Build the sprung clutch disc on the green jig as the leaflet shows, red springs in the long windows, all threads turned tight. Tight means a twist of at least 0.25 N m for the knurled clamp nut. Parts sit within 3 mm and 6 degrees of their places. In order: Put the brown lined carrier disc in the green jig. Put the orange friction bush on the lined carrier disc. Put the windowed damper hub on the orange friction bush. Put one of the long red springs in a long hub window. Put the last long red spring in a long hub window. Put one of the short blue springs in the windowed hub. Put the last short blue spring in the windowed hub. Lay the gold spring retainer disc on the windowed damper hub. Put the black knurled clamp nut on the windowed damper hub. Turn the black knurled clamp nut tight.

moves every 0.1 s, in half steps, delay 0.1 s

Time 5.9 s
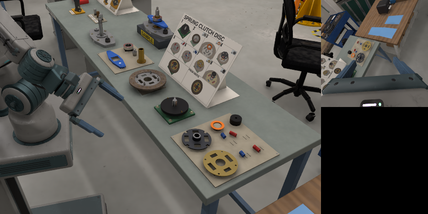C537 R465634418575565495460540418110e359554466

hold
B505500500
B518500499
B535500499
B547500498
B548500498
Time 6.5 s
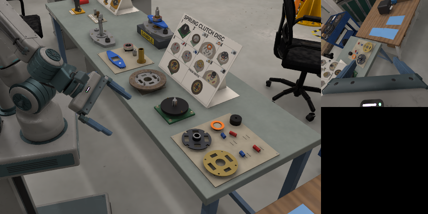C537 R473634420576565494460540418110e365554467

B538500498
B522500499
hold
hold
hold
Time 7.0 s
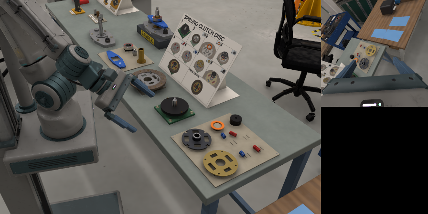C537 R487634422575565494459540418110e381554471

hold
hold
hold
R510494510495494503460
R519488527490490506460
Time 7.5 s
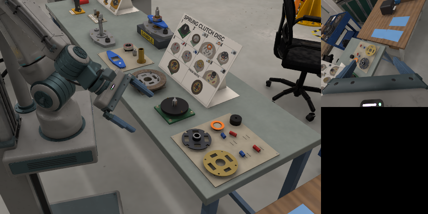C537 R487634423575566494460539417090e381554471

R529482546484482509477
R534480559477478509500
R538478566475474511500
R537480570475472513500
R533484569476470513500
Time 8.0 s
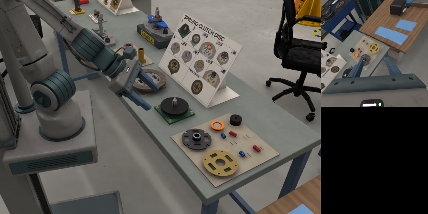C537 R494630435571571495472521406067e382553475

R529488570476470513500
R525492569479470512500
R523494571479470512500
R519498570479468512500
R516502571479468512500
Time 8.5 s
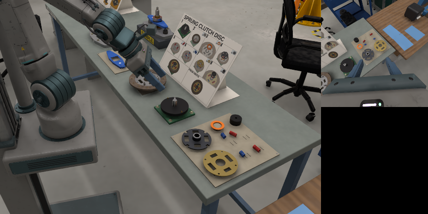C537 R501627452563578497496500400067e386553479

R512508573479468510500
R510510572479468510500
R506514571481466510500
R504518573481466512500
R500522574483466512500
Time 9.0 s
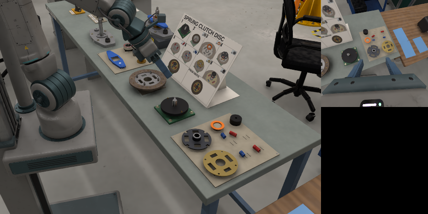C537 R504630472555584500528481406067e390552480

R496524573483466511500
R491528574483466511500
R489532573483466511500
R487534575485464511500
R485536575486464509500
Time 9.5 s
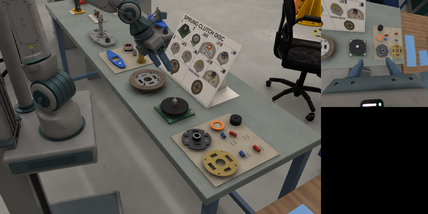C537 R502637488547588501554473420067e394551479

R485536575486464509500
R485538576488464509500
R485538575488464509500
R485538575490464510500
R485536575490464510500
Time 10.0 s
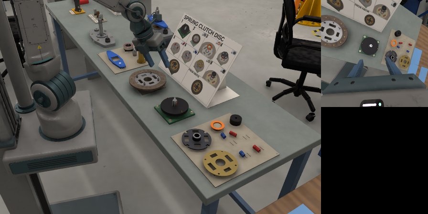C537 R499646507539592503578470445067e404549476

R485538575490462510500
R485538575490462508500
R485538575492462508500
R485538575492464508500
R485538575492462508500
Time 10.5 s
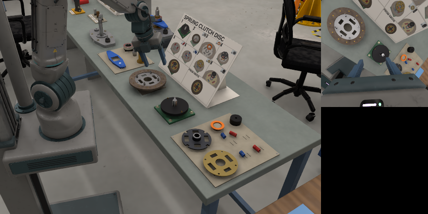C537 R495655526529595506593473476067e427550468

R485540575492462508500e585526524
R485540575494462509500e574528533
R485538575494462507500e574532535
R485538573494462507500
R484538572496460507500
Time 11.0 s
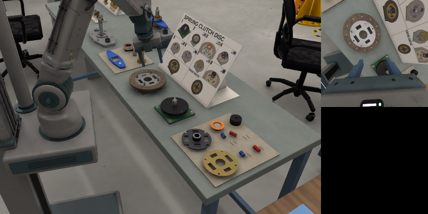C537 R491665545520598508597479510067e449557473

R483538574496460507500
R483536574498462508500
R486538571498464508500e564554541
R487544557494470509500
R489552539489478512500
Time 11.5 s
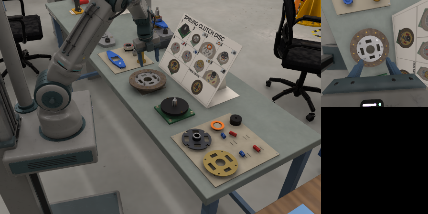C537 R487675564509599509589488544067e469571485

R492552519487488513500
R493548503487496513500
R497534497490500508500
R499522496
R500508500
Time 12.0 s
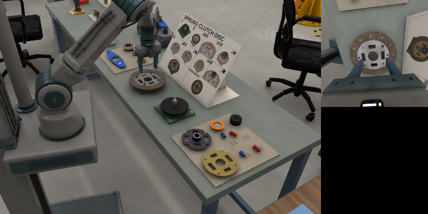C537 R486685566500600500587500549067e476580492

R500502498500500500500
hold
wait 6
R497514495500498500500
R494532490e510512502
R494546492500498498500e514520509
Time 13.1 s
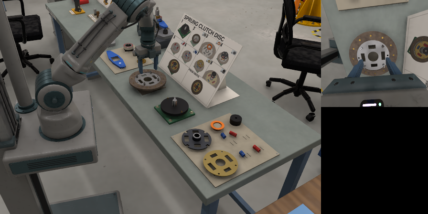C537 R486688565500600500587500549067e477582493

R497550495
R498540500
R500526500
R500512500
hold
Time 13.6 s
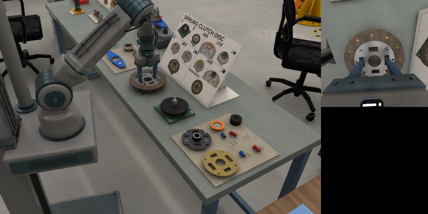C537 R485697565501600500587499550067e479585496

hold
hold
R500498500500500500490
hold
hold
hold
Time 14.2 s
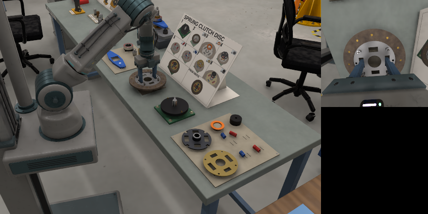C537 R485697565501600500587499550062e479585496

R500488500500500500494
R500468500
R502438498500498500500
R503406495500496500500e480462463
R510408484500486500500e484464453
R517436469500474500500
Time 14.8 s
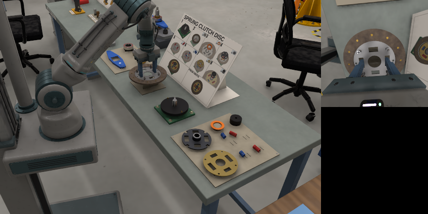C537 R486684564501600500586499552062e476579489

R524472456500464502500
R527490453500462502500
R527496453500462500500
R527498455500462500500
R527496455500462500500e515506454
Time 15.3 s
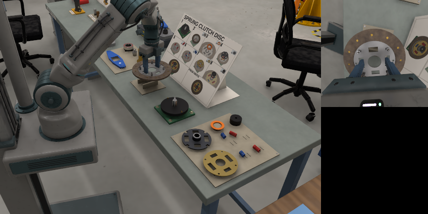C537 R491679555500600500568500573062e477577480

R527498453500462500500
R527498453500462500500
R525496454500460500500
R524496456500460500500
R525498454500462500500e511510453
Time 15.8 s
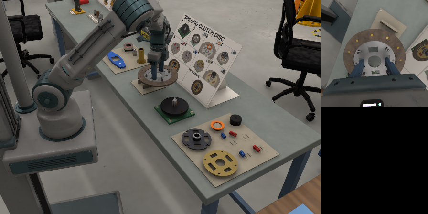C537 R498679542501600500536500593062e480578466

R527498453500462500500
R527498453500462500500
R527496455500462500500
R525496454500462500500
R525498454500462500500e507516452
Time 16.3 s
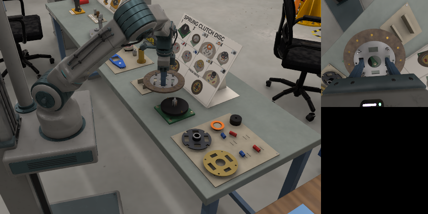C537 R504679532501600500506500600062e482581457

R527498453500462500500
R527498455500462500500
R527498453500462500500
R525498454500462500500
R525500454500462500500e502520455
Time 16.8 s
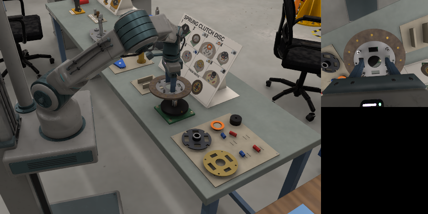C537 R511679519500600500469500595062e483585443

R521514464500468500500e508526465
R512540476500480500500e517530481
R507558489e521530499
R500560498498496500500e521526507
R500546500e517522508
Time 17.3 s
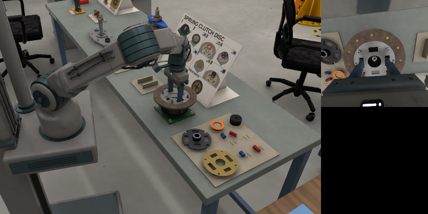C537 R515686513500600500451500587062e486591439

R498526500500500500500
R500510500
hold
hold
hold
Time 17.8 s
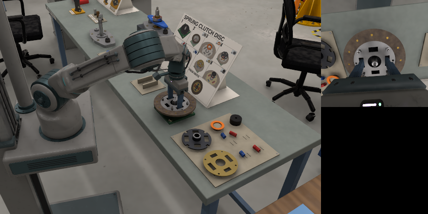C537 R515693513500600500450500587062e488595440

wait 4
R498504500
R496512499500498500500
R496514499
R498510500
R500504500
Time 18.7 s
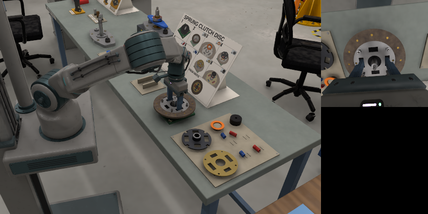C537 R515696513500600500450500586062e489596440

hold
hold
R500502500500500500510
R500502500500500500504
hold
hold
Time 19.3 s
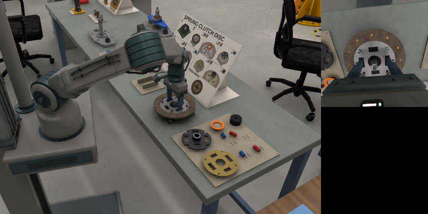C537 R515696513501600500450500586066e489596441

R500494500
R500482500
R500460500
R500434500e478472487
R517424489501498494500
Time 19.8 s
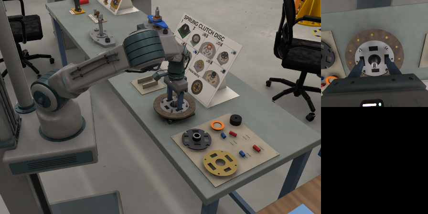C537 R515691513500600500450500586066e486592440

R543432473506494485500
R571456457505490477500
R588482448506488473500e479498456
R595504444503486476500e495518458
R594516439501486486500e507534461
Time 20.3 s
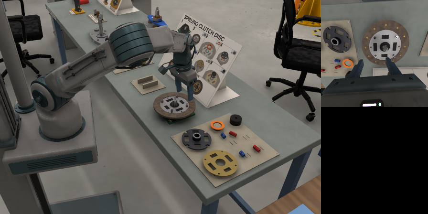C537 R529679505516599504444506583066e480589430

R590522439498486500500e521548472
R583528441495486513500e534562485
R579534442491486521500e545570502
R572536445490488526500e548574515
R555540457493490523500
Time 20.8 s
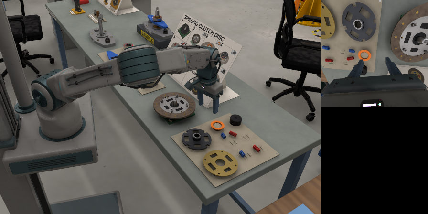C537 R549684491511599504435505576066e487601427

R532546477
R512540492497498503500
R500526498
R500510500
R500504500
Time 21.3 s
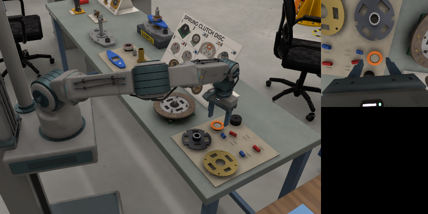C537 R557694485500600500431500573066e493611430

hold
hold
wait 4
R500514502
R502528502
R502532502
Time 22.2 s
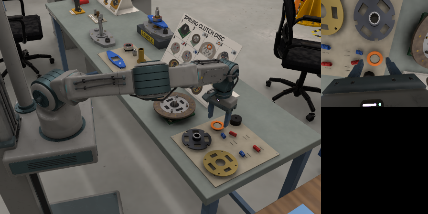C537 R557696485501600500431501573066e494613430

R502520502
R500510500
R500504500
hold
hold
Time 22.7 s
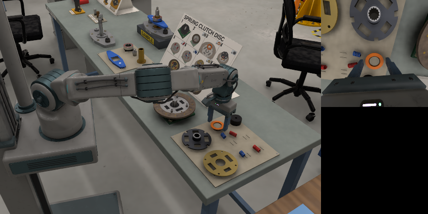C537 R557700486501600500431501573066e495614431

R500500500502500500484
hold
hold
hold
R498496500
R500478500e497494497
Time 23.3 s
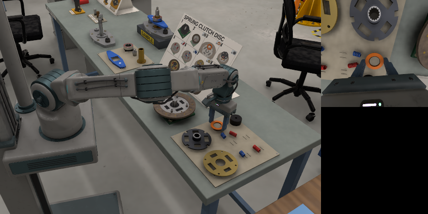C537 R557700486501600501431500573054e494614430

R498456502e493482496
R488428509e486464499
R471414518e478448499
R447426535e475444502
R423450550e474446504
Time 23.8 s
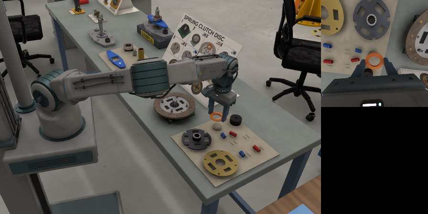C537 R554685488501600501431500573054e490605430

R408470561e478452507
R406478563e481456512
R404486562500500502500e484460517
R406492563e487466522
R406498563e490470526
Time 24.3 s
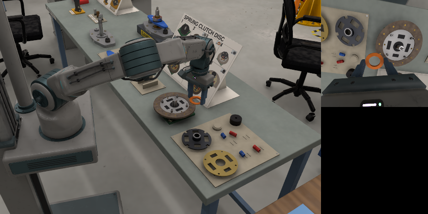C537 R531679503501600500431500573054e485593433

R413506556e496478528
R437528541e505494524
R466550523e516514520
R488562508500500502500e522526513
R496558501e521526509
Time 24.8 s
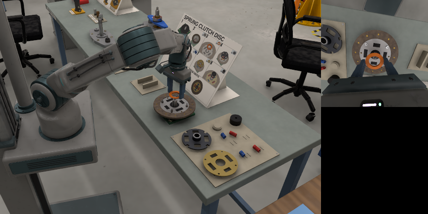C537 R515684513500600500431500573054e486592438

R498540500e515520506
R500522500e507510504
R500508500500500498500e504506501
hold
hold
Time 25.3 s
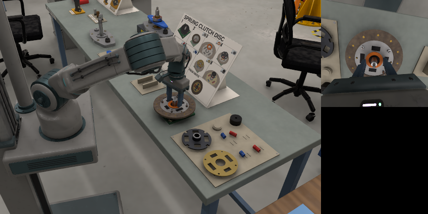C537 R515693513500600500431500573050e489596439

R500500500500500500511
hold
hold
R500506500
R502512498
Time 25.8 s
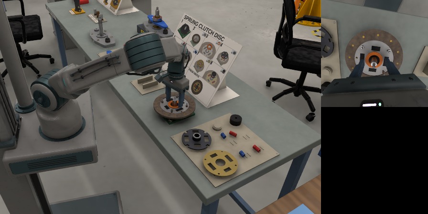C537 R515693513500600500431500573061e489596439

R502514498
R500512498
hold
hold
R500504500500500500489
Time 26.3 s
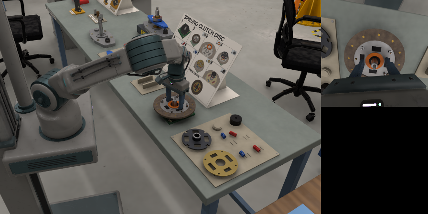C537 R515695513501600500431500573061e490597440

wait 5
R500506500
hold
hold
R500504500
R500500500500500502508
hold
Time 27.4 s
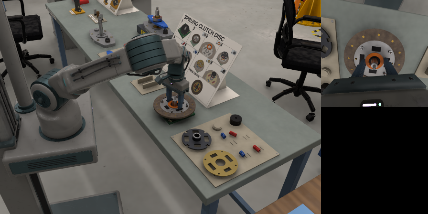C537 R515695513501600500431500573053e490597440

hold
hold
R500498500
R500478500
R500454498500500498500
R505424487501500494500e466462478
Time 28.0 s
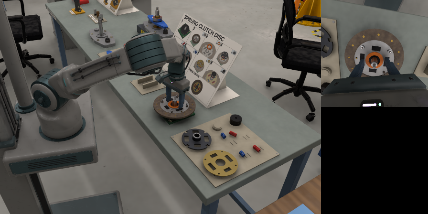C537 R515693513500600500431500573061e489596440

R513412472502500490500e455454463
R530436441505500479500e441454443
R542472413507500469500e434460430
R548500396510500465500e431476416
R549508392513500470485e434492411
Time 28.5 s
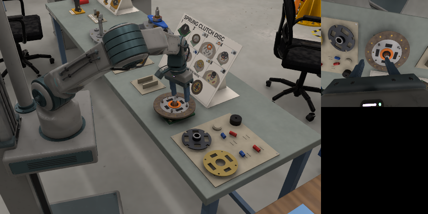C537 R521679500517599503432509573061e477586429

R547516392517500481500e443516407
R543522393518498492500e453540401
R540526396520498501500e461560401
R534530403519498504500e469572411
R524540432513498505500e484564437
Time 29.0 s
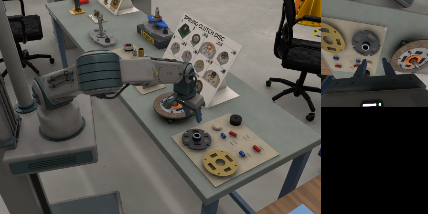C537 R532683474527595519432505573046e464592406

R513548462508498502500e499548467
R507540489e509526490
R500522498500500500500e507512497
R500508500
hold
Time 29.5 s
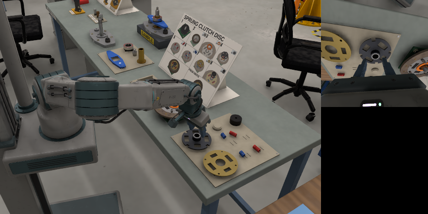C537 R534692467525594524431500572046e462602396

hold
hold
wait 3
R497520503
R496538507
R497542505498500502500
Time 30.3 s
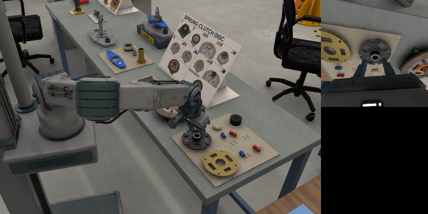C537 R534696467525594523431500572046e464604397

R500530502
R500516500
hold
hold
hold
R500500500500500500480
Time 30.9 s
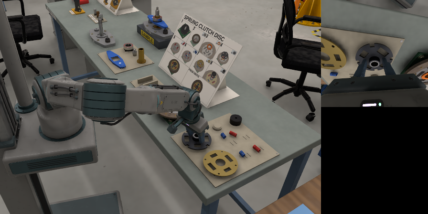C537 R534700468524594523431500573046e466605398

hold
hold
hold
R500488500
R500468500500500500491e487490495
R500438502500502498500e476474497
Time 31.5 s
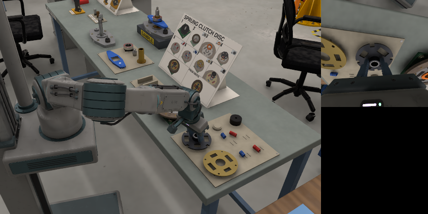C537 R534699467524594522431500573033e466604398

R497408505500504500500e469458503
R492406519500512500500
R485428538500524502500
R480456553499532504500
R478472561499536504500
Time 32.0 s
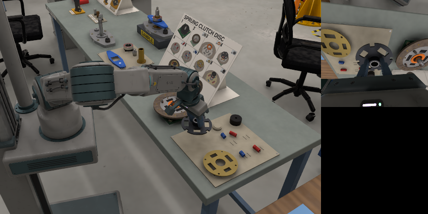C537 R532681472526595519440500580033e461590405

R476482558499538504500e512446564
R475484556500538502500e512452564
R475484556500536502500e511454568
R476486558498536500500e510456572
R474490558498538500500
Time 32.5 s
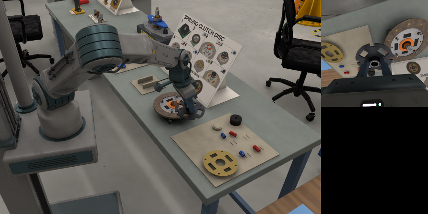C537 R527677485528595510466500594033e463580418

R474492558500538500500
R474492558500538498500
R474494558500536498500
R474496558501536496500e511484570
R474498558501536496500
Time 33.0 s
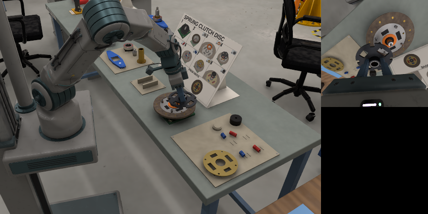C537 R521676500531595500498501600033e466571437

R475502554499536496500
R478508552501534496500
R483522539501524496500
R492538519500512498500e530520529
R497542503e529524515
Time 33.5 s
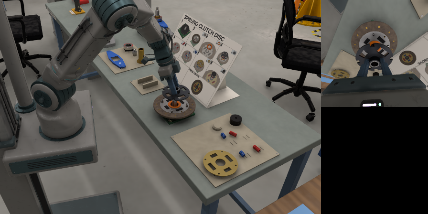C537 R515679513533594491527500596033e471571454

R500528500500502500500e519518506
R498510500
R498502500
hold
R500498500
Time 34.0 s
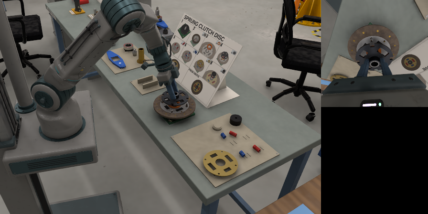C537 R515685513533594491529500596033e474573455

hold
hold
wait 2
R498506500
R497514497
R498520498
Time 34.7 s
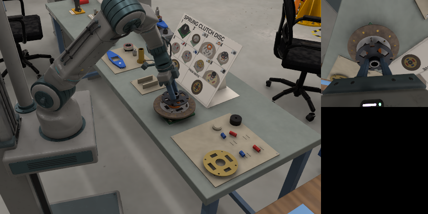C537 R515685513533594491529500596033e475574455

R498518500
R498518500
R498516500
R500516500
R500514500
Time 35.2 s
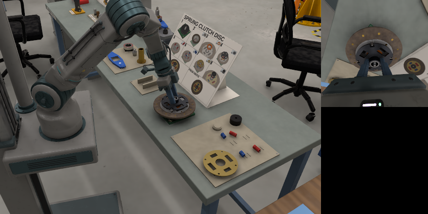C537 R515690513533594491528499596033e478576457

R500510500
hold
hold
R498500500500500500511
hold
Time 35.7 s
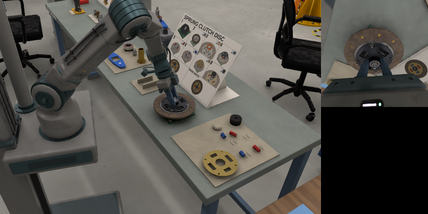C537 R515692513533594491528500596033e478577457

hold
hold
R500498500
R500480500
R503458497e477478484
R515434487500496500500e464470469
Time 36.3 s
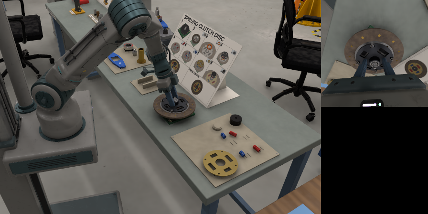C537 R515690513533594491528500596044e476575456

R532426475500490500500e461472456
R557448456500482500500
R577478440500474500500
R588500430500472500500
R590504428500470500500e515538427
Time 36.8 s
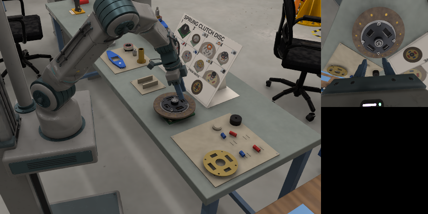C537 R525678505534594494517500599044e471572446

R588504428500470498500e518544428
R590506428500470498500e518548430
R588508428498472498500e518552439
R588512430498472500500e522560441
R586514429498472500500e523566446
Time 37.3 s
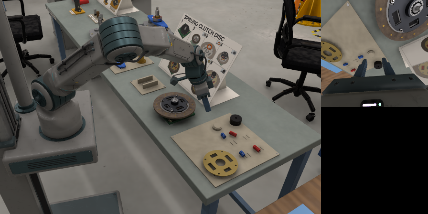C537 R549680486534594504489500599044e476587426

R585518431500470500500
R583520433500470500500
R583522433500472502500
R585524431500472502500e529584472
R585526431500470500500e533588481
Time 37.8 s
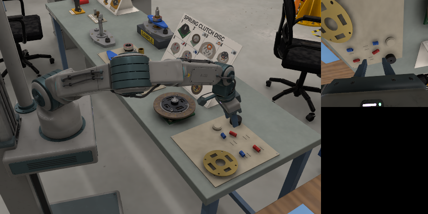C537 R571684468531594512465500594044e483606416

R583526433500472500500e536586496
R575526439500474498500e534580506
R550536460500482498500
R525542479500490498500
R507534495
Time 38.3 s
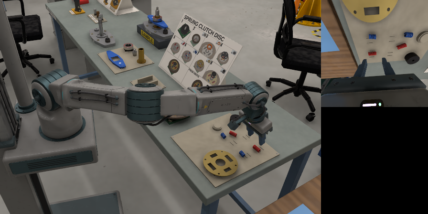C537 R588690454528594518447499585044e489622416

R504520501
hold
R500502500
hold
hold
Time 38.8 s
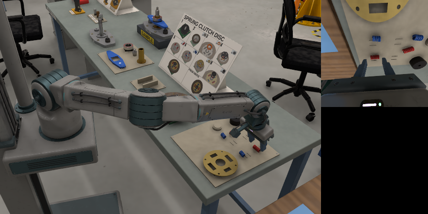C537 R589695454528594519446500584044e490625416

hold
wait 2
R505514505498500500500
R510526510
R508532510
R503524503
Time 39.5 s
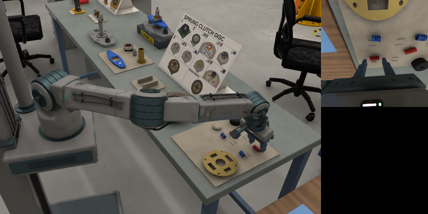C537 R590698455529594518446500584044e491626417

R498512500
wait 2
R500500500
hold
R500500500500500500484
hold
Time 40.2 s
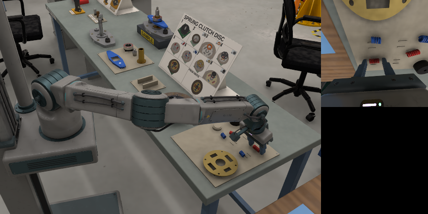C537 R590701455529594518446500584044e492628418

hold
hold
R500488500
R500466500500500500496
R497434503e492470498
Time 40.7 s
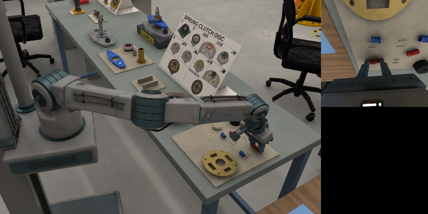C537 R590699455529594518446500584031e492628418

R492406508498496500500e488454499
R475408521496486499500e482446496
R451432542492474498500e476442490
R432464556488464497500e473450486
R426480563486460497500e474458486
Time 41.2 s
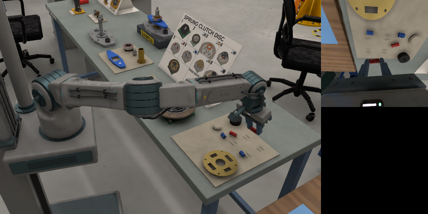C537 R583681461528594517436505577031e488616417

R424488563486460497500
R426488565488460497500
R426488563488460497500
R426488563488460497500e484470500
R424490563488460497500e487474503
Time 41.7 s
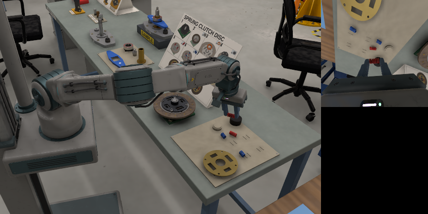C537 R564678477525596515414515550031e483606415

R424490565488460499500e491474510
R424492563487460501500e498476518
R426494563487460503500e501480521
R427498561487460505500e506484526
R427498559486460507500e510486529
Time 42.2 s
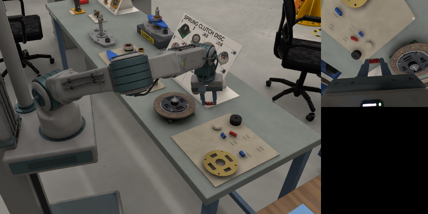C537 R545677493521597512403519515031e481599418

R425498559488460509500e513488534
R425500559488462509500e515492534
R425500561488462509500e518494539
R427500559488460509500e519496541
R427500557490460510500e519498543
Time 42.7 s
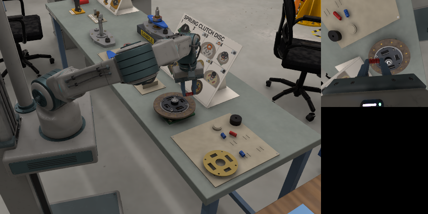C537 R527677508510599506403511480031e484597426

R425500559491460512500e521502544
R432508554491464510500e523508544
R447528543494472509500
R465548527497482505500
R483558512
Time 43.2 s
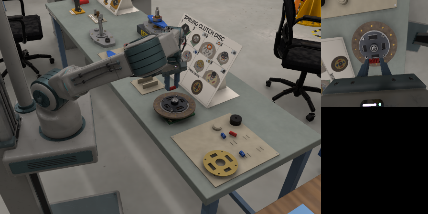C537 R511680520501600500412501452031e489598437

R495552503
R500534500500500500500
R500516500
R500506500
Re503508497
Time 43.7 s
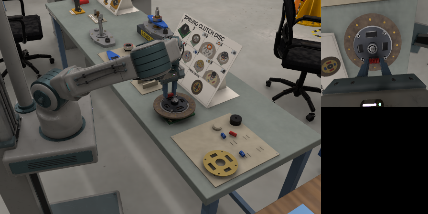C537 R510689521501600500414501450031e493602440

hold
hold
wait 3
R502504500
R504510501
R504514501
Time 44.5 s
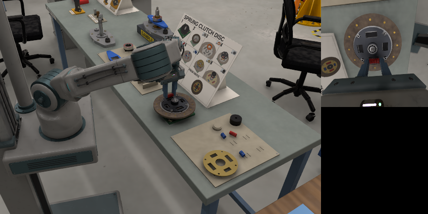C537 R510690521501600500413501450031e493603440

R502512500
R500510500
R500510500
hold
hold
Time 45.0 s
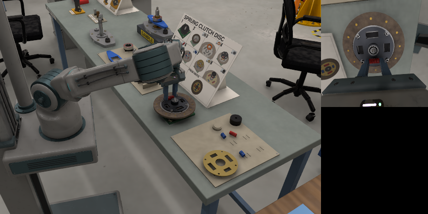C537 R510693521501600500413501450031e494604441

hold
R500502498500500500510
R500502498500500500508
hold
hold
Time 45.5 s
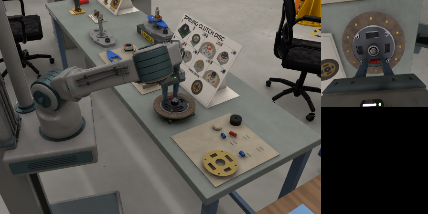C537 R511693521501600500414501450039e494605440

R500488500
R500466500
R508442494500504500500e484474488
R520422484502512498500e476468478
R537432472505522497500e473472467
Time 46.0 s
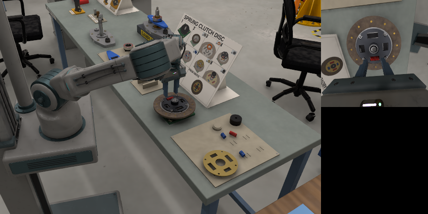C537 R512683520501600501412501453039e491600438

R555464457505532497500e478486462
R565494447507538497500
R572504445509540496500
R570504444509540496500
R568502446509540496500e489510467
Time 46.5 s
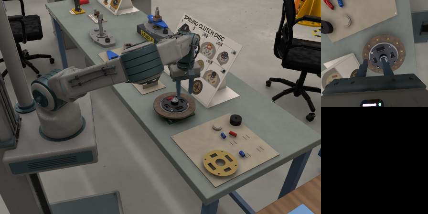C537 R528679508505600506402506482039e486598429

R570504446509538498500e493516468
R570508444509538498500e495518470
R570512444509540498505e498518475
R568516444509540498500
R568518446511540498500
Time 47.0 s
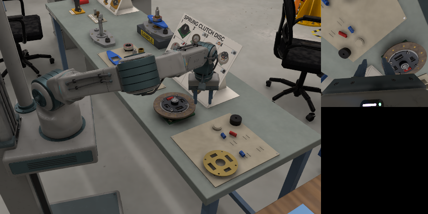C537 R545681494510599512402508517044e485603422

R570520446511538498500
R570522446510540500500
R570522446512540501500e506536483
R568522446512538501500e508540483
R566522445512536501500
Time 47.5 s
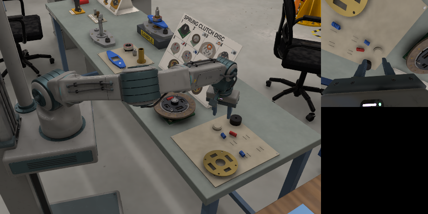C537 R561685482514597517412504547044e486608419

R555530455510532500500
R535542473506520499500
R517542488502510500500
R507528497
R502514500
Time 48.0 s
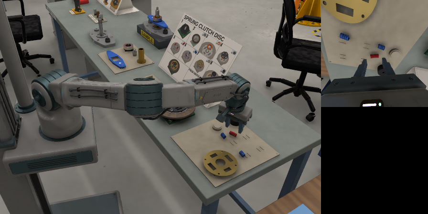C537 R571694474517596521422500563044e489618417

hold
hold
R498500500
hold
hold
hold
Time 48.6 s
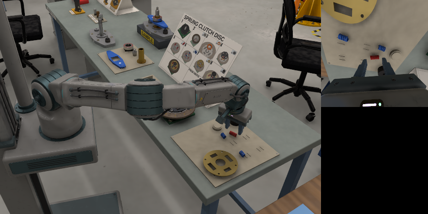C537 R571695474517596520422500563044e489618417

hold
R503514505
R505528507
R503534507e508524502
R502524502
R498512500
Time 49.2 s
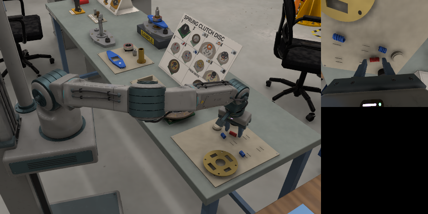C537 R572700475517596520422500563044e490620418

R500504500
hold
hold
hold
R500500500500498500484
hold
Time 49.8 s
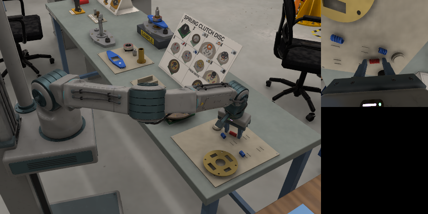C537 R571701475517596520422500563044e490622418

R500500500500500500500
hold
R500488500
R500466500500500500496
R498436502
R495408503498496500500e485456501
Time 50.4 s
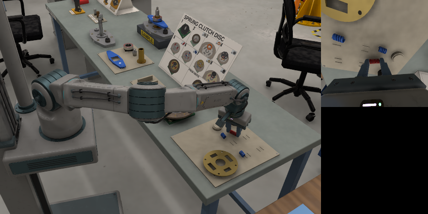C537 R572697475517596520422500563031e489618418

R481406512497486497500
R462430524495474497500
R445458533493464496500
R441476536491460496500
R441484536491460494500
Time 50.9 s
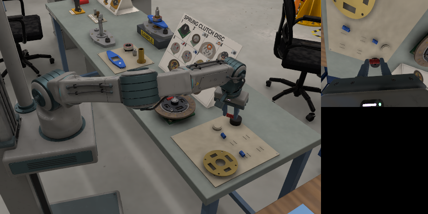C537 R565680479516597519413505550031e485609417

R440486538493462494500e487482493
R440488538493462496500e489486495
R441490536490460498500e492484500
R441490536490460500500e494482507
R440492538490460500500e498484510
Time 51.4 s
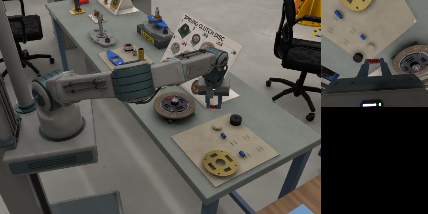C537 R548677489514598516402512513031e482602417

R439496533487462501500e501486515
R439498533487462503500e504488517
R441498534487462505500e507490522
R441500534487462505500e509492525
R441500534487462505500
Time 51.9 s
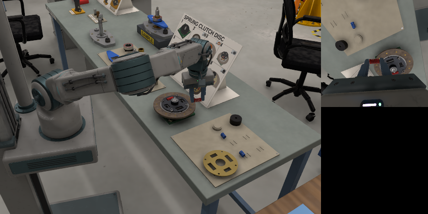C537 R533676497508599508403509479031e483599421

R441498534488460508500
R448510529490464508500
R460530522492474506500
R475550513495484503500
R486558507e521528507
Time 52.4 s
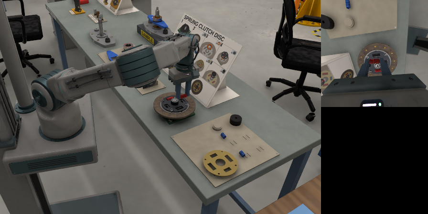C537 R521679504501600501412502453031e485599426

R496550501e518528504
R500532500500500500500
R500514500
R500504502
R500502500
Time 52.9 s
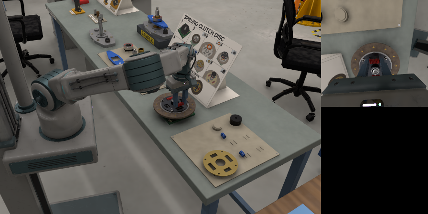C537 R520689505501600500413501450031e489604427

hold
hold
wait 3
R502508498
R503516497
R502522498
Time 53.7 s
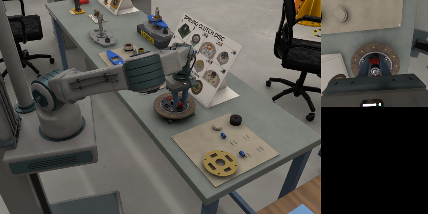C537 R520689505501600500413501450031e489604427

R500518500
R500510500
R500504498
hold
hold
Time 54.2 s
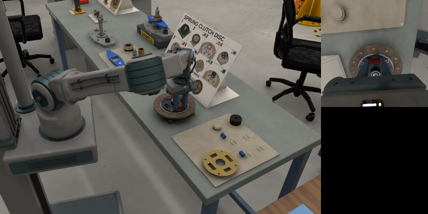C537 R520693505501600500414501450031e490606428

R500500498500502500510
R500500498500502500508
hold
hold
R500488500
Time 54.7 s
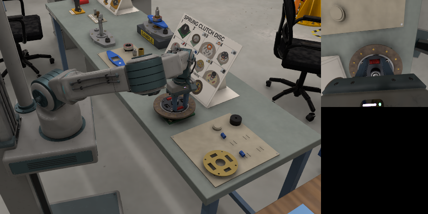C537 R520693504501600500413501451039e489605427

R500468500
R505442495500504500500e483476492
R513424487500510498500e474468486
R525434473503522497500e472470479
R536464461503532495500e475480474
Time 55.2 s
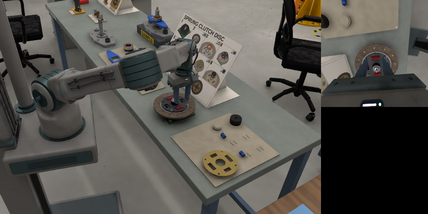C537 R522680502502600501410502457039e485599425

R544492453505538495500
R548502451506540493500
R546502451506540493500
R546502451506540493500
R546502451507540495500e487504476
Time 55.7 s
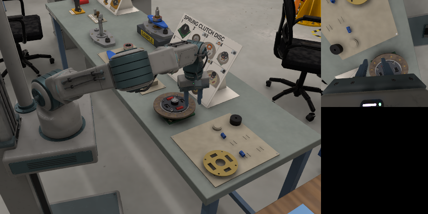C537 R532679491508600504401508486039e481598420

R547502449508540494500e487506475
R546502451508540494500e487506476
R546504451507540495500
R546506451509540496496
R546508451509538496500
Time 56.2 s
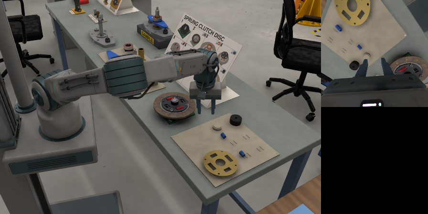C537 R544679479514599507403512522039e478599414

R544510451510538494500
R544514451509540496500e496516481
R546514451511540496500
R546516451511538496500
R546516451511538496500
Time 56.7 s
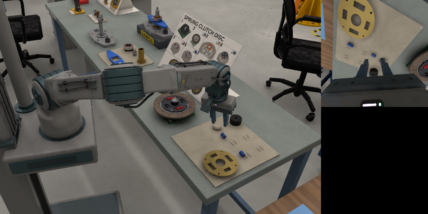C537 R556682467520597510417512554035e477602410

R544516453511540496500
R544516451513540497500e501524486
R544516451513538497500e502528484
R546518451515538497500
R546516453515538497500
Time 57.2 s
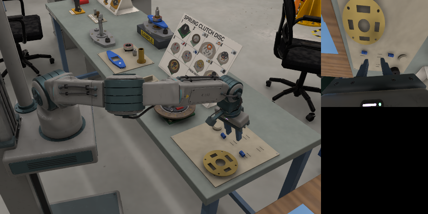C537 R567686454526596513440506579035e477607407

R536524461511530498500
R524536475507520497500
R511542488
R505530495
R500514498500500500500
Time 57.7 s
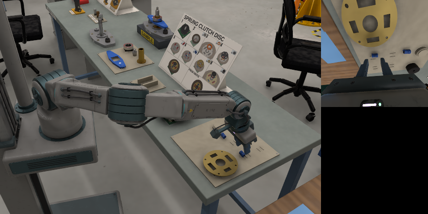C537 R574694447530594515456500590035e479613406

hold
hold
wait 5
R501512504500504500500
R504524509500508498500e509510506
R502530509e509514504
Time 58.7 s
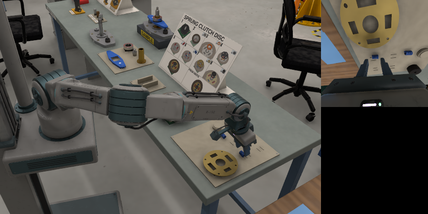C537 R574695447530594515457500590035e479614406

R502524502e506512501
R500514498e504506501
R500506500e502502500
hold
hold
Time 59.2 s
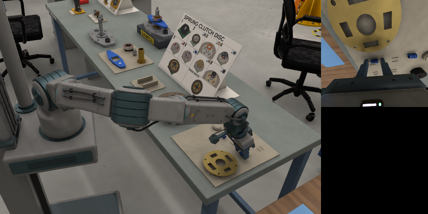C537 R575701448531594514459500591035e481617406

hold
R500500500498500500485
hold
hold
hold
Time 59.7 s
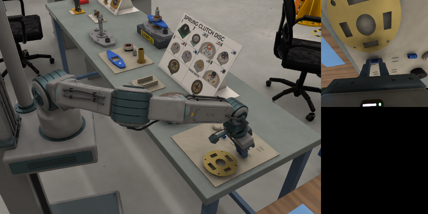C537 R574701448532594513459501591024e481616407

R500486500
R500466500500500500496
R497436503e486472499
R490410508e480458499
R472408524500500502500
R448430550499498504500
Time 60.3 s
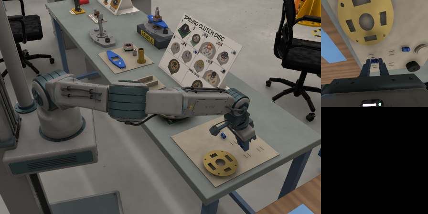C537 R574690449532594513459501591023e478611407

R427460569499496506500
R417476577497496505500e474442515
R412482578497496505500e477446519
R412484580497496505500e480448524
R411486582496496507500e485452531
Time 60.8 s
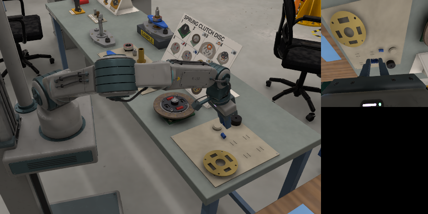C537 R556679465528595512457502590023e472595410

R411488582496496509500e490456535
R411492582495496511500e495460540
R410494580495496513500e502466544
R409498582492496517500e509474549
R408500579492496519500e515480553
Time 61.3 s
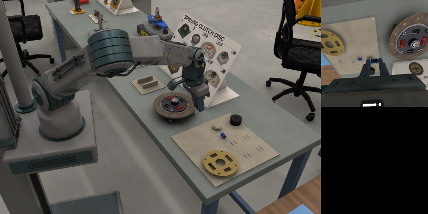C537 R531676487519598508454502589023e470582422

R408500579491496521500e519484553
R408498579491496521500e520488556
R418510570492496517500e525498553
R438532554495496513500e529508544
R462550530498498510500e534518530
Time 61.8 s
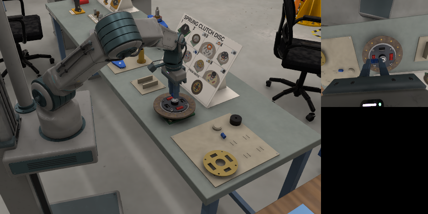C537 R510678506504600501451501587023e475580435

R485558513e532526520
R497550503e524524510
R500534500
R500516500
hold
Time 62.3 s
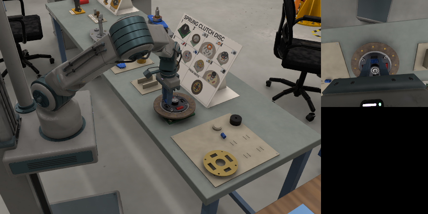C537 R507689509500600500450500587023e480585438

hold
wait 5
R500508498
R500516498500502500500
R500522498
R500518498
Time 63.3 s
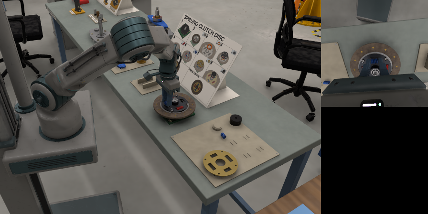C537 R507691508501600500451500587023e481585439

R500512500
hold
hold
hold
R498500500500500500510
R498500500500500500508
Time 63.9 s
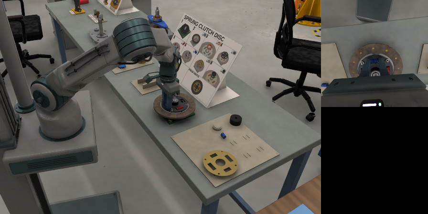C537 R507693508501600500451500587023e482586439

hold
hold
R500488500
R500468500
R510442494501500496500e473476482
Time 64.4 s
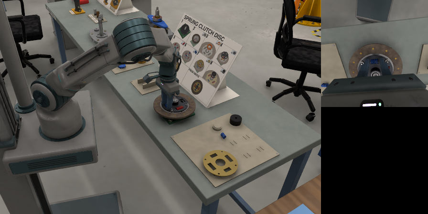C537 R506693508501600500451500587031e482586439

R526424483502502492500
R553432465504504484500
R580464446506504475500
R599494436507504469500e474494461
R604506431507506469500e485506460
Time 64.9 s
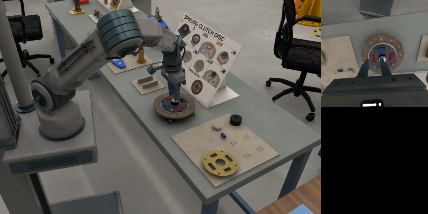C537 R518679500514599503453504588031e472579431

R602510431508506473504
R600516432509506479500
R598524432509504486500
R596530432510504492500e523558454
R591532435509504496500e527568455
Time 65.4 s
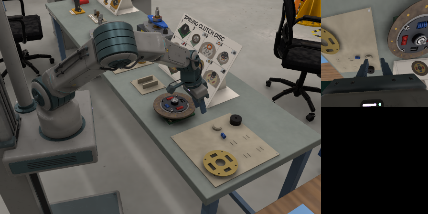C537 R541682485531595509458506590035e472584423

R588534436508504500500e530574460
R571540449506504501500
R544548469504502501500
R519544488
R507528497500500498500
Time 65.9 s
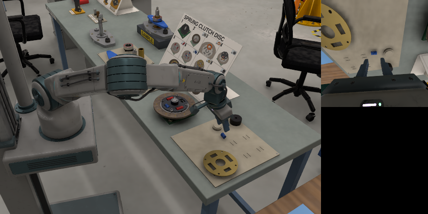C537 R560692471531594514460500592035e480601415

R500514498
hold
hold
hold
hold
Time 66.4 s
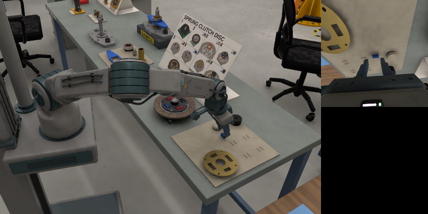C537 R561695471532594514460500592035e480602415

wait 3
R501514504500502500500
R502528509
R500532508
R500524502e508514500
R498512500e505512497
hold
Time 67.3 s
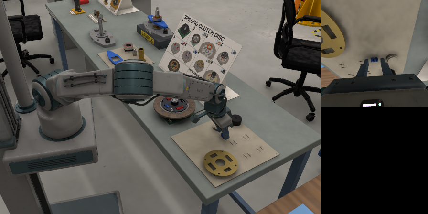C537 R561700472532594514461500592035e482605416

hold
hold
R500500500500500500485
hold
hold
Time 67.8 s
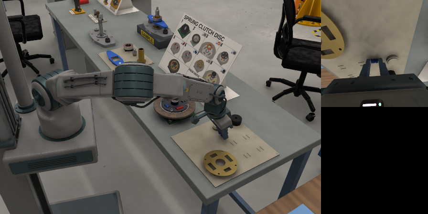C537 R561701472532594514461500592024e482605416

hold
R500488500500500500496
R500470500
R500442502
R495416505e476462499
R483410521498500502500e474454506
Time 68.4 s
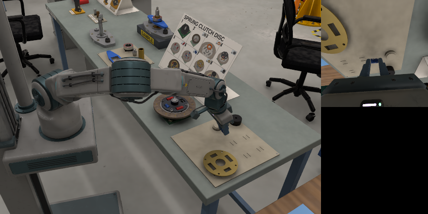C537 R561690473533594514461500592023e479599416

R463424547497496503500
R447448572497494505500
R436468584496494507500
R431480587494494509500e502466546
R429486586493494513500e510476547
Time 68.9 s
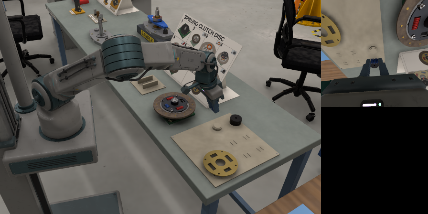C537 R548678489528595511458502591023e476588424

R427490586492494519500e517484553
R427492588491494523500e523492559
R425498587488494524500e528502564
R425500585488494526500e534508567
R436514572488494524500e535516561
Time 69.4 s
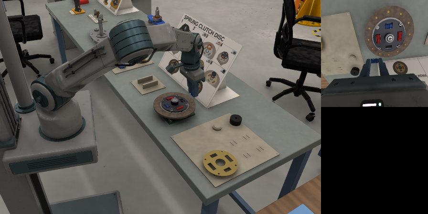C537 R531677508512599504453502588023e480586435

R456534549492496519500
R476554525
R490556510499500504500
R498546502
R500528500
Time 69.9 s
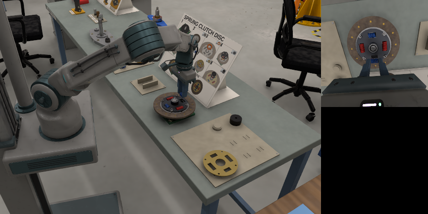C537 R523687518501600500451501587023e488591446

R500514500
hold
hold
hold
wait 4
R502508500500498500500
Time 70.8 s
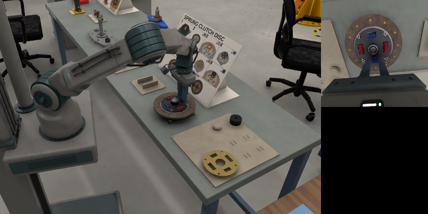C537 R523689518501600500451501587023e489593447

R502516500e509516498
R502520500
R502516498
R500508500
R500504500
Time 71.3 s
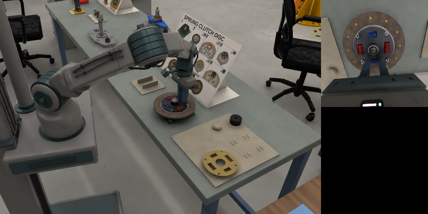C537 R523693518501600500451500587023e491595447

hold
hold
R500500500500500500510
R500500500500500500508
hold
hold
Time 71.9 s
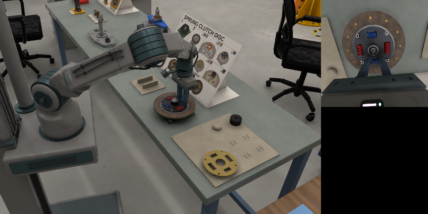C537 R523693518501600500451501587031e491595447

R500496500
R500476500
R501452496
R506430485500508500500
R511426468500518500500e467464472
R520448447500530500500e470472462
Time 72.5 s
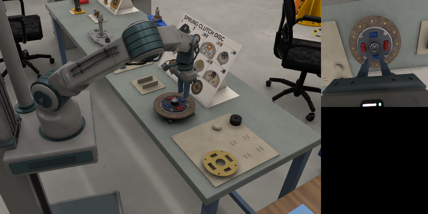C537 R524683516501600500453501589031e487591446

R524480432502536500500e476484460
R525500426500540500500e478488462
R526504424500542500500
R528502424500542500500
R528502424500542500500
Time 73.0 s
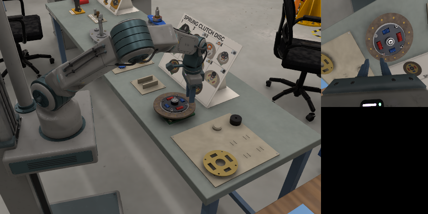C537 R530679499501600500484500599031e481586436

R528502424500542500500e482496469
R527502426500542500500e484500470
R526504424500542500500e486500472
R525506426500540500535e487500476
R526508424500540500500e489502477
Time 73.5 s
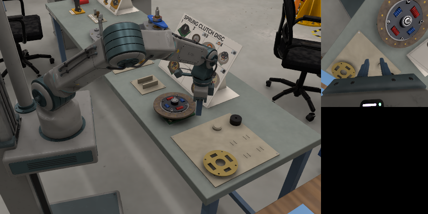C537 R537680480501600500521500598034e476585429

R528512424500542500500e493506478
R528514424500542500500e495508478
R527516426500542500500e496510481
R526516424500540500500e498512481
R525516426500540500500e500514482
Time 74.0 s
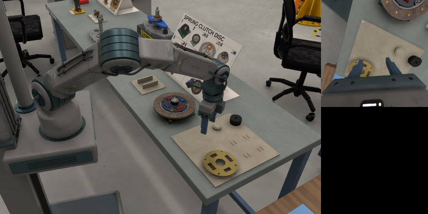C537 R543683461501600500554499584066e474586423

R525516426500542500500e500514482
R525516426500542500500e502516482
R527516426500540500500e504518484
R524518430500538500500e506520485
R518530447498528500500e509524488
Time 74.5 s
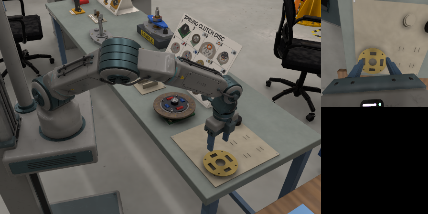C537 R550687441501600501582499557066e475591418

R511540470498518500500
R505538489
R503522497
hold
R500502502
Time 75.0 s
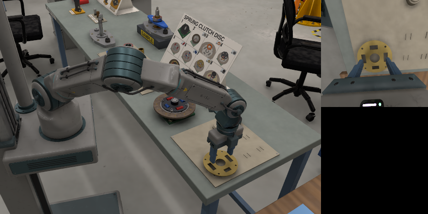C537 R552694436501600500587499550066e477595417

hold
hold
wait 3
R500516498
R503532497
R502536498
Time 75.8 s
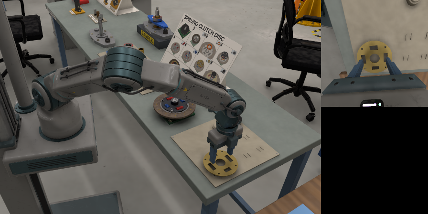C537 R552696436501600500586499550066e478597417

R502524498
R498512500
hold
hold
hold
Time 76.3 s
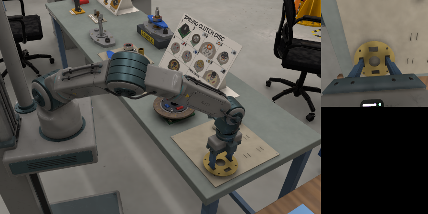C537 R552700436501600500586499550066e479598417

R500500500500502500491
hold
hold
hold
R500488500
R500468500500500500495
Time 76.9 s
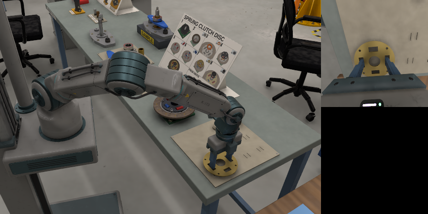C537 R552700436501600500587499549062e479598417

R499440506500496500500e481472502
R492414517500490500500e474460504
R484418533500480500500e473456508
R476446552500470500500e478462514
R469476565500462500500e487474513
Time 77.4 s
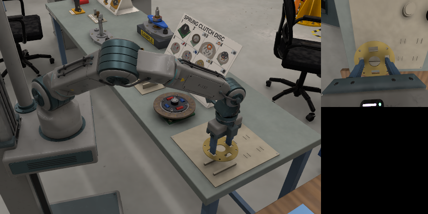C537 R550685441501600500582499558062e474591418

R468486569500460500500e491480512
R466488568500460500500
R466488568500462500500
R466490568500460500500
R466488568500460500500e497490512
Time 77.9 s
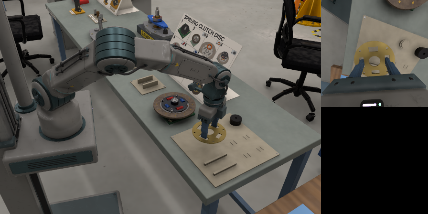C537 R542682458501600500558500582062e472585422

R466488568502460500500
R466490568502462502500
R468492569500460500500
R468492569500460500500
R466494568500460500500e509498516
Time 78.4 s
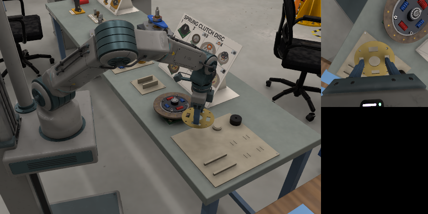C537 R534680475501600500526500597062e472582426

R466496568500460500500e513502515
R466498568500460500500
R466498568500462500500
R466498568500462500500
R466498566500460500500e517508524
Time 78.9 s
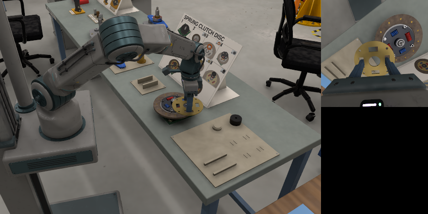C537 R524679494501600500488500599062e475582432

R468498567500460500500
R466498568502460500500
R468502569502462500500
R469510563500464500500e526514531
R477524546500474500500e527520525
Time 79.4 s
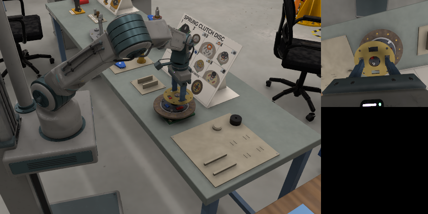C537 R517680509501600500459500591062e479583438

R486540524500486500500e525524516
R494542507
R500530500500498500500
R500512500
hold
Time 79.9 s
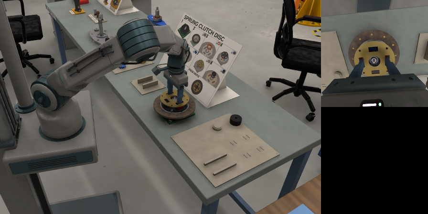C537 R515688513501600500450500586062e485588442

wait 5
R500500500
hold
hold
hold
R500508498
R500516498
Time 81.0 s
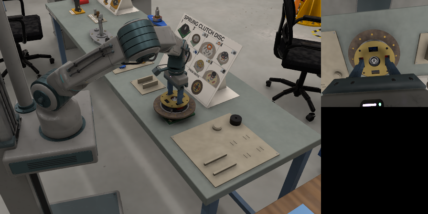C537 R515688513501600500450500586062e485588442

R500522498
R498520500
R498512500
hold
hold
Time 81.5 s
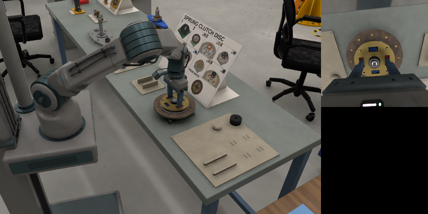C537 R515692513501600500450500587062e486590443

R500502500500500500510
R500502500500500500504
hold
hold
R500494500
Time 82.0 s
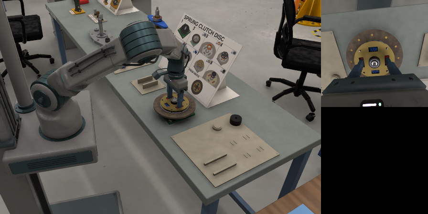C537 R515692513501600500450500587066e486590443

R500480500
R508456500500500498500e484482488
R519428496501500494500e473472484
R548432486505500487500
R585460476508498475500
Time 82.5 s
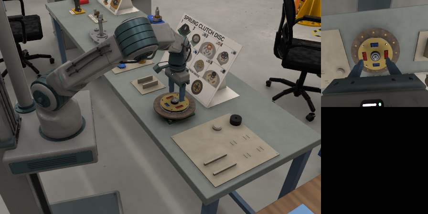C537 R517682513504600501450501586066e483587441

R615490471509498469500e497504479
R624502469507498469500e509518479
R623508466505496477494e521534482
R619512466e531548491
R615516465500496502500e545566500
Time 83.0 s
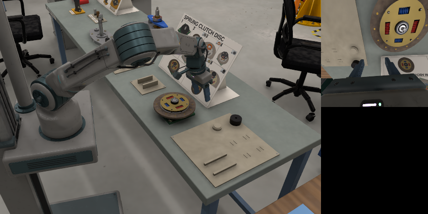C537 R545680505525597507448507585060e483588436

R610520466494498517500e557582519
R604522466492498525500e562588541
R595524470491496529500e562594561
R578526473492496527500e554590570
R552538479493498521500
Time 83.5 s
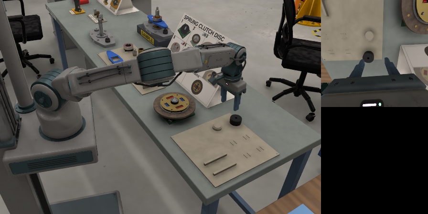C537 R573685496505600503445501584060e499613446

R529544490495500511500
R511534496
R502520498
hold
hold
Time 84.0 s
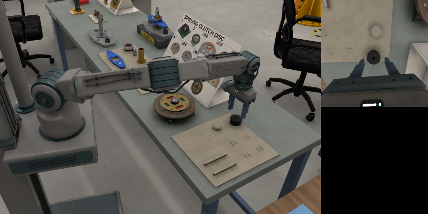C537 R577691495500600501445500583060e502620451

hold
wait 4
R502512498
R505526497498500500500
R505538497
R502538498
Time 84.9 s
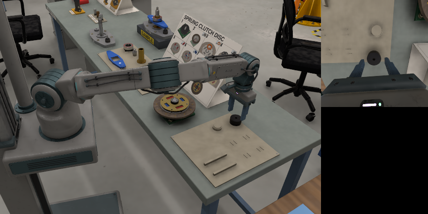C537 R578695494501600500445500584060e503622452

R500530498
R500520500
hold
hold
hold
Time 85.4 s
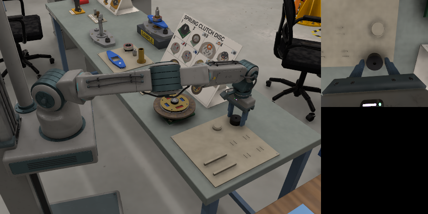C537 R578700494501600500445500584060e503624452

R500500500500500500476
hold
hold
hold
R500496500
R500480500
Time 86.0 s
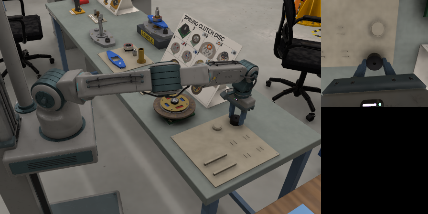C537 R578700494501600500445501584046e503624452

R498458500
R491426502500498500500e490464491
R480410506500494500500e485452486
R454418514500484500500e478438472
R423442523500474500500e471434458
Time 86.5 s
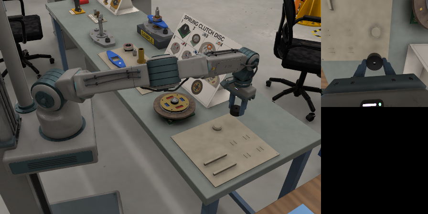C537 R574684496501600500441501581046e500615449

R404462527500468500500
R397474530502468500500
R394480533502466502500
R394484533502466502500e470458471
R394488533500466502500e473464475
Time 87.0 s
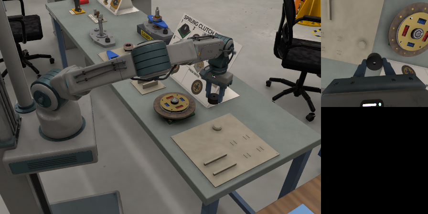C537 R548678503501600500421501561046e491600439

R394492531500466500500e474468480
R394494533502466500500e474468486
R394496533502466502500e478472489
R401502531502468502500e485478494
R414514525500472500500e492488500
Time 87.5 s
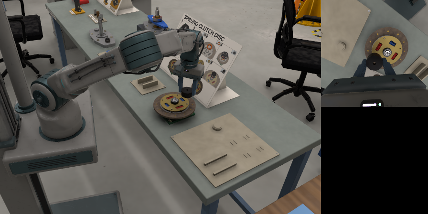C537 R522678511501600500407501536046e486592436

R445530516500484500500
R475540509
R495536503
R500520500500498500500
R500506500500498500500
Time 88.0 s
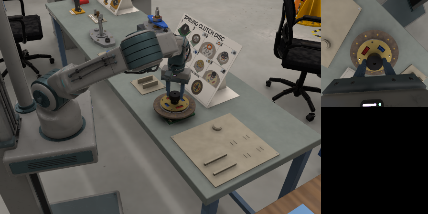C537 R515685513501600500404501529046e487593437

hold
hold
hold
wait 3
R500504500
R500510500
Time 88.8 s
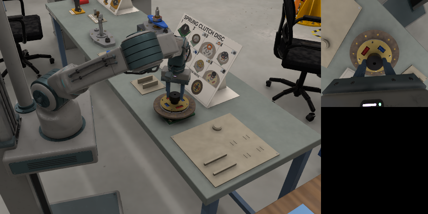C537 R515686513501600500404501528046e487594437

R500514500
R500512500
hold
hold
R500500500500546500500e496490507
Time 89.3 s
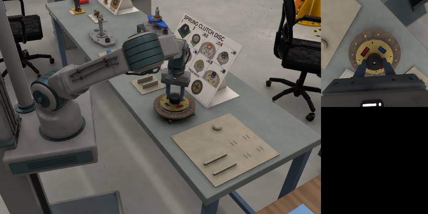C537 R515688513501600500404501528046e488595438

R500500500500592500500
R500500500500620500500e484462527
R500500500500620500500
R500500502500620500500e480462532
R500500502500620500500
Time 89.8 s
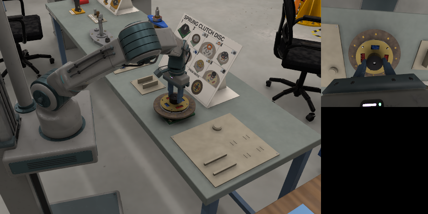C537 R515688513501600500455500589046e484586444

R500500502500620500500e479464536
R500498502500620500500
R500498502500620500500e479468538
R500498502500620500500
R499498504500620500500e479472540
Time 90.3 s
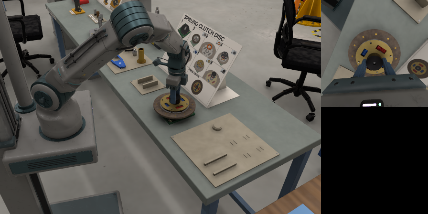C537 R515688513500600500546500589046e480579451

R499498504500620500500
R499498504500620500500e478476542
R501498504500620500500
R499498504500620500500
R499500504498616500500e465472572
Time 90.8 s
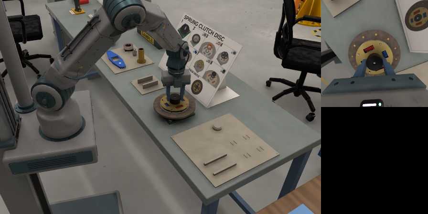C537 R515688513500600500600500494045e473571464

R499498504498602500500e461474579
R499498504498584500500e462480575
R499500504498572500500e460484583
R499498504500552500500e465488574
R499498504500526498500
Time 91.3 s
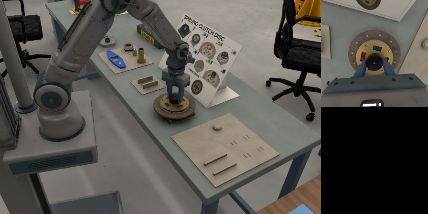C537 R515688513500600500570500429045e465567479

hold
hold
R499500504498498500510
hold
hold
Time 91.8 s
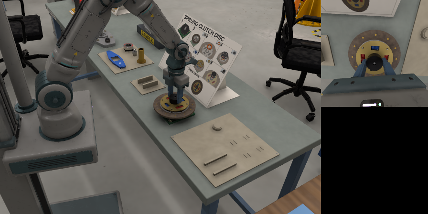C537 R515688513500600500561500421055e463566485

R500500498
R500500498500490500500
R500500500500448500500e500500498
R500500500500406500500
R500500500500384500500
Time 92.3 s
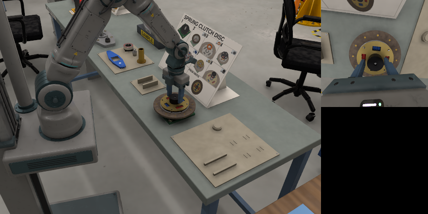C537 R515688513501600499571499430055e463566485

R500500498500380500500
R500500498500380502500
R500500500500380502500
R500500500500380502500e520508459
R500500500502380500500
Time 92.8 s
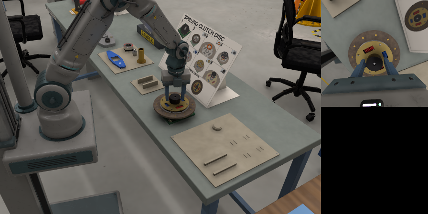C537 R515688513501600499597499524055e466567478

R500500498502380500500
R500500500500380500500
R500500500500380500500e521514460
R500500500500380500500
R500500498500380502500
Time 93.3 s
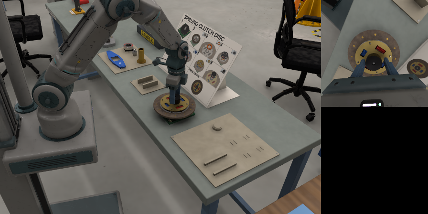C537 R515688513501600500527500596055e471570468

R498500500500380500500e523522460
R500500500500380500500
R500500498500382500500
R500500500500380500500e523528460
R500500502500380500500
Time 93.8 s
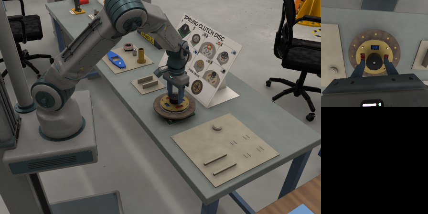C537 R515688513501600500424500565055e477576456

R500502500500380500500e526534457
R500500500500380500500
R500500500500380500500
R500500500500380500500e521538464
R500502500500380500500
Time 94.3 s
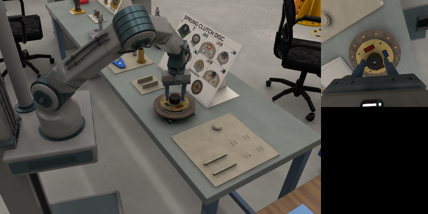C537 R515688513500600500403500476055e482583448

R500502498500380500500e522542466
R500500498500380500500
R498500500500392500500e519538471
R500500500500432500500
R500500500500472500500
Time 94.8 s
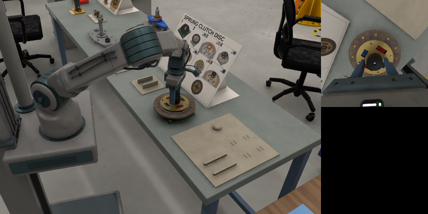C537 R515688513501600500470500405055e487593439

R500500500
R498500500500500500484
hold
R500500500
hold
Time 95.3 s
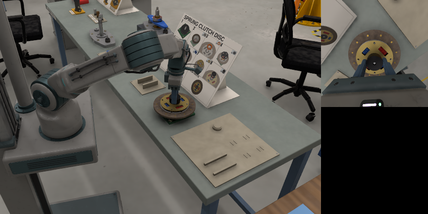C537 R515688513501600500482500402047e488594438

hold
hold
R500500502500548500490
R500500502500594500500
R500500502500618500500e481462529
R500500502500620498500
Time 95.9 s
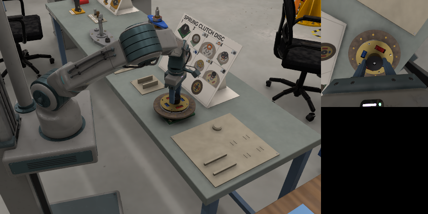C537 R515688513500600500445500417047e486590441

R500500502500620498500e480464532
R502500502500620500500
R502500502500620500500
R502500502500620500500
R502500502500620500500e477468538
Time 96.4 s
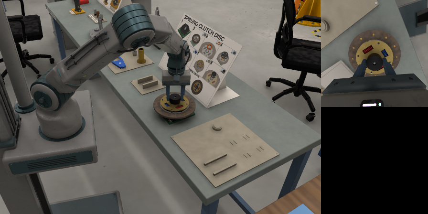C537 R515689513500600500400500506047e481581449

R502500502500620500500
R502500502500620500500
R502500502500620500500e478474540
R502500502500620500500
R499500504500622500500e478480540
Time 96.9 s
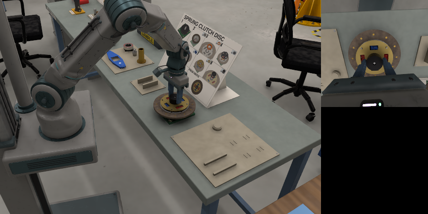C537 R515689513500600500464500593047e474573461

R499500504498622500500
R499500504498620500500
R501500504500620500500e481486539
R501500504498620500500
R501500504498620500500
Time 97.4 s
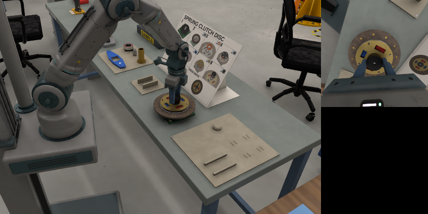C537 R515689513501600500564499577047e469569471

R499500504500620500500e483490537
R499500504500620500500
R499500504500620500500
R499500504500620500500
R499500504500620500500e485498531
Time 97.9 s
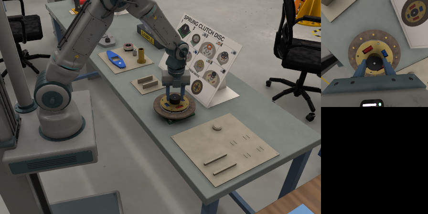C537 R515689513501600500600499494047e466567479

R499500504500620500500
R499500504500612500500e477498548
R501500504500572500500
R501500504500530500500
hold
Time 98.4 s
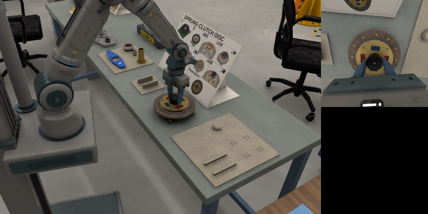C537 R515689513500600500561500421047e461566489

hold
R501500504500498498510
R501500504500498498508
hold
hold
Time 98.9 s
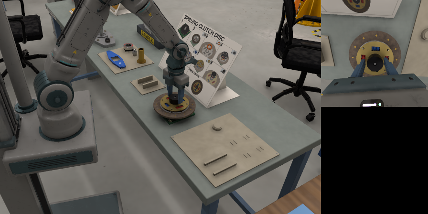C537 R515689513501600500561499421055e461566489

R498500498500492502500
R498500500500454502500e499500504
R500500500500410500500
R500500500500384500500
R500500498500380500500
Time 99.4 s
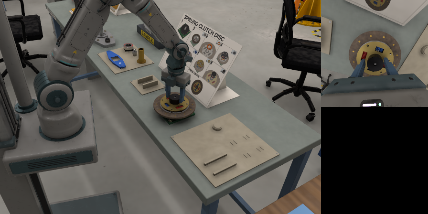C537 R515689514501600500592499461055e462566487

R500500498500380500500
R498500500500380500500
R500500500500380500500e519506463
R500500500500380502500
R500500500500380500500
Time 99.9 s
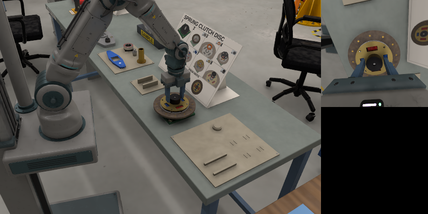C537 R515689513501600500586499551055e465567481

R500500500500380500500
R500500500500380500500e521510460
R500500498500380502500
R500500498500380500500
R500500500500380500500
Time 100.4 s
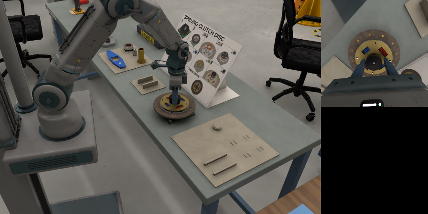C537 R515689513501600500488500599055e470569469

R500500502500380500500
R500500500500382500500e524520458
R500500498500382500500
R500500498500380500500
R500500500500380500500
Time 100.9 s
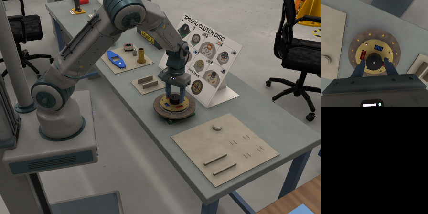C537 R515689513501600500413501549055e474573461

R498502500500380500500e524530458
R500500500500380500500
R500500500500380500500
R500500500500380500500e523534460
R498502500500380500500
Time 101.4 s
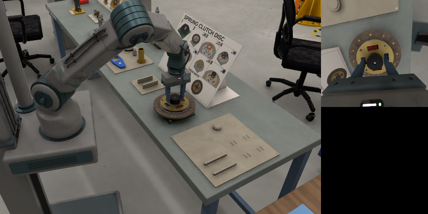C537 R515689513501600500414501449055e480580451

R500502498500380500500
R500500500500388500500e520538468
R500500500500426500500
hold
R500500500
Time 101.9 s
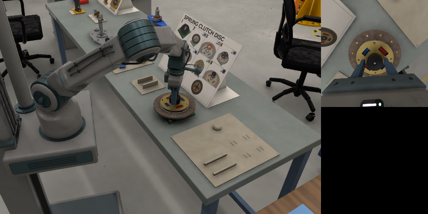C537 R515689513500600500481500402055e485588443

R500500502500500500484
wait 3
R502500502500500500492
hold
hold
R502500502500546500500
R502500502500594500500
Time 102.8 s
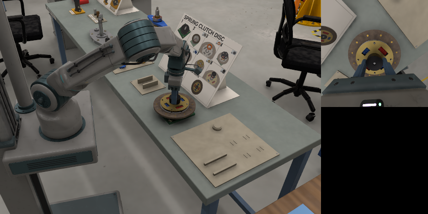C537 R515689513500600500480500402046e485588443

R502500502500620498500e480462534
R502500502500622498500
R502500502500622500500
R502500502500622500500
R502500502500622500500e477470540
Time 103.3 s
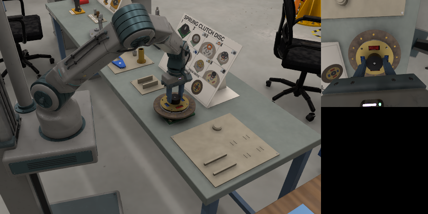C537 R515689513500600500411500455046e480580450

R502500502500622500500
R500500502500622500500
R500500502500622500500e478476542
R500500502500622500500
R500500502500620500500
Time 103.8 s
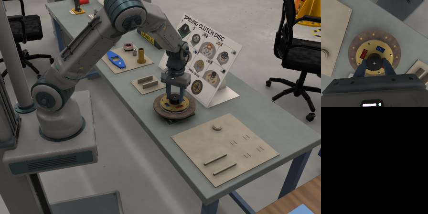C537 R515689513500600500416500555046e475573461

R500500502500620500500
R499500504500620500500e481486539
R499500504500620500500
R499500504500620500500
R499500504500620500500
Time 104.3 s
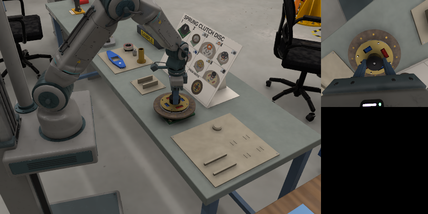C537 R515689513501600500506500600046e470569471

R499500504500620500500e484492535
R499500504500620500500
R499500504500620500500
R499500504500620500500
R499500504500620500500
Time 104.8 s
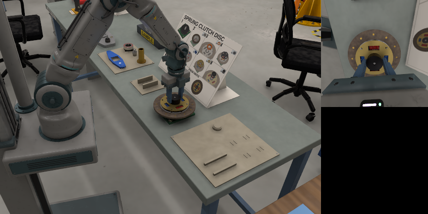C537 R515689513501600500589499545046e465567480

R499500504500622500500e487498532
R499500504500620500500
R501500504500620498500
R501500504500612498500e480500545
R501500504500574498500
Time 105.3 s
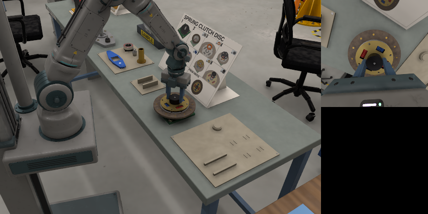C537 R515689513500600500578500437046e460566491

R501498504500532498500
hold
hold
R501498504500498500510
R501498504500498500509
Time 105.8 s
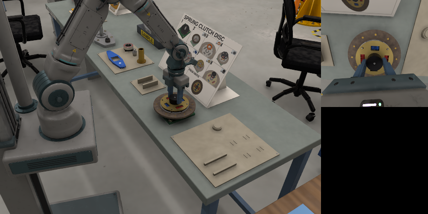C537 R515689513500600500561500421046e460566492

hold
hold
R498500500500492500500
R500502500500454500500
R500502500500410500500
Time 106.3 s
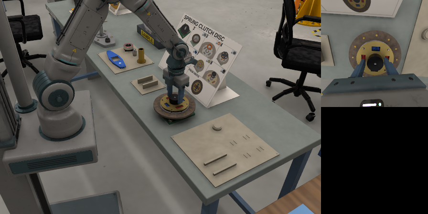C537 R515689514500600500564500424055e460566492

R500500498500384500500
R500500498500380500500
R500500500500380500500
R500500500500380500500
R500500500500380502500
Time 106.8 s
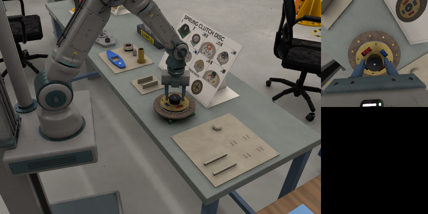C537 R515689513501600500599499512055e463566484

R498500498500380502500
R500500498500380500500e520506459
R500500498500380500500
R500500500500380500500
R500500500500380502500
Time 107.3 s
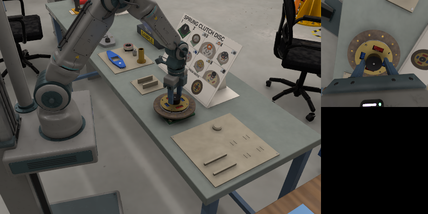C537 R515689513501600500539500592055e468568475

R500500500500380502500
R500500498500382500500
R500500500500380500500e520516457
R500500500500380500500
R500500500500380500500
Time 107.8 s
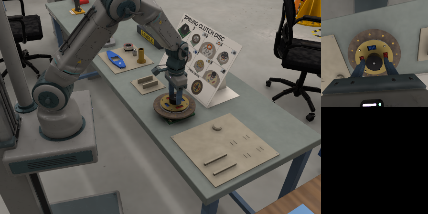C537 R515689513501600500449500586055e471570468

R500500500500380500500
R498500500500380502500e524524456
R500500498500380502500
R500500498500382500500
R500500500500380500500
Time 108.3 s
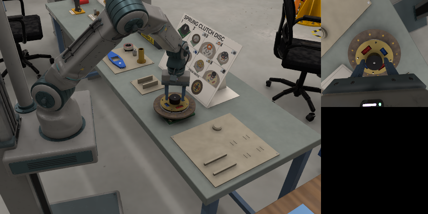C537 R515689513500600500400500499055e477576457

R500500502500380500500e524534458
R500502500500380500500
R500502498500380500500
R498500500500388500500
R500500500500426500500
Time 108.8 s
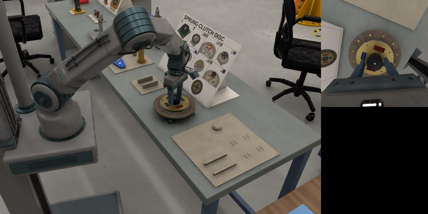C537 R515689513501600500451500413055e482584447

hold
hold
R500500500500500500484
R500500500
hold
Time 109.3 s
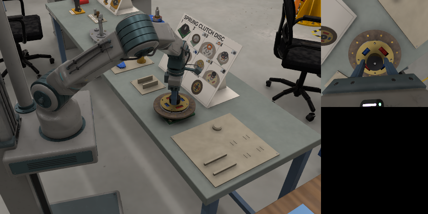C537 R515689513501600500482500402050e484586445

hold
hold
R500500502500500500492
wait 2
R500500502500548500500e496490507
R500500502500594500500
R500500502500620500500
R500500502500620500500
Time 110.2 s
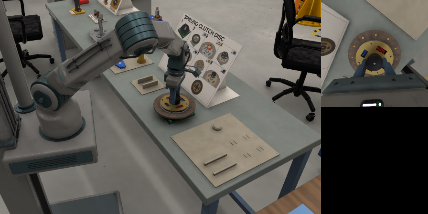C537 R515689513500600500453500412046e483584447

R500500502500620500500
R500500502500620500500e479472538
R502500502500620500500
R502500502500620500500
R502500502500620500500
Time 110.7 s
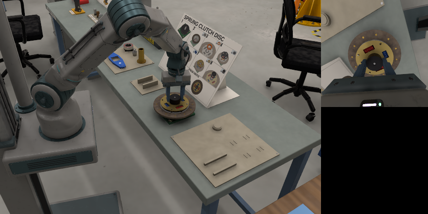C537 R515689513500600500400500496046e477576456

R501500504500620500500
R500500502500620500500e479482538
R500500502500620500500
R498500502500620500500
R498500502500620500500
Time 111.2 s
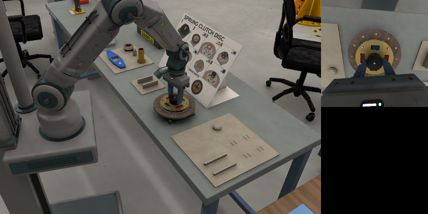C537 R515689513500600500446500584045e472571467

R497500503500620500500e481488537
R497500503500620500500
R497500503500620500500
R497500503500620500500
R499500504500620500500
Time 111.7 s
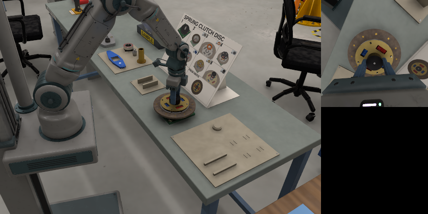C537 R515689513501600500555499584045e466567478

R499500506500620500500e484496535
R499500506500620500500
R499500506500620500500
R499500506500620500500
R501500506500620500500
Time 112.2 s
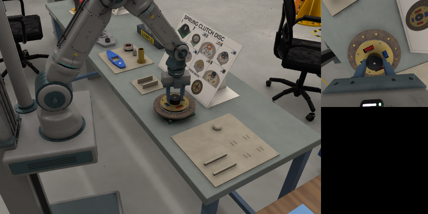C537 R515689512501600500600499494045e462566487

R501500506500620500500e486500534
R501500506500612498500
R501500506500574498500
hold
hold
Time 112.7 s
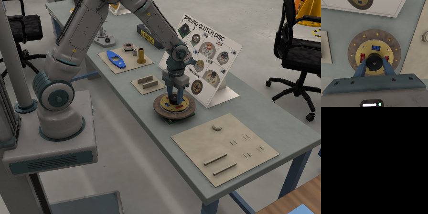C537 R515689512500600500563500422045e459567493

hold
R503500507500500498510
hold
R501500504
hold
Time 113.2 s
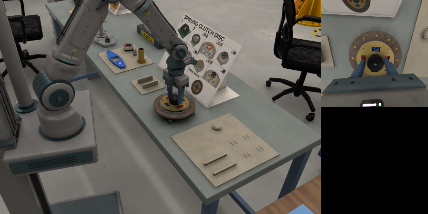C537 R515689514501600500561500421055e459567494

R498500498500474500500
R500500498498430502500
R500500498498394502500
R500500498500380500500
R500500500502380500500
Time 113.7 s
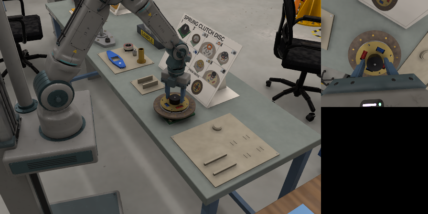C537 R515689513501600499592499461055e461567491

R500500500500380500500
R500500500500380502500
R500500500500380502500
R500500500500380502500
R500500500500380500500e519506461
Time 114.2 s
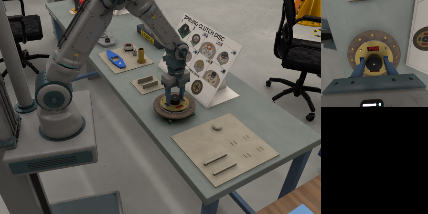C537 R515689513501600500573500568055e465567481

R500500500500380500500
R500500498500380500500
R498500500500380502500
R498500500500380502500
R500500500500380500500
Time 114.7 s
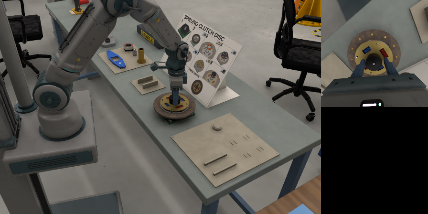C537 R515689513501600500488500599055e469568473

R500500498500380500500e522516456
R500500500500382500500
R500500498500382500500
R500500500500380500500
R500500500500380502500
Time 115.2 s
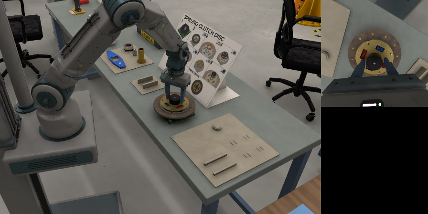C537 R515689513501600500405501530055e475573461

R500500500500380502500e524528456
R500502500500380500500
R500500500500380500500
R500500500500380500500
R500500500500380500500e524536458
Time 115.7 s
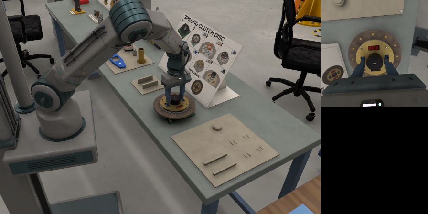C537 R515689513501600500426500432055e480580452

R500502498500380500500
R500500500500380500500
R500500500500380500500
R498500500500406500500e517532471
R500502498500450500500
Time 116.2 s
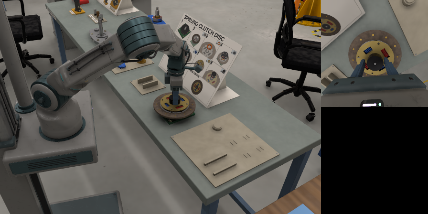C537 R515689513501600500517500401055e485589442

R500500500
R500500502
R500500500500500500484
hold
R500500500
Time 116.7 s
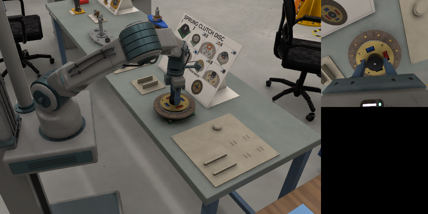C537 R515689513501600500523499403046e486590442

hold
hold
R500500502500500500492
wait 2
R500500502500546500500
R500500502500592500500
R500500502500618500500
R500500502500620500500e480466534
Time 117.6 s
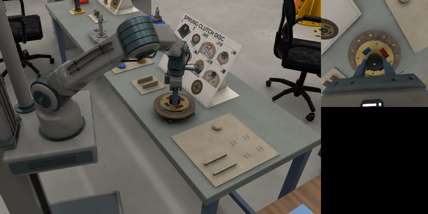C537 R515689513501600500474500403046e483585446

R500500502500620500500
R500500502500620500500
R499500504500618500500
R499500504500618500500
R499500504500618500500e481474539
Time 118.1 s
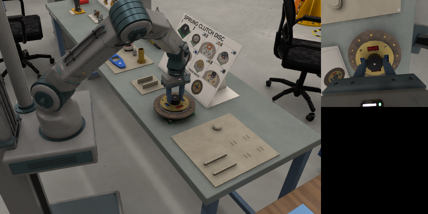C537 R515690513500600500407500463046e479578453

R499500504500620500500
R501500504500620500500
R500500502500618500500
R500500502500618500500
R500500502500618500500e481484537
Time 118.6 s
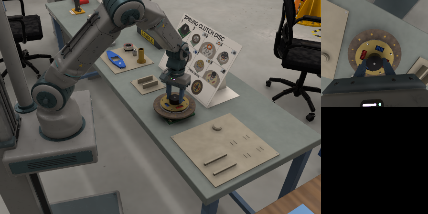C537 R515690513500600500427500569046e473571466

R500500502500618500500
R500500502500618500500
R497500503500620500500
R497500503500620500500
R497500503500618500500e482492535
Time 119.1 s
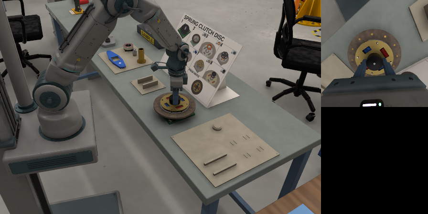C537 R515690513500600500512500599045e469569473

R499500504500618500500
R499500504500618500500
R499500504498618500500
R499500506498618500500
R499500506500618500500e484498533
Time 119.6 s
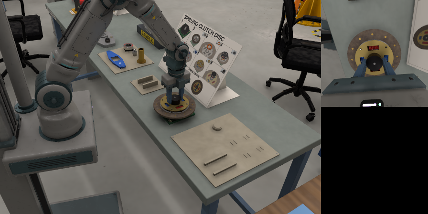C537 R515690513501600500591499541045e465567482

R499500506500618500500
R501500506500612498500
R501500506500574498500
hold
hold
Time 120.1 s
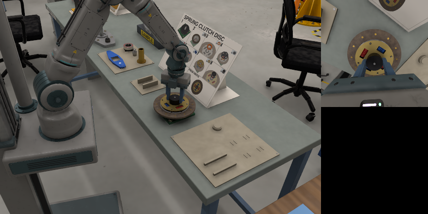C537 R515690512500600500592500460045e461567490

hold
R501500506500542498500
R501500506500578498500
R501498506500566498500e493500515
R501498506500530498500
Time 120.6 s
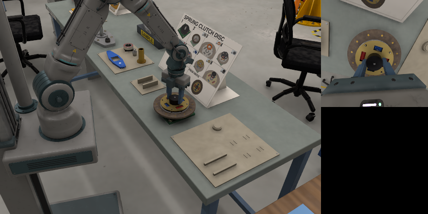C537 R515690513500600500572500431046e460567493

hold
hold
R499498504500502500520
hold
hold
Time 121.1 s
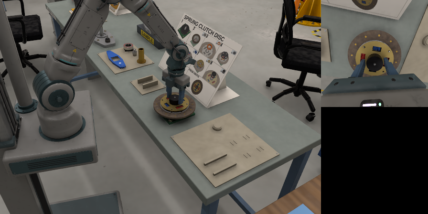C537 R515690513500600500570500429066e460567493

hold
R500498498
R500480500
R500458498500496500500
R497444497500484500500
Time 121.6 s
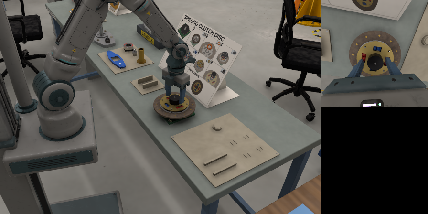C537 R515687514501600500570500429066e459566493

R495444497500470500500
R492448498500462500500
R493450496500460500500
R493450496500460500500
R493450496500460500500
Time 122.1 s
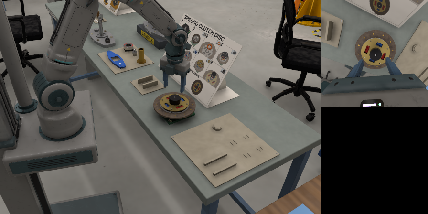C537 R513674513501600500587499450066e452560487

R492452498500462502500
R493456496500464502500
R495466497500470500500
R495476497500480500500
R497488497500490500500
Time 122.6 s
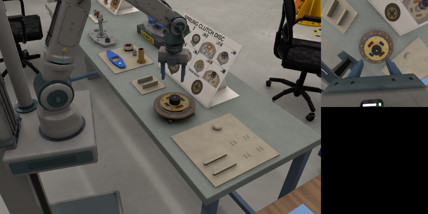C537 R512663512501600500598499480066e445556482

hold
hold
R500500500
hold
hold
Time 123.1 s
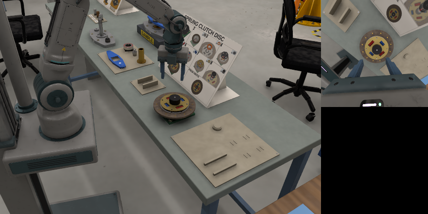C537 R512662512501600500598499481066e445556482

hold
hold
hold
hold
hold
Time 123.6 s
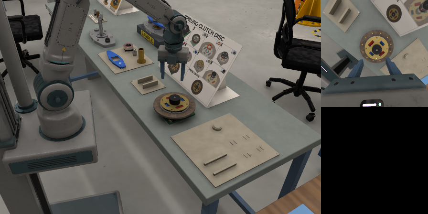C537 R512662512501600500598499481066e445556482

done
